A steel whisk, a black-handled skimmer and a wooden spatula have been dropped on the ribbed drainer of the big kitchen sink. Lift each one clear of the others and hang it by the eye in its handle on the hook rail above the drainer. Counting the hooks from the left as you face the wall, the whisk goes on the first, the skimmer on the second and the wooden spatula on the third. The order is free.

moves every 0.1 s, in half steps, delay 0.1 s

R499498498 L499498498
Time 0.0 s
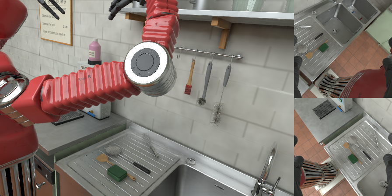C519 R486489440472567569595509530126t518426647i518574647m482574647r482426647e506519357 L397485481578560485506469405126t518574647i518426647m482426647r482574647e312514523

R499500498 L499500498
R499506498e503514508 L499506498e507512503
R499514498e506526515 L499514498e512522504
R500522500e507534517 L500522500e513530505
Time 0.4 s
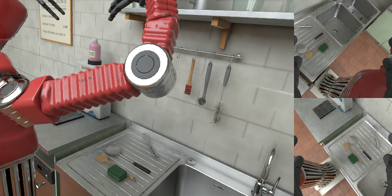C519 R486490440472567569595509530126t518426647i518574647m482574647r482426647e506520358 L396487481578560485506469405126t518574647i518426647m482426647r482574647e312515523

R500528500e506538515 L500528500e513536505
R499538498e506548513 L499538498e511544505
R499544498e505552511 L499546498e509550506
R500550500e506556508 L499550498e507554507
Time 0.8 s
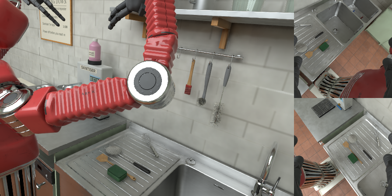C519 R486498440472567569595509529126t518426647i518574647m482574647r482426647e508528361 L397494481578560485506469405126t518574647i518426647m482426647r482574647e315523524

R500550500e507556510 L500548500e507552507
R499542498e504548509 L500540500e508544504
R497536499e504544509 L499536498e507542503
R497538499e503544508 L498538497e507544503
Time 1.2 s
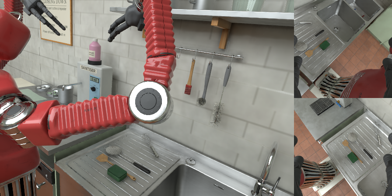C519 R486508440472567569595509530126t518426647i518574647m482574647r482426647e509540363 L397504481578560485506469405126t518574647i518426647m482426647r482574647e316533525

R499540498e503546508 L499540498e507546503
R502542499e504550509 L500544500e508546504
R500540500e504546509 L500540500e507542503
R499540498e503546508 L500540500e505544504
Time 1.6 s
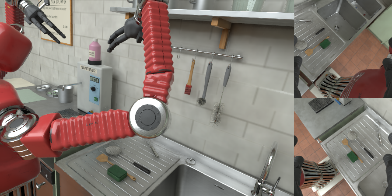C519 R486517441472567569595510529126t518426647i518574647m482574647r482426647e510550365 L397514481578560485506469405126t518574647i518426647m482426647r482574647e318543526

R499542498e504548509 L499542498e508546504
R499544498e506550508 L499544498e506548505
R500540500e505546507 L500540500e506544505
R500538500e503542508 L499538498e505542504
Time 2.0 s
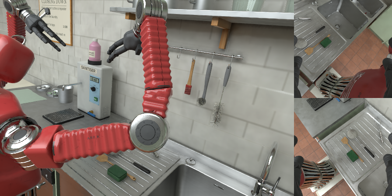C519 R486527441472567569595509530126t518426647i518574647m482574647r482426647e510560367 L397523482578560485506469405126t518574647i518426647m482426647r482574647e319553527

R497540499e504546509 L498540497e508544504
R497540499e504546509 L499538498e508542504
R500542500e504546509 L500542500e508544504
R500542500e504548509 L500544500e509546506
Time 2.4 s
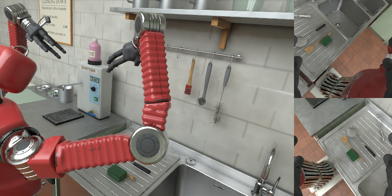C519 R486536441472567569595509529126t518426647i518574647m482574647r482426647e511570368 L397532482579560485506469405126t518574647i518426647m482426647r482574647e321562528

R499542498e505548511 L499542498e509546506
R499542498e505548511 L499542498e509544506
R499540498e504546509 L499540498e506542505
R499542498e506546508 L499542498e507544507
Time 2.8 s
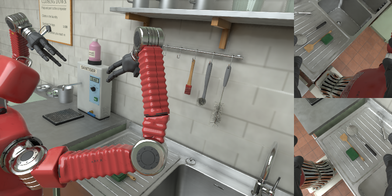C519 R486545441472567569595509529126t518426647i518574647m482574647r482426647e512580370 L397542482578560485506469405126t518574647i518426647m482426647r482574647e323571529

R499540498e506544508 L499540498e507542507
R499536498e504540509 L499534498e509538506
R499538498e505544511 L499536498e509540506
R499540498e506546513 L499540498e509542506
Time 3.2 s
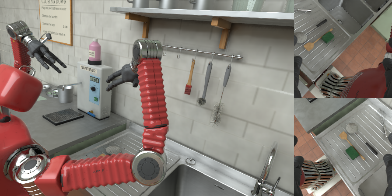C519 R486554441472567569595509529126t518426647i518574647m482574647r482426647e513589372 L397551482579560485506469405126t518574647i518426647m482426647r482574647e324580530

R499538498e506544513 L499538498e509540506
R498536497e506542513 L498538497e512540507
R498530497e505536514 L498532497e512536507
R498524497e503532515 L498526497e512530504
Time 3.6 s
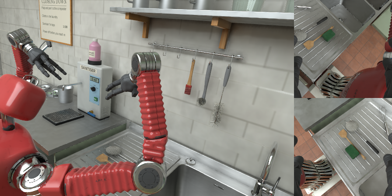C519 R486563441472567569595509529126t518426647i518574647m482574647r482426647e515599375 L397559481578560485506469405126t518574647i518426647m482426647r482574647e326589532

R498516497e503524515 L498516497e511522502
R498508497e502514511 L498508497e508514502
R496500498e501504504 L498500497
hold
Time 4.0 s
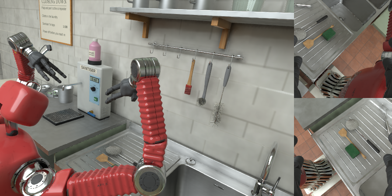C519 R486566440472567569595509530126t518426647i518574647m482574647r482426647e515604378 L397563481579560485506469405126t518574647i518426647m482426647r482574647e329593532

hold
hold
hold
R508516519497500495500t500503500i500498500m500498500r500502500e500504490
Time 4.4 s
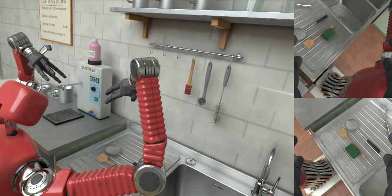C519 R486566440472567569595509530126t518426647i518574647m482574647r482426647e515604378 L397563481578560485506469405126t518574647i518426647m482426647r482574647e329593532

R515534540493500490500t500506500i500494500m500494500r500506500e499500481
R523548559489502488500t500509500i500491500m500491500r500509500e498496482
R527554568488502486500t500510500i500490500m500490500r500510500e499498498
R530564579489502483500t500509500i500490500m500490500r500510500e503506522
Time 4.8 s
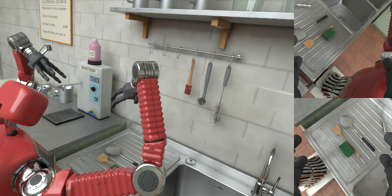C519 R490574450477573564596505528116t518434647i518566647m482566647r482434647e515603375 L397563481578560485506469405126t518574647i518426647m482426647r482574647e329593532

R534570588488502482500t500507500i500489500m500489500r500511500e504508541
R536574592485502481500t500505500i500489500m500489500r500511500
R534574593485502481500t500505500i500489500m500489500r500511500
R534574593486502480500t500506500i500489500m500489500r500511500
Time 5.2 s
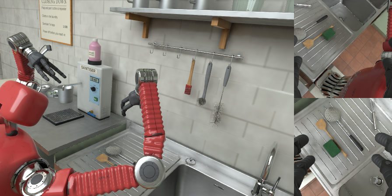C519 R497590469488582556596495528094t518443647i518553647m482553647r482447647e515605383 L397563481578560485506469405126t518574647i518426647m482426647r482574647e329593532

R535572590486502480500t500507500i500489500m500489500r500511500
R535572590486502480500t500508500i500489500m500489500r500511500 L498498497
R532572590486502480500t500509500i500489500m500489500r500511500
R533576591486502480500t500509500i500488500m500488500r500512500e485504563
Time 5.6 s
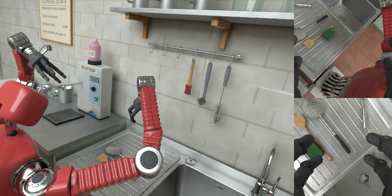C519 R505607488500588547595485528072t518452647i518540647m482540647r482460647e514607397 L397563481578560485506469405126t518574647i518426647m482426647r482574647e329593532

R533578587486502480500t500509500i500488500m500488500r500512500
R529582582488502482500t500509500i500489500m500489500r500511500
R527588578488502482500t500509500i500494500m500494500r500506500
R528590573488502482500t500510500i500496500m500496500r500504500
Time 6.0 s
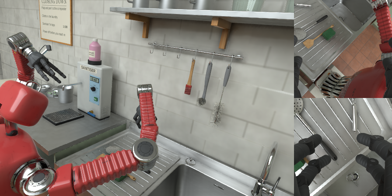C519 R512625507513592537592475529047t518464647i518527647m482527647r482473647e511609411 L397563481578560485506469405126t518574647i518426647m482426647r482574647e329593532

R526594570488502482500t500511500
R523598566489502483500t500506500
R522600565489502483500t500502499i500498499m500498499r500502499
R522594560489502483500t500502500i500500499m500500499r500500499
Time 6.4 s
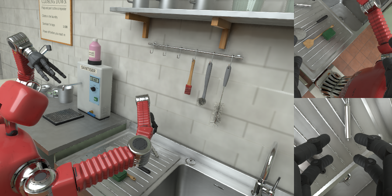C519 R518646521524593528589467531034t518474647i518524647m482524647r482476647e505615425 L397563481578560485506469405126t518574647i518426647m482426647r482574647e329593532

R520584554492502484500t500502500
R516566545493502486500i500501500m500501500r500499500
R512556535493502490500
R506528520498502494500
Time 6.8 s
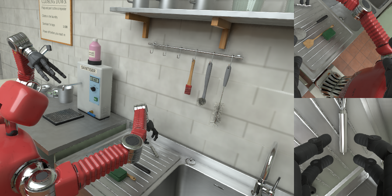C519 R523663532534592520586461533032t518476647i518524646m482524646r482476646e496622438 L397563481578560485506469405126t518574647i518426647m482426647r482574647e329593532

R502508506501500497500
hold
hold
hold
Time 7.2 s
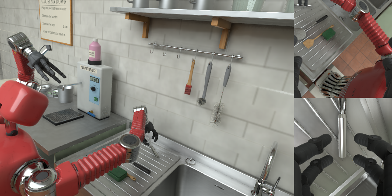C519 R523666534536591519585459533032t518476647i518524646m482524646r482476646e493624442 L397563481578560485506469405126t518574647i518426647m482426647r482574647e329593532

hold
R499494498
R499492498
hold
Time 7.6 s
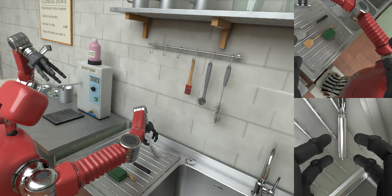C519 R523666534536591520585459533032t518476647i518524646m482524646r482476646e493624442 L397563481578560485506469405126t518574647i518426647m482426647r482574647e329593532

hold
hold
R505514504
R513532508
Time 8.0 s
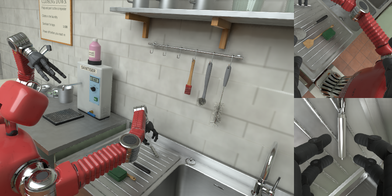C519 R523666534536591520585459533032t518476647i518524646m482524646r482476646e493624442 L397563481578560485506469405126t518574647i518426647m482426647r482574647e329593532

R518546512
R518548512
R515544511
R514536510
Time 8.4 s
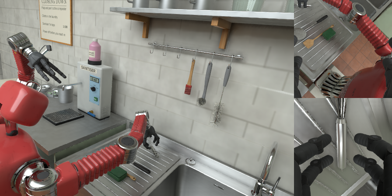C519 R527676537536591519585460533032t518476647i518524646m482524646r482476646e491628445 L397563481578560485506469405126t518574647i518426647m482426647r482574647e329593532

R510528508
R508520502
R503510501
hold
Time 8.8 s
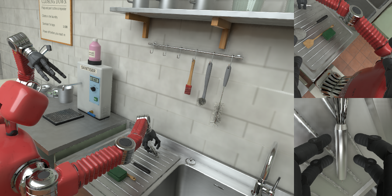C519 R530682538536591519585459533032t518476647i518524646m482524646r482476646e488631447 L397563481578560485506469405126t518574647i518426647m482426647r482574647e329593532

hold
hold
hold
R502500499
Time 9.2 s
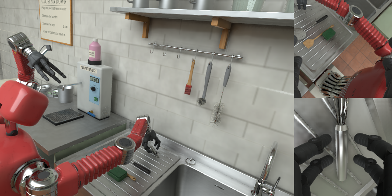C519 R530682538536591520585459533032t518476647i518524646m482524646r482476646e487632447 L397563481578560485506469405126t518574647i518426647m482426647r482574647e329593532

R503504501
R503506501
R503506501
R503506501
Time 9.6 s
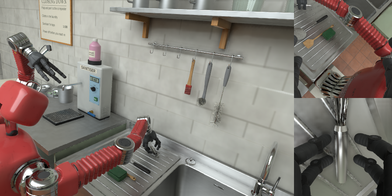C519 R530684539536591519585459533032t518476647i518524646m482524646r482476646e487632448 L397563481578560485506469405126t518574647i518426647m482426647r482574647e329593532

R503506501
R501504502
R499496498
Rt500499500r500499501
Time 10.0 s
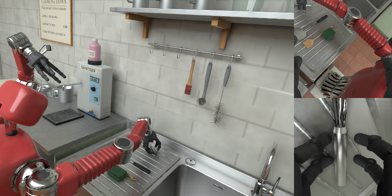C519 R531685539536591520585459533031t518477647i518524646m482524646r482477646e485633449 L397563481578560485506469405126t518574647i518426647m482426647r482574647e329593532

hold
hold
hold
hold
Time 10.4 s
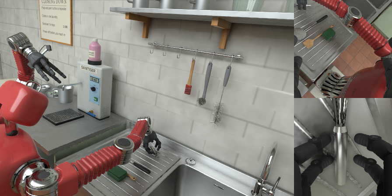C519 R531685539536591520585459533032t518476647i518524646m482524646r482476647e486633449 L397563481578560485506469405126t518574647i518426647m482426647r482574647e329593532

R497500499t500501500r500501500
Rt500505500i500496500m500496500r500504500
Rr500505500
R499502498t500505500i500496500m500496500r500505500
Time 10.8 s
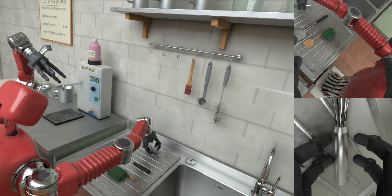C519 R531685539536591519585459533028t518479647i518523646m482523646r482479646e486633449 L397563481578560485506469405126t518574647i518426647m482426647r482574647e329593532

Rt500505500i500496500m500496500r500505500
Rt500505500i500496500m500496500r500504500
Rt500505500i500496500m500496500r500504500
Rt500501500i500499500m500499500r500501500
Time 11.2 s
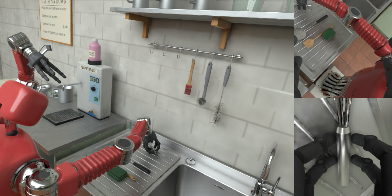C519 R530685539536591520585459533018t518484647i518519647m482519647r482484646e486633449 L397563481578560485506469405126t518574647i518426647m482426647r482574647e329593532

Rt500506497i500490496m500490496r500510496
Rt500513494i500480492m500480492r500519492
R500498500t500518491i500474488m500474488r500526487
Rr500525488
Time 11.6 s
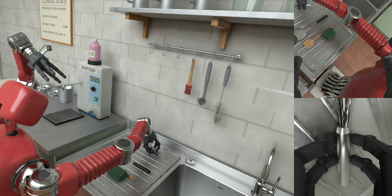C519 R531686539536591519585459533015t518486646i518517646m482517646r482485646e486633449 L397563481578560485506469405126t518574647i518426647m482426647r482574647e329593532

Ri500476489r500524488
hold
R499494498
R499486498
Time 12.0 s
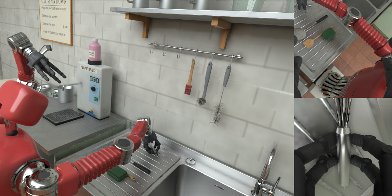C519 R531686539536591519585459533014t518486646i518516646m482517646r482486646e486633449 L397563481578560485506469405126t518574647i518426647m482426647r482574647e329593532

R498476497
R490464490
R483452478
R474444462
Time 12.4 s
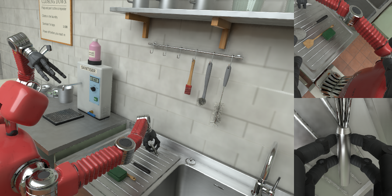C519 R529681538536591520585459533014t518486646i518516646m482517646r482486646e488632447 L397563481578560485506469405126t518574647i518426647m482426647r482574647e329593532

R466442450
R467450452
R472456459
R484474477
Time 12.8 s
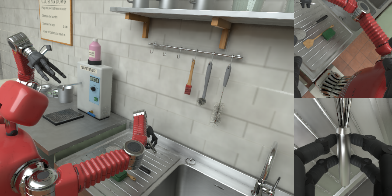C519 R523670529536591520585459533014t518487646i518516646m482517646r482486646e498629437 L397563481578560485506469405126t518574647i518426647m482426647r482574647e329593532

R494490492
hold
hold
R498494497
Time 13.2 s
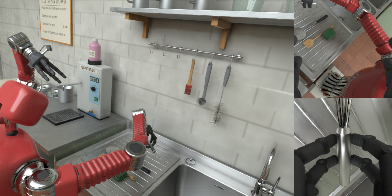C519 R522668527536591520585459533014t518487646i518516646m482517646r482486646e500628434 L397563481578560485506469405126t518574647i518426647m482426647r482574647e329593532

R497488499 L498492497
R497480499e496494501 L497482495e502488499
R499470498e491490501 L497472495e501478497
R498460497e488484501 L497464495e498470497
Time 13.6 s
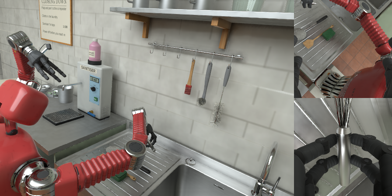C519 R522666527536591520585459533014t518487646i518516646m482517646r482486646e500627434 L397560481578560485506469405126t518574647i518426647m482426647r482574647e329592532

R498454497e487478502 L498458497e498464494
R500448500502500499500e486474505 L499450498e500458493
R500448500e486470505 L499448498e502456492
R497450499e486466505 L498452497502500499500e498460494
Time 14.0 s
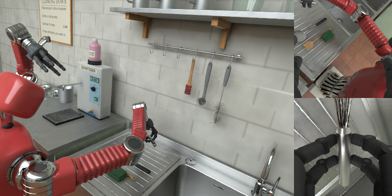C519 R522656527536591520585459533014t518487646i518516646m482517646r482486646e497622435 L396551481578560485506469405126t518574647i518426647m482426647r482574647e329584530

R496456498e487468502 L498458497e497464495
R499456498e488466501 L499458498e497464495
R499458498e489466502 L499458498e498464497
R501462497e489468502 L498460497e496466498
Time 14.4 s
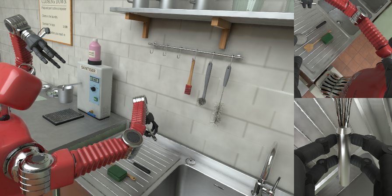C519 R522647527536591520585459533014t518487646i518516646m482517646r482486646e494615436 L396542481579560485505469405126t518574647i518426647m482426647r482574647e329576529

R499456498e488466503 L498458497e498464497
R499454498e489462502 L499458498e496462498
R499456498e489462502 L499456498e496462498
R499454498e488460503 L499454498e497458495
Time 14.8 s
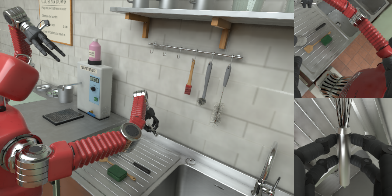C519 R522638527536591520585459533014t518487646i518516646m482517646r482486646e492607436 L396534480579560485505469405126t518574647i518426647m482426647r482574647e328567528

R497454499e488462503 L499454498e498458497
R499452498e489460502 L499452498e498458497
R499452498e489460502 L499452498e498458497
R499452498e489458502 L499454498e498458497
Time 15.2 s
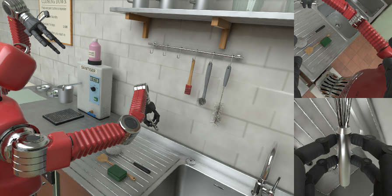C519 R522629527536591520585459533014t518487646i518516646m482517646r482486646e489599437 L396524481579560485505469405126t518574647i518426647m482426647r482574647e328558528

R499452498e491460504 L499454498e498458497
R499456498e491462504 L497456499e499462498
R499458498e492464503 L499456498e499462498
R499456498e492464503 L499456498e499460498
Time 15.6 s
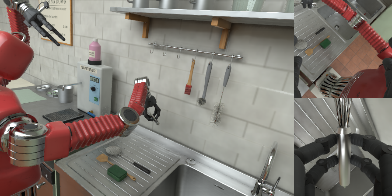C519 R522620527536591520585459533014t518487646i518516646m482517646r482486646e487590437 L396515481579560485505469405126t518574647i518426647m482426647r482574647e327549527

R499454498e491462504 L499454498e499458498
R498454497e491462504 L498454497e499458498
R497454499e489462505 L499456498e499458498
R499460498e491466504 L499462498498500501500e498464501
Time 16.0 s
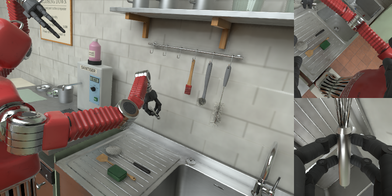C519 R522611527536591520585459533014t518487646i518516646m482517646r482486646e485582438 L397505481579560485505469405126t518574647i518426647m482426647r482574647e327540526

R499466498500500500500e491470504 L499468498e497468502
R499476498e491482504 L499476498e496480501
R499488498t500516493m500475488e493498505 L499488498e500492500
hold
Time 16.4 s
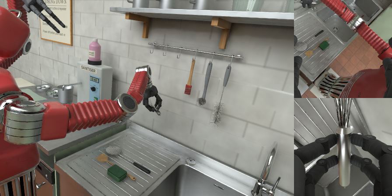C519 R522605527536591520585459533014t518487646i518516646m482517646r482486646e484576439 L397500481578560485506469405126t518574647i518426647m482426647r482574647e327533527

hold
hold
hold
R496490498502498499500 L498496501499498498500
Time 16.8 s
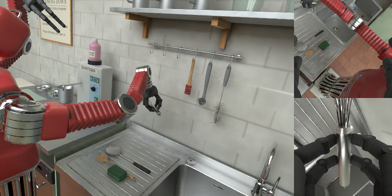C519 R522605527536591520585459533014t518486646i518516646m482517646r482486646e483576439 L397500481578560485506469405126t518574647i518426647m482426647r482574647e327533527

R483474504507492493500 L504498524495494496500
R470456509514486488500 L512502550488488493500
R456438513519478482500 L518504572480482489500
R450428515524474479500 L521504585475478488500
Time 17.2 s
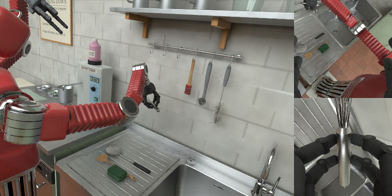C519 R518599529540587529580451536014t518486646i518516646m482517646r482486646e485578437 L399501489581557486510462408126t518574647i518426647m482426647r482574647e325536528

R443420519529470475500 L525504597474474486500
R439410520532468473500 L530506608471472486500
R435408522531466471500 L530508615470470484500
R438408526531468471500 L530508615470470484500
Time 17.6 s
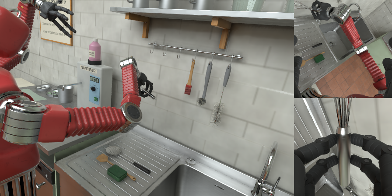C519 R506581534545569556560430539014t518486646i518516646m482517646r482486646e489582432 L405502511588546491522443421126t518574647i518426647m482426647r482574647e320547531

R443410529532468473500 L529506611473472485500
R448408533531468474500e509490492 L532506611473472485500
R454408539529470475500 L535504612473472485500
R458410545529470475500 L537504608474474486500
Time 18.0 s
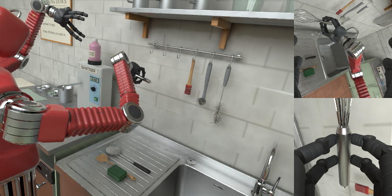C519 R494562541541545579535412532014t518486646i518516646m482517646r482486646e491582430 L412504536594535501529425441126t518574647i518426647m482426647r482574647e319555532

R460410554529470475500 L539502611474474486500
R466410557527472476500 L543502609477476487500
R467410559526474478500 L544500608479478487500
R470412559526474478500 L543498606480478489500
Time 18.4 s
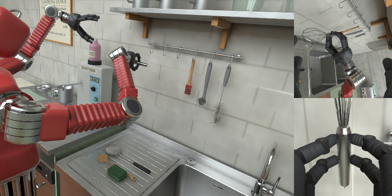C519 R485543554529522593513403519014t518486646i518516646m482517646r482486646e489577434 L421505560595527512530413462126t518574647i518426647m482426647r482574647e324557533

R470416555525474480500 L544496608480478489500
R473424550524478481500 L545496605480480489500
R479436541519482485500e481464518 L543496594483482490500
R482448534515484487500e485464513 L537496586483482490500
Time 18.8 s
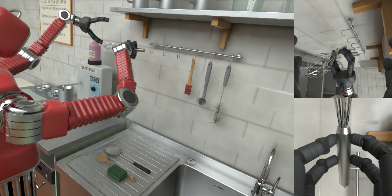C519 R479526566514502599497400503014t518486646i518516646m482517646r482486646e484570439 L431505584595523522528406480126t518574647i518426647m482426647r482574647e335553532

R490466517510490493500 L531494573486484490500
L526494555491486494500
L515494529495492496500
L505492507
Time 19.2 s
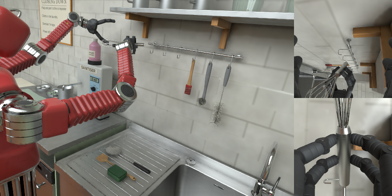C519 R477520570508496600493400497014t518486646i518516646m482517646r482486646e481565441 L437506599593521529524403491126t518574647i518426647m482426647r482574647e346545529

L499492498
hold
hold
hold
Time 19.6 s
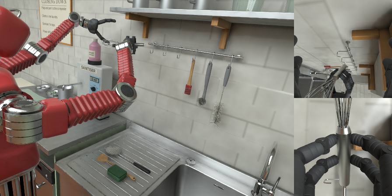C519 R477520569508496600493400497014t518486646i518516646m482517646r482486646e482565441 L437505600593520529523403492126t518574647i518426647m482426647r482574647e347544528

hold
R496496498 L497494495
R496498498 L495492493
R496498498
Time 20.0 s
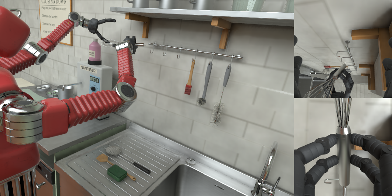C519 R477521570508496600493400497014t518486646i518516646m482517646r482486646e482565441 L437505600593520529523403492126t518574647i518426647m482426647r482574647e347544528

hold
hold
hold
R511498505502502499500
R523502513
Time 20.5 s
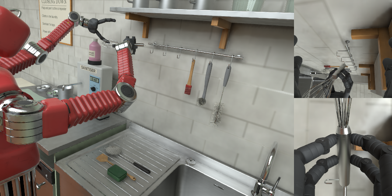C519 R477521570508496600493400497014t518486646i518516646m482517646r482486646e481565441 L437505599593520529523403492126t518574647i518426647m482426647r482574647e347544528

R531506520501504497500
R532506522501504497500
R524504520
R515502514
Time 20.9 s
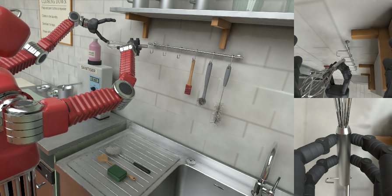C519 R484523575510496599491400497014t518486646i518516646m482517646r482486646e479563443 L437505600593520529523403492126t518574647i518426647m482426647r482574647e347544528

R510502510
R507504507
R503506505
R501508502
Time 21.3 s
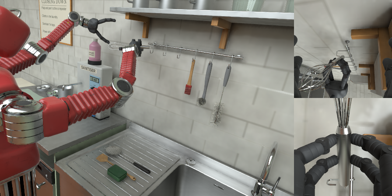C519 R486524577510495599491400496014t518486646i518516646m482517646r482486646e477561444 L437505599593520529523403492126t518574647i518426647m482426647r482574647e347544528

R499510498
R498508497
R499508498
R499506498
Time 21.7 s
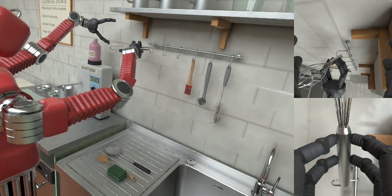C519 R486527578510496599491400496014t518486646i518516646m482517646r482486646e477563444 L437505599593520529523403492126t518574647i518426647m482426647r482574647e347544528

R499506498
R498504497
hold
R498498497
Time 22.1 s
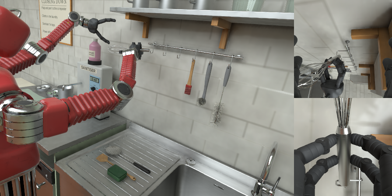C519 R487529578510495599491400496014t518486646i518516646m482517646r482486646e478565444 L437505599593520529523403492126t518574647i518426647m482426647r482574647e347544528

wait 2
R499500498502500499500
R499504498503502498500
R500510500507502493500
R500514500513500487500
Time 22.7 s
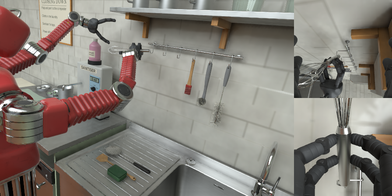C519 R487530578511494599490401496014t518486646i518516646m482517646r482486646e478566444 L437505599593520529523403492126t518574647i518426647m482426647r482574647e347544528

R503518501516500482500
R504520499517500479500
R503518501515498475500
R504518499515496473500
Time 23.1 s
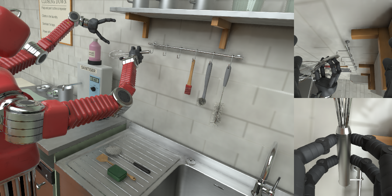C519 R487534578510483598478404485014t518486646i518516646m482517646r482486646e478573444 L437505599593520529523403492126t518574647i518426647m482426647r482574647e347544528

R508518497514496474500
R509520499512496472500
R509516499508496473500
R509516499504494471500
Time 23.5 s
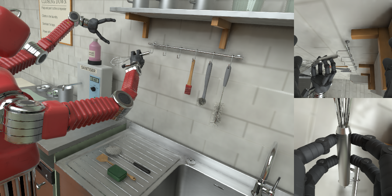C519 R489538579502472596460412475014t518486646i518516646m482517646r482486646e479574443 L437505599593520529523403492126t518574647i518426647m482426647r482574647e347544528

R511514498500496471500 L498496497
R514514495499498470500
R514512495497498471500
R514512495492500471500
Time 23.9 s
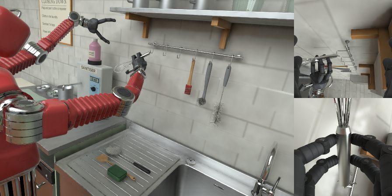C519 R491542579494471596443423473014t518486646i518516646m482517646r482486646e480569442 L437505599593520529523403492126t518574647i518426647m482426647r482574647e347544528

R513508494491502472500
R513508494488502472500
R514508493486502473500
R514506493486504473500
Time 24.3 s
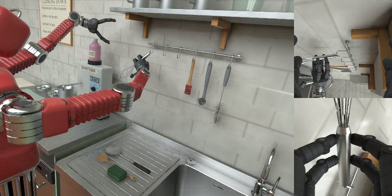C519 R494546578489479597427435478014t518486646i518516646m482517646r482486646e481564441 L437505599593520529523403492126t518574647i518426647m482426647r482574647e347544528

R515506494488504472500
R515504494488502472500
R514504493488500472500
R516502492490500471500
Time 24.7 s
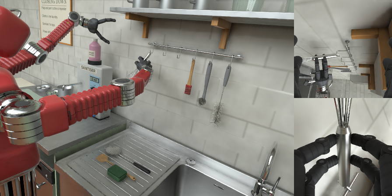C519 R498548577488490599415450485014t518486646i518516646m482517646r482486645e482558440 L437505599593520529523403492126t518574647i518426647m482426647r482574647e347544528

R517502493490502471500
R515500494491502472500
R513500494491502477500
R511498495494502480500
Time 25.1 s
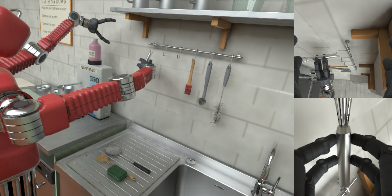C519 R502550576488500599406468488014t518486646i518516646m482516645r482486646e481554440 L437505599593520529523403492126t518574647i518426647m482426647r482574647e347544528

R508498497497502488500
hold
R499496498
Ri500478490m500477490
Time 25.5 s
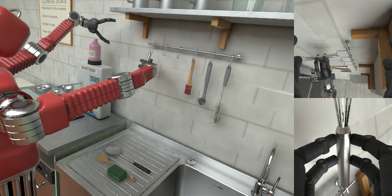C519 R504550576488504599403476490014t518486646i518516645m482516645r482485646e480552441 L437505599593520529523403492126t518574647i518426647m482426647r482574647e347544528

Rt500513495i500483493m500482493r500519492
Rt500504498i500494498m500494498r500507498
Rt500500499i500500501m500500501r500499500
Rt500500499i500501500m500501500
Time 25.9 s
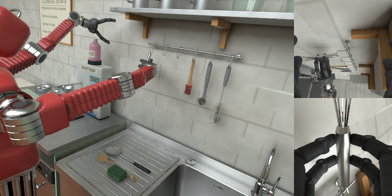C519 R504550576488504599403476490015t518485647i518516645m482516645r482485646e480552441 L437505599593520529523403492126t518574647i518426647m482426647r482574647e347544528

Rt500500499i500501500
Ri500501499m500500499r500500499
Rt500498500i500503500m500502500r500498500
Rt500492500i500508500m500508500r500492500
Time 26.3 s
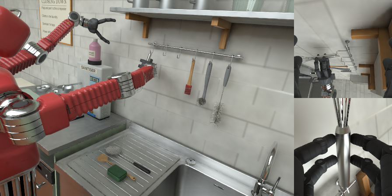C519 R504550576489504599403476490018t518483646i518517645m482518645r482483646e480552441 L437505599593520529523403492126t518574647i518426647m482426647r482574647e347544528

Rt500488500i500511501m500513501r500488500
Rt500488500i500513501m500514501r500488500
Rt500491500i500510501m500510501r500490500
Ri500506500
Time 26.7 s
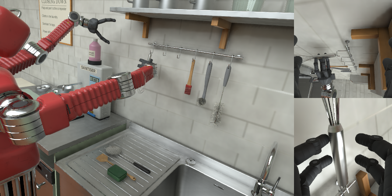C519 R504550576489504599403476490040t518472646i518528646m482529646r482473646e480552441 L437505599593520529523403492126t518574647i518426647m482426647r482574647e347544528

Ri500502500m500501500
hold
hold
hold
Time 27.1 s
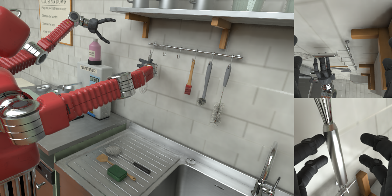C519 R504550576489504599403476490050t518467646i518533646m482533646r482467646e480552441 L437505599593520529523403492126t518574647i518426647m482426647r482574647e347544528

hold
hold
hold
hold
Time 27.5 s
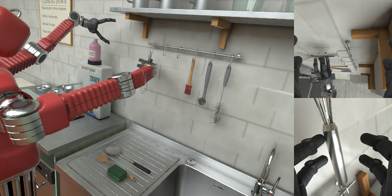C519 R504550576489504599403476490050t518467646i518533646m482533646r482467646e480552441 L437505599593520529523403492126t518574647i518426647m482426647r482574647e347544528

hold
hold
R500496486
R501496470
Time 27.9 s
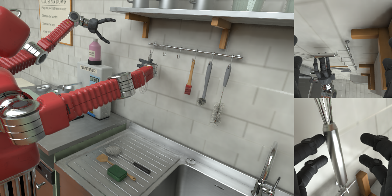C519 R504550576489504599403476490050t518467646i518533646m482533646r482467646e480552441 L437505599593520529523403492126t518574647i518426647m482426647r482574647e347544528

R506492452
R505492441
R505494436
R505494433
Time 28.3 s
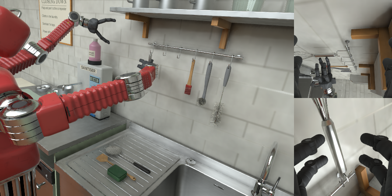C519 R505550567489504599403476490050t518467646i518533646m482533646r482467646e491549429 L437505599593520529523403492126t518574647i518426647m482426647r482574647e347544528

R504494439
R504494446
R501494466
hold
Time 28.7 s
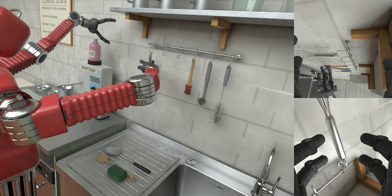C519 R506549555489504599403476490050t518467646i518533646m482533646r482467646e501547415 L437505599593520529523403492126t518574647i518426647m482426647r482574647e347544528

hold
hold
hold
hold
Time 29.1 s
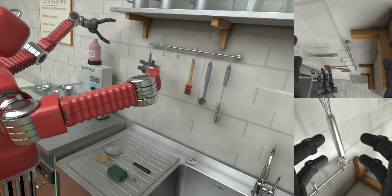C519 R506549553489504599403476490050t518467646i518533646m482533646r482467646e502547413 L437505600593520529523403492126t518574647i518426647m482426647r482574647e347544528

R501496497
hold
hold
hold
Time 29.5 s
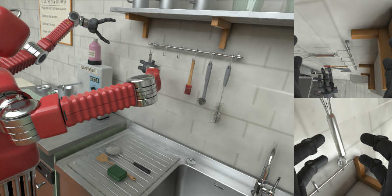C519 R506549553489504599403476490050t518467646i518533646m482533646r482467646e502547413 L437505599593520529523403492126t518574647i518426647m482426647r482574647e347544528

R498496497
hold
Rt500498501i500502501m500502501r500498501
Rt500488503i500512503m500512503r500488503
Rt500474503i500526503m500526503r500474503
Rt500467501i500535500m500534500r500465500
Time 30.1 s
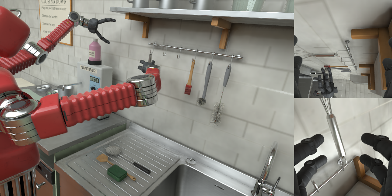C519 R506549553489504599403476490057t518463648i518536648m482537648r482464647e502547413 L437505599593520529523403492126t518574647i518426647m482426647r482574647e347544528

Rt500471497i500529497m500529497r500471497
Rt500484497r500483497
hold
Rt500498499
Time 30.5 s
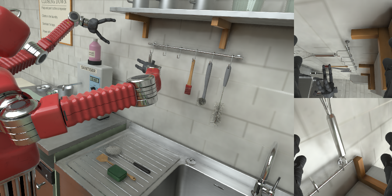C519 R506549553489504599403476490126t518427647i518571647m482571647r482429647e502547413 L437505599593520529523403492126t518574647i518426647m482426647r482574647e347544528

hold
R495508493495506503500t500508500i500497500m500496500r500503500
R492528484489514512500t500512500i500493500m500493500r500507500
R485550474483524521500t500512500i500490500m500490500r500510500
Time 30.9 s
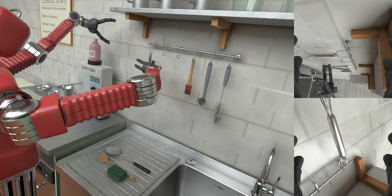C519 R506550553490505599404475492126t518428647i518573647m482573647r482427647e502546413 L437505599593520529523403492126t518574647i518426647m482426647r482574647e347544528

R482566466480530528500t500509500i500490500m500490500r500510500
R479578461476536533500t500506500i500490500m500490500r500510500
R479590459473542535500t500504500i500489500m500490500r500510500
R476592458472542536500t500504500i500489500m500489500r500511500
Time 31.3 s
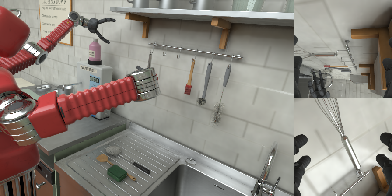C519 R503565547509519598411457516102t518442647i518560647m482560647r482440647e502539408 L437505599593520529523403492126t518574647i518426647m482426647r482574647e347544528

R475596456470544537500t500505500i500489500m500489500r500511500
R476594458470544537500t500506500i500489498m500489498r500511499
R479594459468544539500t500507500i500489493m500489493r500511494
R479592459470542537500t500508500i500489489m500489489r500511490e488516532
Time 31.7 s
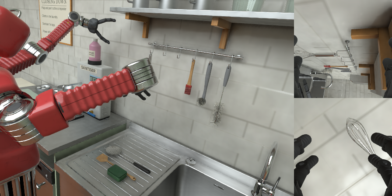C519 R499586537530544585437443552083t518448647i518547647m482547646r482453647e498534411 L437505599593520529523403492126t518574647i518426647m482426647r482574647e347544528

R477596460471542539500t500508497i500490486m500489486r500510487
R479600459471544539500t500509493i500490490m500490490r500510489
R481598462471542539500t500508490i500490494m500490494r500510493
R482600466472540536500t500509488i500490498m500490498r500510497e488540540
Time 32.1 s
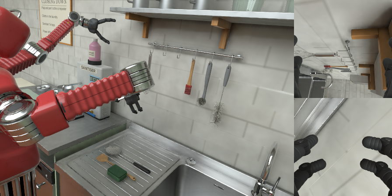C519 R496608528537570562474444579058t518458644i518532632m482532632r482467634e496538418 L437505599593520529523403492126t518574647i518426647m482426647r482574647e347544528

R483606468473540535500t500509490i500495500m500495500r500506499e488548540
R487610470475538531500t500509494i500495500m500495500r500505500e490560536
R488616472477536533500t500507498r500504500e491570533
R488620472477536533500t500506500r500503500e488578532
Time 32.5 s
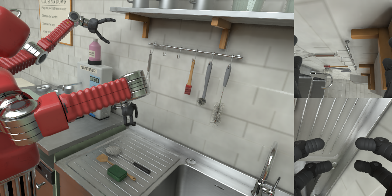C519 R492631521530588536512459590038t518470631i518524631m482523631r482476631e494549426 L437505599593520529523403492126t518574647i518426647m482426647r482574647e347544528

R489620473475536531500t500505500e484586530 Le500500500
R489618473477534530500r500501499e480590531
R491604477482530527500t500505498i500494498m500494498r500506498
R491592480484526523500t500502500i500499500m500499500r500499500
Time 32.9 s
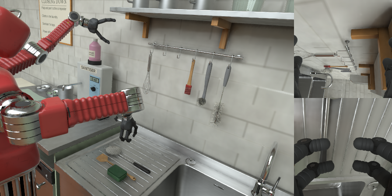C519 R490658515514598513543482588029t518477631i518521630m482521630r482479631e490566433 L437505599593520529523403492126t518574647i518426647m482426647r482574647e347544528

R492576481485522520500t500503499i500496499m500496499r500504499
R495552486490516514500t500500501i500503501m500503501r500497501
R497522492
R501502497
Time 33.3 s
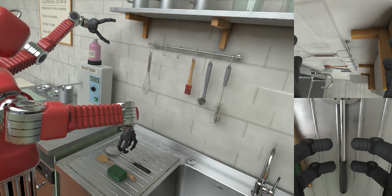C519 R488675511500600500559499581022t518480630i518518630m482518630r482482630e486581436 L437505600593520530523403492126t518574647i518426647m482426647r482574647e347544528

R499496498
hold
hold
R500496500
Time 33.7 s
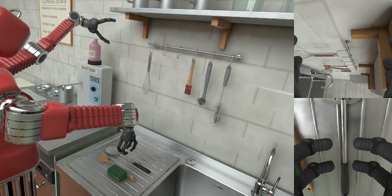C519 R488676511500600501559499581026t518479631i518521630m482521630r482479630e485582436 L437505599593520529523403492126t518574647i518426647m482426647r482574647e347544528

R501496502
hold
hold
hold
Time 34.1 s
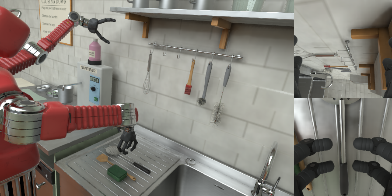C519 R488676511500600501559499580026t518479631i518521630m482521630r482479630e485582436 L437505599593520529523403492126t518574647i518426647m482426647r482574647e347544528

R497514499
R496530501498500501500
R494540502
R495542503
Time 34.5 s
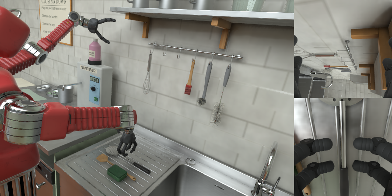C519 R488680511500600500559500581026t518479631i518521630m482521630r482479630e483585437 L437505599593520529523403492126t518574647i518426647m482426647r482574647e347544528

R498540501
R499530498
R499522498
R499516498
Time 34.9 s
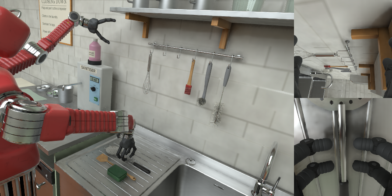C519 R487689512500600500559501581026t518479631i518521630m482521630r482479630e478592439 L437505599593520529523403492126t518574647i518426647m482426647r482574647e347544528

R499510498
R499504498
R499502498
hold
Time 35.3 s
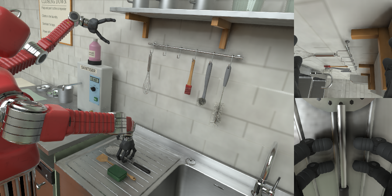C519 R487691511500600500559500581026t518480631i518521630m482521630r482479630e476594439 L437505599593520529523403492126t518574647i518426647m482426647r482574647e347544528

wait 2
Rt500504500i500497500m500497500r500503500
Rt500506500i500495500m500495500r500505500
R499500498
Rt500503500i500495500m500495500r500505500
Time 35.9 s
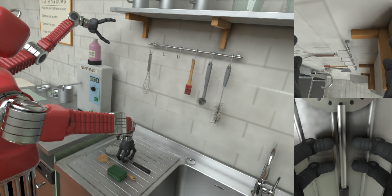C519 R487691512500600500559500581020t518483631i518519630m482519630r482481630e476594439 L437505599593520529523403492126t518574647i518426647m482426647r482574647e347544528

Rt500502500i500495500m500495500r500505500
Rt500502500r500505500
R499500498t500502500i500495500m500495500r500505500
Rt500503500i500496500m500496500r500505500
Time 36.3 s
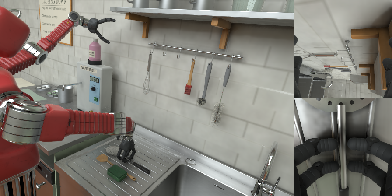C519 R487691512500600500559500581011t518486630i518513630m482513630r482487630e476595439 L437505599593520529523403492126t518574647i518426647m482426647r482574647e347544528

Rt500503500i500496500m500496500r500499500
Rt500504500i500501500m500501500r500499500
Rt500501499i500497498m500497498r500504498
Rt500504497i500492495m500492495r500510495
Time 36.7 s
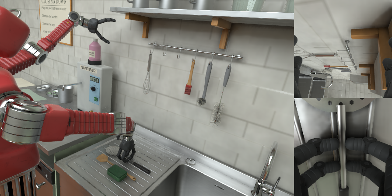C519 R487691512500600500559500580006t518489631i518511630m482511630r482488630e476595439 L437505599593520529523403492126t518574647i518426647m482426647r482574647e347544528

Rt500507495i500486492m500486492r500515492
hold
hold
hold
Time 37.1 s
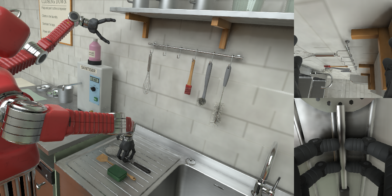C519 R487692512500600500559500581004t518490629i518509629m482510629r482490629e476595439 L437505599593520529523403492126t518574647i518426647m482426647r482574647e347544528

R499500498
hold
hold
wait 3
R499498498
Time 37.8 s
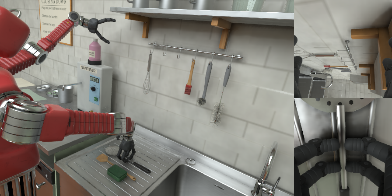C519 R487692512500600500559500581004t518490629i518509629m482510629r482490629e476595439 L437505599593520529523403492126t518574647i518426647m482426647r482574647e347544528

R499494498e501506497 L499498498
R499490498e498508494 Le498502504
R500482500e495502493 Le495502506
R500476500e497496495 Le492502506
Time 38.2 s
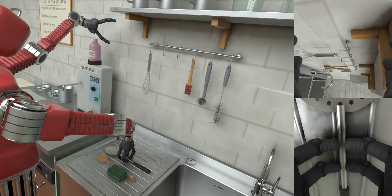C519 R487691512500600500559500581004t518490629i518509629m482510629r482490630e476596439 L437505599593520529523403492126t518574647i518426647m482426647r482574647e347544528

R499472498e497490495 Le490502507
R499468498e497486495 Le488502508
R499464498e494480495 Le488500508
R501460497e495478496 L498498497e486500507
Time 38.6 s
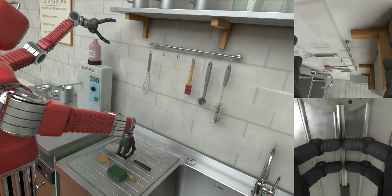C519 R487685512500600500559500580003t518490629i518509629m482509630r482491630e475593437 L437505599593520530523403491126t518574647i518426647m482426647r482574647e345544530

R499456498e495474496 Le486498507
R499456498e493472497 Le485496506
R499454498e493470497 Le486494505
R499452498e493468497 Le486492505
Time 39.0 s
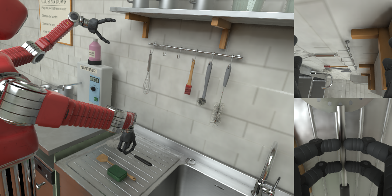C519 R487676512500600500559500580003t518490629i518509630m482509630r482491630e475588436 L437505599593520530523403491126t518574647i518426647m482426647r482574647e342544531

R499452498e495466496 Le485492503
R499452498e494466499 Le487492502
R498452497e496468498 Le487492502
R497452499e494466499 Le487490502
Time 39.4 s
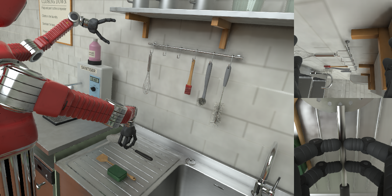C519 R488667511500600500559500580003t518490629i518509630m482509630r482491630e474581436 L437505599593520530523403492126t518574647i518426647m482426647r482574647e339542532

R499456498e493468500 Le488488501
R499456498e491468501 Le488488501
R499460498e491468501 Le489488498
R497462499e491472501 Le490488500
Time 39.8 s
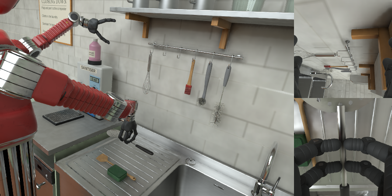C519 R487658512500600500559500581003t518490629i518509630m482509630r482491630e472574435 L437505599593520530523403491126t518574647i518426647m482426647r482574647e336539532

R498466497e493476500 Le492488498
R498470497e494482499 Le494492499
R501472497e494484499 Le496492498
R499478498e494492499
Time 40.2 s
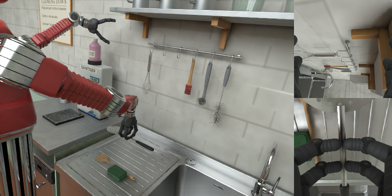C519 R487652512500600500559500580003t518490629i518509630m482509630r482491630e471568435 L437505599593520530523403492126t518574647i518426647m482426647r482574647e334537532

R499484498e496496501 L498494497
R497490499e494500502
Rt500505497m500487492
R499494498
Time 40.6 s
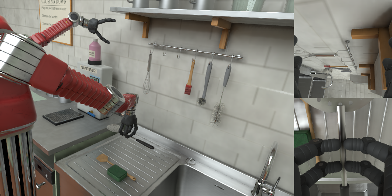C519 R487650512500600500559500580003t518490629i518509630m482509630r482491630e470567435 L437505599593520530523403492126t518574647i518426647m482426647r482574647e334536531

hold
hold
R501482497501494494500 L508496490500498500500
R503466498505486489500 L518500483
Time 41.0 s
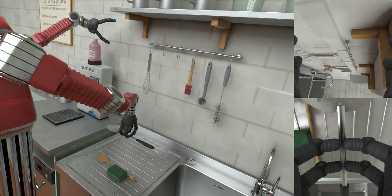C519 R487649512500600500559500581003t518490629i518509630m482509630r482491630e470567435 L437505599593520530523403492126t518574647i518426647m482426647r482574647e334536531

R504454495508478487500 L523502480
R504448492509474484500 L521502481499498498500
R504440495508472483500 L521502481
R504436495508470480500 L521502481
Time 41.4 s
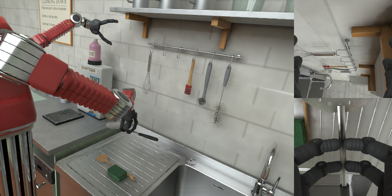C519 R489640511510599506545490589003t518490629i518509630m482509630r482491630e478569427 L442506596593520531523403493126t518574647i518426647m482426647r482574647e335537531

R507434495510468479500 L524502479501498497500
R507434493511468480500 L529504475
R507434493509470482500 L533506470499498498500
R505434494509470482500 L535506469499498498500
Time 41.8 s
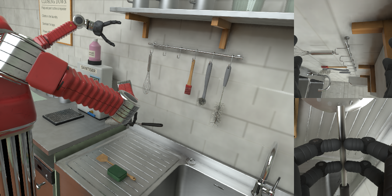C519 R491627511522596517521478595003t518490629i518509630m482509630r482491630e486567420 L448507592593519532522403493126t518574647i518426647m482426647r482574647e337539531

R507434495510468479500 L536508471499496498500
R507434495510468479500 L537508470501496497500
R508436494509468482500 L536506468
R508434494509468482500t500505498m500487491 L538506467501498497500
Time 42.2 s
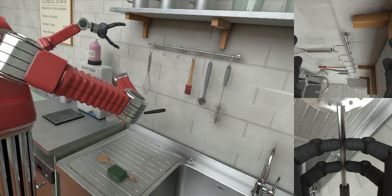C519 R492613510530590530494470595003t518490629i518509630m482509630r482491630e493563413 L456510586592518534521402494126t518574647i518426647m482426647r482574647e340541530

R507432495508468480500e530468472 L537506470498496497500
R508428497506468481500e527466476 L539508469
R513424501503468483500e525460483 L537506470501498497500
R516416501499468484500 L538508467501498497500
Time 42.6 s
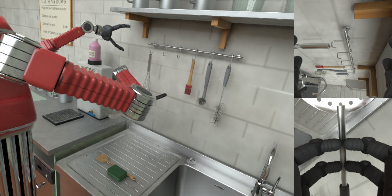C519 R495599510534584543468467589002t518491629i518509630m482509630r482491630e499556407 L465512580592516536519402495126t518574647i518426647m482426647r482574647e345543529

R519410504495468482500 L536508468499496498500
R522406507492468484500 L534506472499496498500
R523404509490466485500 L531504474
R524400510487466485500 L531506474501498497500
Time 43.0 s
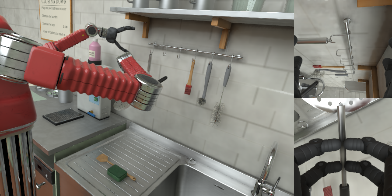C519 R499580512533582548444477579002t518491629i518509630m482509630r482491630e503546406 L473514574591515538518402496126t518574647i518426647m482426647r482574647e351545526

R523400509487466485500 L527506476
R521402510488468486500 L524504479499498498500
R520406508490470485500 L519502482499498498500
R517414508491472487500 L518502483
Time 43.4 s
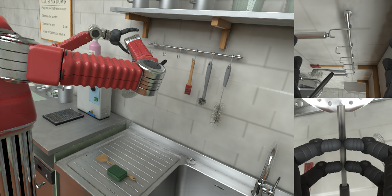C519 R504560514530583548424490564003t518491629i518509630m482509630r482491630e505534409 L479516570591514539517401497126t518574647i518426647m482426647r482574647e356547524

R516430506492476488500e498456508 L518502483
R513442505493482490500e497462509 L519502482499498498500
R506466501497490495500e499476503 L513500487
Re500492500
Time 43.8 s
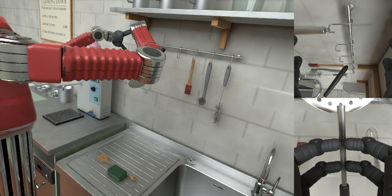C519 R508546516529583548414500551003t518491629i518509630m482509630r482491630e504524411 L483517567591514540516401497126t518574647i518426647m482426647r482574647e360548522

hold
hold
Ri500488492m500486490
R499496498
R497488502497500502500
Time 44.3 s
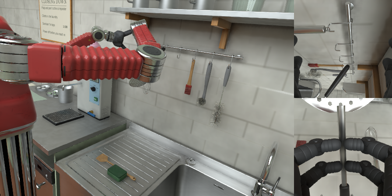C519 R508546516528583548414500551003t518491629i518509630m482509630r482491630e504523411 L483517566591514540516401497126t518574647i518426647m482426647r482574647e361549522

R493476507487500506500
R489462512479500512500
R484454518472500516500
R485450520471500518500
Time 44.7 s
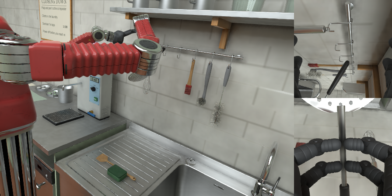C519 R506541518523589539414500551003t518491629i518509630m482509630r482491630e501519417 L483517566591513540516401497126t518574647i518426647m482426647r482574647e361549522

R487454521472500516500
R492464520479500512500
R498478518487500506500
R506490515495500503500t500504499i500487491
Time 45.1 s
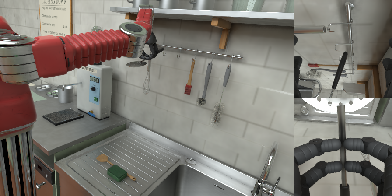C519 R504534523512597522414500550003t518490629i518509630m482509630r482491630e487508433 L483517567591513540516401497126t518574647i518426647m482426647r482574647e361549522

R511496512
R510498508
hold
hold
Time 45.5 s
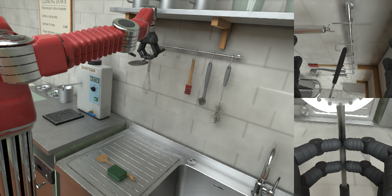C519 R506534525511597520414499550003t518490629i518509630m482509630r482491630e480504438 L483517566591514540516401497126t518574647i518426647m482426647r482574647e361549522

hold
hold
hold
hold
R496496498
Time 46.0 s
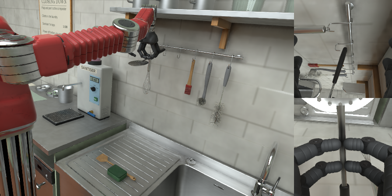C519 R506534525511597520414499550003t518490629i518509630m482509630r482491630e480504438 L483517566591514540516401497126t518574647i518426647m482426647r482574647e361549522

hold
R497496495
hold
hold
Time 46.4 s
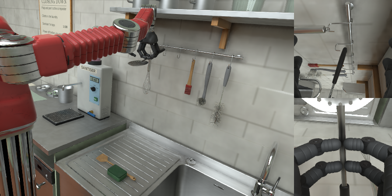C519 R505534525511597520414499550003t518490629i518509630m482509630r482491630e480505438 L483517566591513540516401497126t518574647i518426647m482426647r482574647e361549522

R499500498497502499500
R499506498
R496508498
R498508497
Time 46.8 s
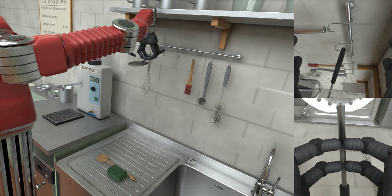C519 R506535525512598519414500551003t518490629i518509630m482509630r482491630e480505439 L483517567591513540516401497126t518574647i518426647m482426647r482574647e361549522

R501506497
R501506497
R499506498
R499506498
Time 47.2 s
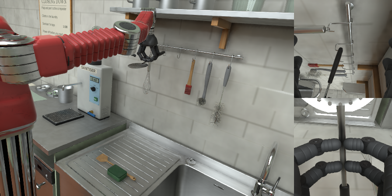C519 R506538525512598519414500551003t518490629i518509630m482509630r482491630e481507438 L483517566591514540516401497126t518574647i518426647m482426647r482574647e361549522

R499502498
hold
hold
hold
hold
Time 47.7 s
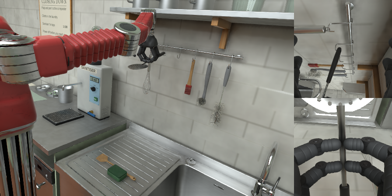C519 R506539525512598519414500551003t518490629i518509630m482509630r482491630e481507438 L483517566591513540516401497126t518574647i518426647m482426647r482574647e361549522

R499504498503500498500
R500514500508500497500
R504528502513500494500
R506536505519500489500
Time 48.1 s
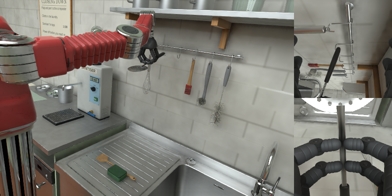C519 R506541526513597522414500551003t518490629i518509630m482509630r482491630e484510436 L483517566591513540516401497126t518574647i518426647m482426647r482574647e361549522

R507546510524500486500
R506546513528500484500e544548455
R507544514528500484500e537544458
R510542518529500485500e528544464 Le502502499
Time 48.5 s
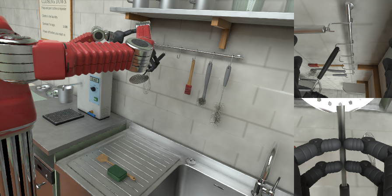C519 R508551529523589539414500551003t518490630i518509630m482509630r482491630e493519428 L483517566591514540516401497126t518574647i518426647m482426647r482574647e361548522

R512542521529500485500
R513538523529500482500
R514538524529500482500
R515534526528500484500
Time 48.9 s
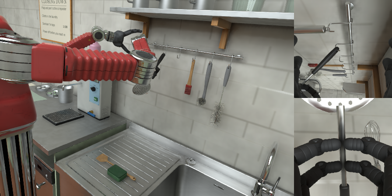C519 R511560534533576556414500551003t518490630i518509630m482509630r482491630e498529422 L483517566591514540516401497126t518574647i518426647m482426647r482574647e361549522

R518534529528500484500
R518530529528498484500
R519530531530500484500
R520524533530500484500
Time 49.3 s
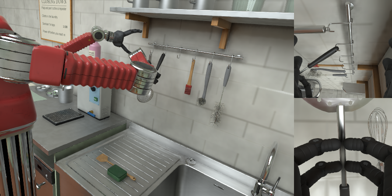C519 R516567542541559570414499551003t518490630i518509630m482509630r482491630e499538419 L483517566591514540516401497126t518574647i518426647m482426647r482574647e361549522

R520524537529500482500
R521520539528500484500
R524518539528500484500
R525514541529500482500
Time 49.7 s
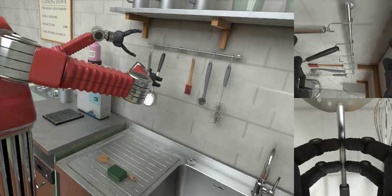C519 R521572550546538580414499551003t518490630i518509630m482509630r482491630e495547420 L483517566591514540516401497126t518574647i518426647m482426647r482574647e361549522

R525510541529502482500
R525508541528502484500
R522506536523500487500
R518504529518500490500e450514544
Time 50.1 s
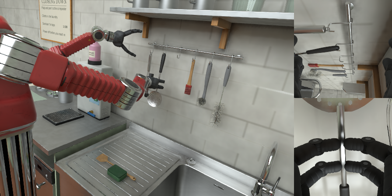C519 R526575560549516585414499550003t518490630i518509630m482509630r482490630e486556427 L483517566591514540516401497126t518574647i518426647m482426647r482574647e361549522

R510500515510502493500e467504530
R503498505505502497500e481502515
R501496497
hold
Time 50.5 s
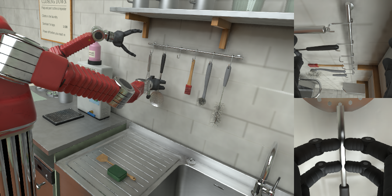C519 R528576563550509586414499550003t518490630i518509630m482509630r482490630e479558433 L483517567591514540516401497126t518574647i518426647m482426647r482574647e361549522

hold
hold
Rt500503499i500493495m500492495r500507496
Rt500501500i500499500m500499500r500501500
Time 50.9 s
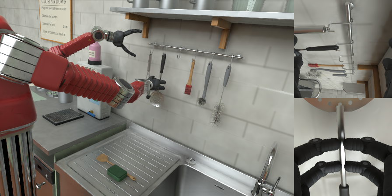C519 R528576563550509586414499551003t518490630i518509630m482509629r482490630e479558433 L483517567591513540516401497126t518574647i518426647m482426647r482574647e361549522

Rt500499500i500501500m500501500r500499500
hold
Rt500498500i500502500m500501500
Rt500498500m500502500r500498500
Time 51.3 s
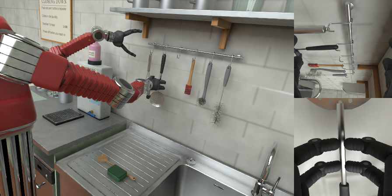C519 R528575563550509586414499551005t518489631i518509630m482510630r482489631e479558433 L483517566591513540516401497126t518574647i518426647m482426647r482574647e361549522

Rt500495500i500506500m500505500r500495500
Rt500492500i500509500m500509501r500491500
Rt500493500i500510500m500509501r500491500
Rt500495500r500494500
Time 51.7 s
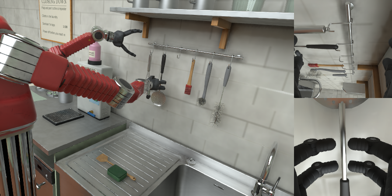C519 R528575563550509586414499551018t518482631i518516630m482516630r482483630e479558433 L483517566591513540516401497126t518574647i518426647m482426647r482574647e361549522

Rt500498500
hold
Rm500501500
hold
hold
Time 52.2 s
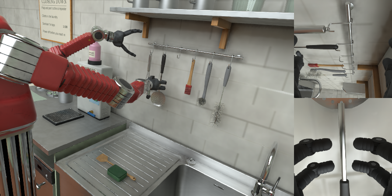C519 R528575563550509586414499551026t518479631i518521630m482521631r482479631e479558433 L483517566591513540516401497126t518574647i518426647m482426647r482574647e361549522

hold
hold
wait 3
R493494486
R485494474
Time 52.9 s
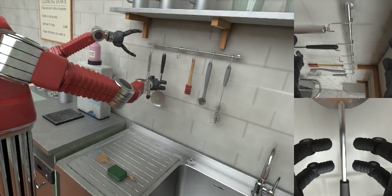C519 R528575563550509586414499551026t518479631i518521630m482521631r482479631e479558433 L483517566591513540516401497126t518574647i518426647m482426647r482574647e361549522

R477494460
R471492450
R464498440499502503500
R455504434498506508500
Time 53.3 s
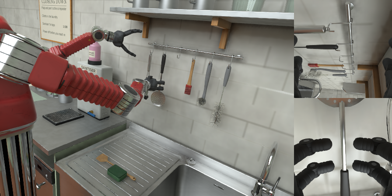C519 R524575556550509586414499551026t518479631i518521630m482521631r482479631e486562424 L483517566591513540516401497126t518574647i518426647m482426647r482574647e361549522

R449518433497514517500e519524450
R445534431495522525500e504530463
R442552436494530533500e486538480
R439566440492536542500
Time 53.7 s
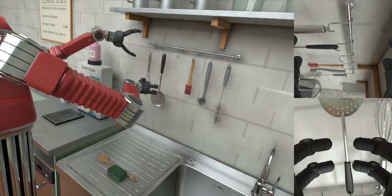C519 R514580541557518580420490559026t518479631i518521630m482521631r482479631e490568412 L483517566591513540516401497126t518574647i518426647m482426647r482574647e361549522

R438574445491540547500
R440578447491542550500
R438582445489544551500
R441580446489544551500
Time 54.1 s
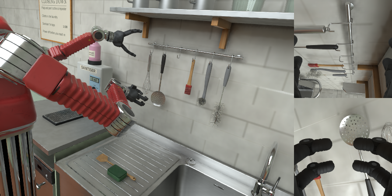C519 R502596529566543561445472579026t518479631i518521630m482521631r482479631e483577413 L483517566591514540516401497126t518574647i518426647m482426647r482574647e361549522

R440582444489544551500
R444582446491542550500
R444588446491542550500e453530506
R449588450489542548500
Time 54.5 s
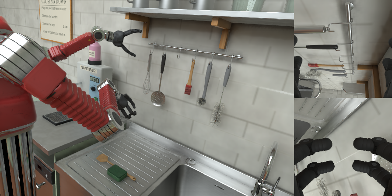C519 R490615516560571537484465592026t518479631i518521630m482521631r482479631e471586415 L483517566591514540516401497126t518574647i518426647m482426647r482574647e361549522

R453594452488540547500
R457602454490538546500
R459606458492538544500
R461606461492536544500
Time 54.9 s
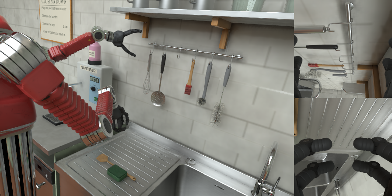C519 R479637505539591515523474594026t518479631i518521630m482521631r482479631e462592415 L483517566591513540516401497126t518574647i518426647m482426647r482574647e361549522

R464604462490534543500
R469594465492530537500
R472580470494526531500
R479562476497522524500
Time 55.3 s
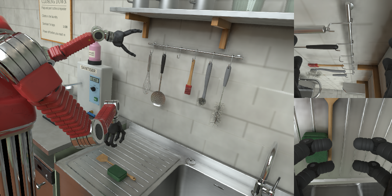C519 R471659497512599502551492585026t518479631i518521630m482521631r482479631e454596414 L483517566591514540516401497126t518574647i518426647m482426647r482574647e361549522

R488534486499512516500
hold
R499498498
R499496498
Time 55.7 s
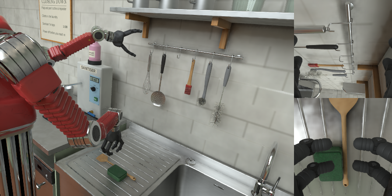C519 R468668494500600500560501580026t518479631i518521630m482521631r482479631e452596415 L483517566591514540516401497126t518574647i518426647m482426647r482574647e361549522

R499498498
R500506500e494512502 L499506498e505518497
R500522500e485530503 L499522498e509538492
R499534498e481544504 L499536498e510552490
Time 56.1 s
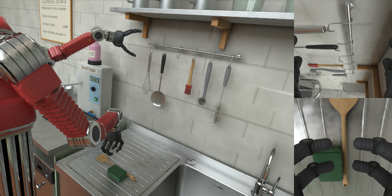C519 R468669494500600500560500580026t518479631i518521630m482521631r482479631e452597415 L483517566591513540516401497126t518574647i518426647m482426647r482574647e361550522

R499532498e481542504 L499532498e509548492
R499518498e482528502 L498518497e507532493
R499504498e485510503 L498502497e505514494
Re494500502
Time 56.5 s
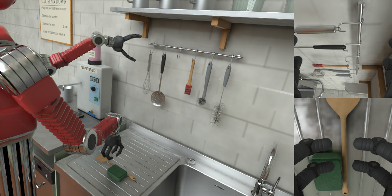C519 R468676494500600500560500580026t518479631i518521630m482521631r482479631e448605415 L483525567591514540516401498126t518574647i518426647m482426647r482574647e363559520

hold
hold
hold
R498514501
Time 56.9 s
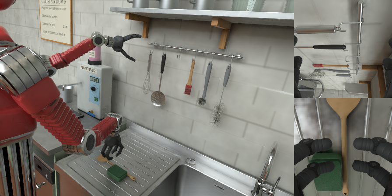C519 R468676494500600500560500580026t518479631i518521630m482521631r482479631e447605416 L483524566591514540516401497126t518574647i518426647m482426647r482574647e364559520

R498530501
R498540501
R499542503
R498536501
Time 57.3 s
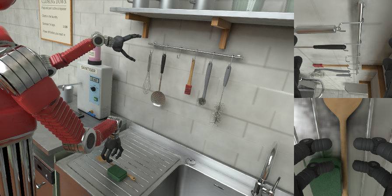C519 R468682494500600499560501580026t518479631i518521630m482521631r482479631e447604418 L483524566591513540516401497126t518574647i518426647m482426647r482574647e364559520

R497530499
R499524498
R500516500
R500508500
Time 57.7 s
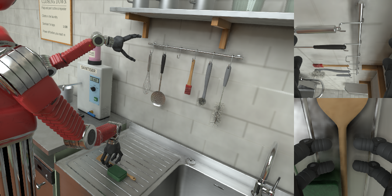C519 R468689495500600499560501580026t518479631i518521630m482521631r482479631e447602421 L483524566591514540516401497126t518574647i518426647m482426647r482574647e364559520

R499504498
R499502498
hold
hold
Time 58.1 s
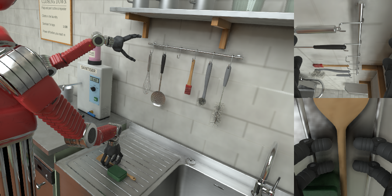C519 R468691495500600500560500580026t518479631i518521630m482521631r482479631e447601422 L483524566591514540516401497126t518574647i518426647m482426647r482574647e364559520

Rt500502500i500499500m500498500r500502500
Rt500505500i500496500m500495500r500505500
R499500498t500505500
Rt500504500i500496500m500495500r500505500
R499502498t500503500i500496500m500495500r500505500
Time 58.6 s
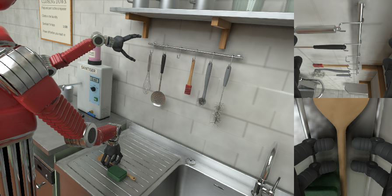C519 R468691495500600500560500580020t518483630i518519630m482517630r482483630e447601422 L483524566591513540516401497126t518574647i518426647m482426647r482574647e364559520

Ri500496500m500495500r500505500
Rt500502500i500496500m500496500r500505500
R498500497t500503501i500496501m500496501r500504501
Rt500503501i500496501m500501501r500499501
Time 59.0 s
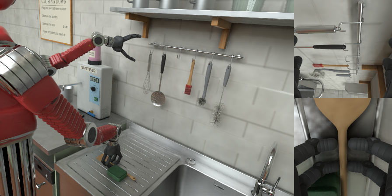C519 R468691495500600500560500580012t518486630i518514630m482512630r482488630e447601422 L483524566591513540516401497126t518574647i518426647m482426647r482574647e364559520

Rt500504500i500495500m500501500
Rt500501499i500498499m500497499r500503499
Rt500504497i500493495m500490495r500510495
R499500496t500507495i500488492m500485492r500515492
Rt500508495i500487492m500485492r500515492
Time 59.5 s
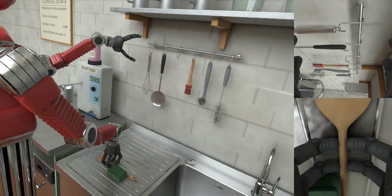C519 R468691495500600500560500580007t518489630i518511630m482512630r482489630e447601422 L483524566591513540516401497126t518574647i518426647m482426647r482574647e364559520

Rm500486492r500514492
hold
hold
R499488498
R499478498
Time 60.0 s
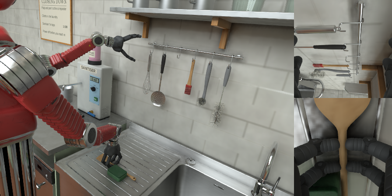C519 R468691495500600500560500580005t518489630i518510629m482511630r482490630e447601422 L483524566591513540516401497126t518574647i518426647m482426647r482574647e364559520

R500464500
R500450500501498497500
R502436499502496496500
R503426498502494496500
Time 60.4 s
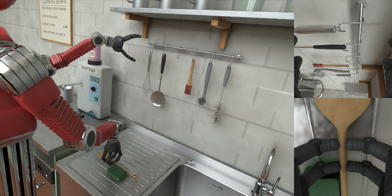C519 R468685495501600500560500580005t518489630i518510629m482511630r482490630e447603419 L483524566591513540516401497126t518574647i518426647m482426647r482574647e364559520

R509416499504488492500
R514410500505482487500
R519408499506476484500
R522408500508472483500
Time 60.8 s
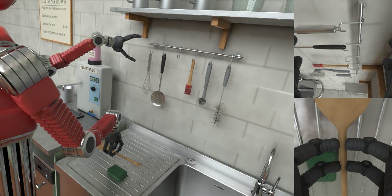C519 R470668495507600504552493585005t518489630i518510629m482511630r482490630e448607412 L483524566591513540516401497126t518574647i518426647m482426647r482574647e364559520

R523408499511470480500
R523410499511468480500
R523410499510468479500
R525410498510470479500
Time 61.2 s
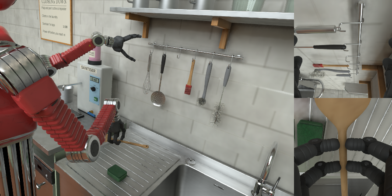C519 R476649495518597514531481593005t518489630i518510629m482511630r482490630e454607407 L483524566591513540516401497126t518574647i518426647m482426647r482574647e364559520

R525408498510468479500
R526410499511468480500
R526408499511468480500
R525410498510470479500
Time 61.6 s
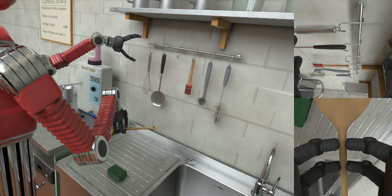C519 R481629496528592527505470595005t518489630i518510629m482511630r482490630e463605403 L483524566591513540516401497126t518574647i518426647m482426647r482574647e364559520

R526408499510470479500
R527406501508470483500
R531404503503470486500
R532402505498470489500
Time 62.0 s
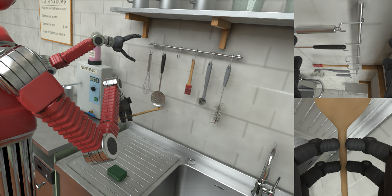C519 R487610496534585540479465591005t518489630i518510629m482511630r482490630e473600401 L483524566591513540516401497126t518574647i518426647m482426647r482574647e364559520

R536398507493470493500
R537398508488472496500
R540392512482472498500e551412550
R539394515480472499500e561392543
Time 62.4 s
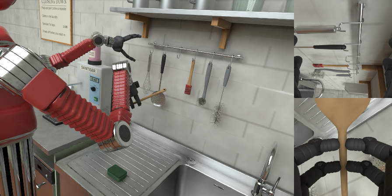C519 R495589498529585543457471586005t518489630i518510629m482511630r482490630e483588407 L483524566591513540516401497126t518574647i518426647m482426647r482574647e364559520

R539394515480474499500e566374530
R541392511480474499500e562362520
R538394510481474501500i500489494e547360516
R540394512481472501500e531358520
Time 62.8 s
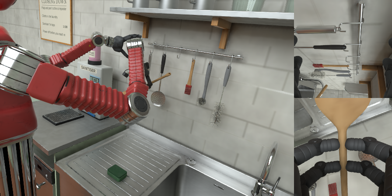C519 R503567501522591535440485579005t518489630i518510629m482511630r482490630e496562415 L483525567591514540516401497126t518574647i518426647m482426647r482574647e364559520

R539392515481472501500e515356521
R539396515481474501500e499360523 Le500500500
R536408514484478499500e484378523
R532424515487482499500e471400532
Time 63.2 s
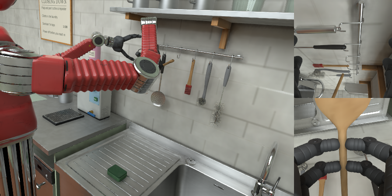C519 R512546504515596524426495567005t518489630i518510629m482511630r482490630e500531419 L483525567591514540516401497126t518574647i518426647m482426647r482574647e364559520

R528446517492486498500
R524462520494490499500
R522482521
R516494520
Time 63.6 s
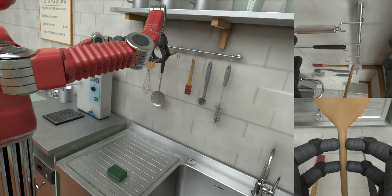C519 R518534508513597519418500558005t518489630i518510629m482511630r482490630e492515427 L483524566591513540516401497126t518574647i518426647m482426647r482574647e364559520

R513500515
R508498512 L498496497
R503498505
hold
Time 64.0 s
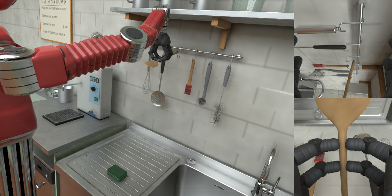C519 R522534512513597518418500558005t518489630i518510629m482511630r482490630e487511432 L483524566591514540516401497126t518574647i518426647m482426647r482574647e364559520

hold
hold
R502500496502500499500
R504504495502502499500
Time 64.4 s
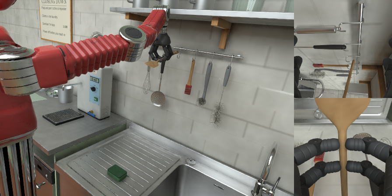C519 R522534512513597518418500558005t518489630i518510629m482511630r482490630e487511432 L483525566591514540516401497126t518574647i518426647m482426647r482574647e364559520

R502508496
R501508497
R499506498
R498506497
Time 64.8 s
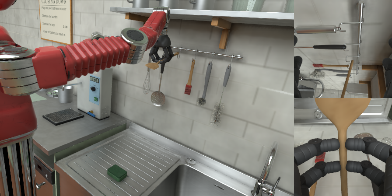C519 R523536512514597519419500558005t518489630i518510629m482511630r482490630e488513431 L483525566591514540516401497126t518574647i518426647m482426647r482574647e364559520

R498508497
R499508498
R500506500
R499504498
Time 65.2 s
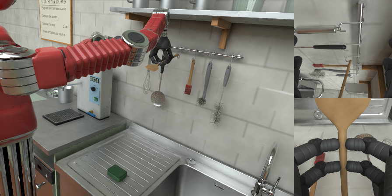C519 R523538512514597519419500559005t518489630i518510629m482511630r482490630e489514430 L483524566591514540516401497126t518574647i518426647m482426647r482574647e364559520

R499502498
hold
hold
hold
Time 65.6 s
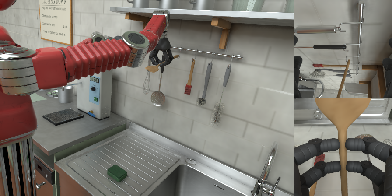C519 R523540512514597519419500558005t518489630i518510629m482511630r482490630e489515430 L483524566591514540516401497126t518574647i518426647m482426647r482574647e364559520

R497504499503500498500
R498514501507500495500
R502528503513500491500
R505540507520500486500
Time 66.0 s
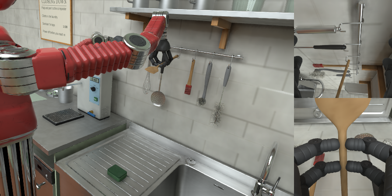C519 R523541513516597521419500559005t518489630i518510629m482511630r482490630e491517429 L483524567591513540516401497126t518574647i518426647m482426647r482574647e364559520

R507544510525500483500
R509544513526500482500
R511544517526500482500
R512542518525500483500
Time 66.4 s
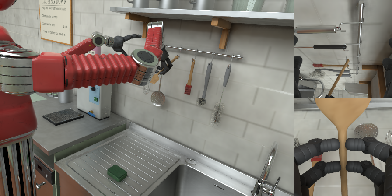C519 R525551516527589536419500559005t518489630i518510629m482511630r482490630e500530420 L483525566591514540516401497126t518574647i518426647m482426647r482574647e364559520

R515540519526500482500
R516538520526500482500
R516536523526498482500e510540472
R518534526526498482500e506538477
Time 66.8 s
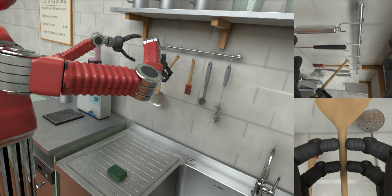C519 R529560521538577552419500559005t518489630i518510629m482511630r482490630e503541413 L483525567591514540516401497126t518574647i518426647m482426647r482574647e364559520

R519532528526500482500e501542480
R522530529528500481500e498542487
R521528531528500481500
R523526533526500482500t500507495i500490495r500514491
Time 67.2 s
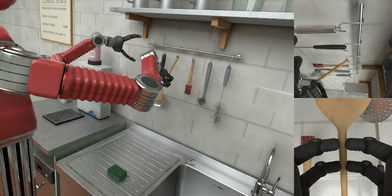C519 R534567528546560566419499558005t518489630i518510629m482511630r482490630e503549409 L483525567591514540516401497126t518574647i518426647m482426647r482574647e364559520

R524522535525500480500
R526520535527500479500
R528518537528500481500
R529514539528500481500
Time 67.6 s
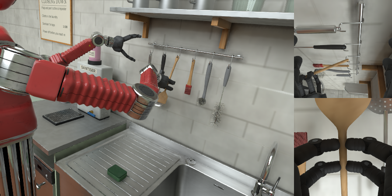C519 R539572536553539575419499558005t518490629i518510629m482511630r482490630e500557410 L483524567591514540516401497126t518574647i518426647m482426647r482574647e364559520

R530510540526502482500
R527506540525502483500
R525502536522500483500
R522502529517500486500
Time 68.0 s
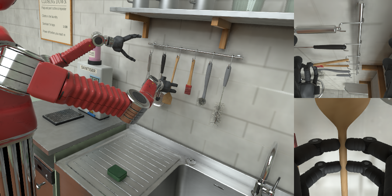C519 R546574545557517580418499558005t518490629i518510630m482511630r482490630e493565417 L483525567591514540516401497126t518574647i518426647m482426647r482574647e364559520

R510500515510500493500
R502498503
hold
hold
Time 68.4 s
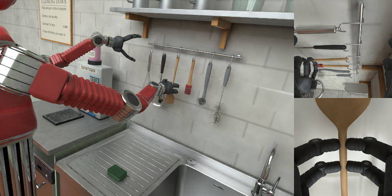C519 R549575549557507582418499557005t518490629i518510630m482511630r482490630e487568424 L483525567591514540516401497126t518574647i518426647m482426647r482574647e364559520

Rt500505497i500492496m500489494r500511494
Rt500502499i500497499m500496498r500504498
Rt500499500i500500501m500500501r500500501
Ri500501500m500501500r500499500
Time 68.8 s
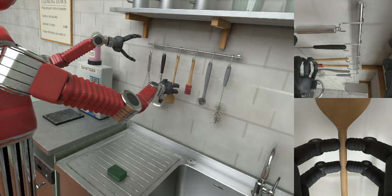C519 R549575549557507582418499557005t518490629i518511630m482511630r482489630e487568424 L483525567591514540516401497126t518574647i518426647m482426647r482574647e364559520

Rt500499499
Ri500501499m500501499r500500499
Rt500497500i500503499m500502499r500498499
Rt500492501i500507499m500507499r500493499
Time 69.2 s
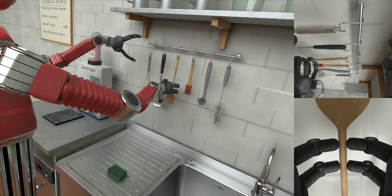C519 R549575549557507582418499557008t518488629i518512630m482513630r482488630e487568424 L483524566591514540516401497126t518574647i518426647m482426647r482574647e364559520

Rt500492501i500508500m500508500r500491500
Rt500494501i500506501
hold
hold
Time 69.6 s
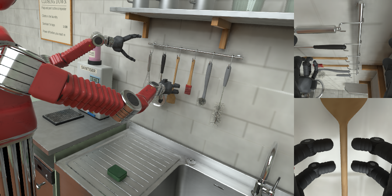C519 R549575549557507582418499557024t518480630i518519630m482520630r482480630e487568424 L483524566591514540516401497126t518574647i518426647m482426647r482574647e364559520

hold
hold
hold
hold
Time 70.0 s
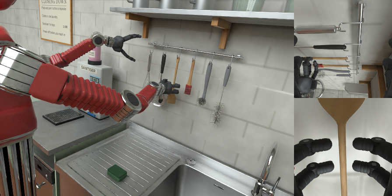C519 R549575549557507582418499557026t518479630i518520630m482521630r482479630e487568424 L483524566591514540516401497126t518574647i518426647m482426647r482574647e364559520

hold
hold
R492496488t500497500i500503500m500503500r500497500 L491504487
R485496479t500494500i500507500m500506500r500494500 L483514478
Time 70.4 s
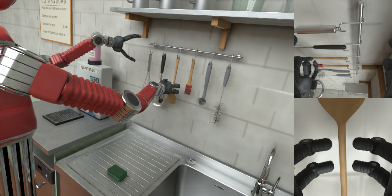C519 R549575549557507582418499557026t518479630i518520630m482521630r482479630e487568424 L483525566591514540516401497126t518574647i518426647m482426647r482574647e364559520

R477494467t500494500i500507500m500507500r500494500 L478520471
R470492460 L476518468
R465494449 L475522464
R458496439498500501500 L472528463
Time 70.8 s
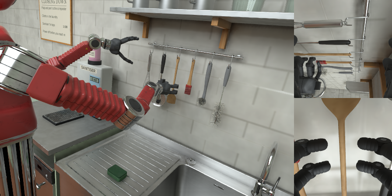C519 R544574543557507582418499557038t518473630i518527631m482527630r482473630e491571415 L479529561591513540516401497126t518574647i518426647m482426647r482574647e360565519

R451500432495500503500 L469532458
R445504426492500506500e529508425 L466532453
R444512425487500509500 L467530455
R444516425485500513500 L469530461
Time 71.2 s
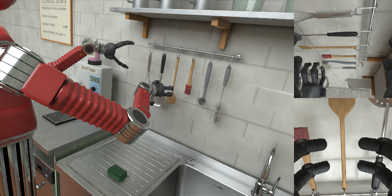C519 R535575530557512581418499558040t518472630i518528631m482528630r482472630e496575400 L473536553591513540516401497126t518574647i518426647m482426647r482574647e354574517

R445520431485500513500 L474526465
R451520439483500511500 L479522469
R458518446485500510500 L479518473
R469512458487500509500 L481516476
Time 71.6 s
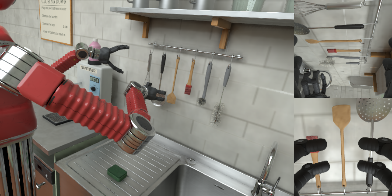C519 R523580515556526579418499558040t518472630i518528631m482528630r482472630e500575387 L468542545591513540516401497126t518574647i518426647m482426647r482574647e348582514

R483508475 L488508486
hold
R499498498 L500498500
hold
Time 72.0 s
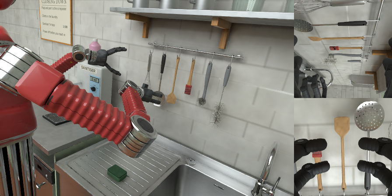C519 R519583509554533577418499558040t518472630i518528631m482528630r482472630e501575383 L465544542591513540516401497126t518574647i518426647m482426647r482574647e346585512

hold
hold
hold
R500496500
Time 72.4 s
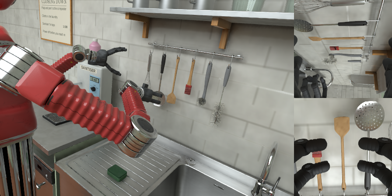C519 R519583509555533577419499558040t518472630i518528631m482528630r482472630e501575383 L465544542591513540516401497126t518574647i518426647m482426647r482574647e346585512

hold
hold
hold
hold
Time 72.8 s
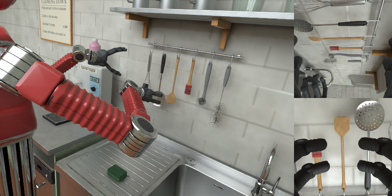C519 R519583509555533577418499558040t518472630i518528631m482528630r482472630e501574384 L465544543591513540516401497126t518574647i518426647m482426647r482574647e346585512

hold
hold
R499496498
hold
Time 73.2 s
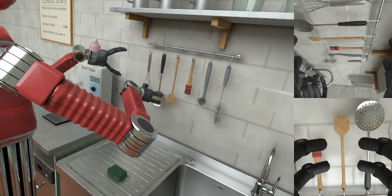C519 R519582509555533577419499558040t518472630i518528631m482528630r482472630e501574384 L465544543591513540516401497126t518574647i518426647m482426647r482574647e346585512

hold
hold
hold
hold
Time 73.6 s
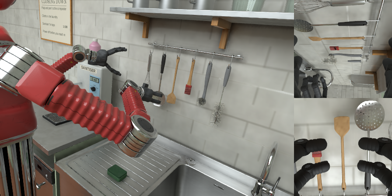C519 R519582509555533577419499558040t518472630i518528631m482528630r482472630e501574384 L465544543591513540516401497126t518574647i518426647m482426647r482574647e346585512

hold
hold
hold
hold
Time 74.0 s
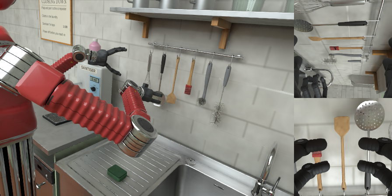C519 R519582509555533577419499558040t518472630i518528631m482528630r482472630e501574384 L465544543591513540516401497126t518574647i518426647m482426647r482574647e346585512

done
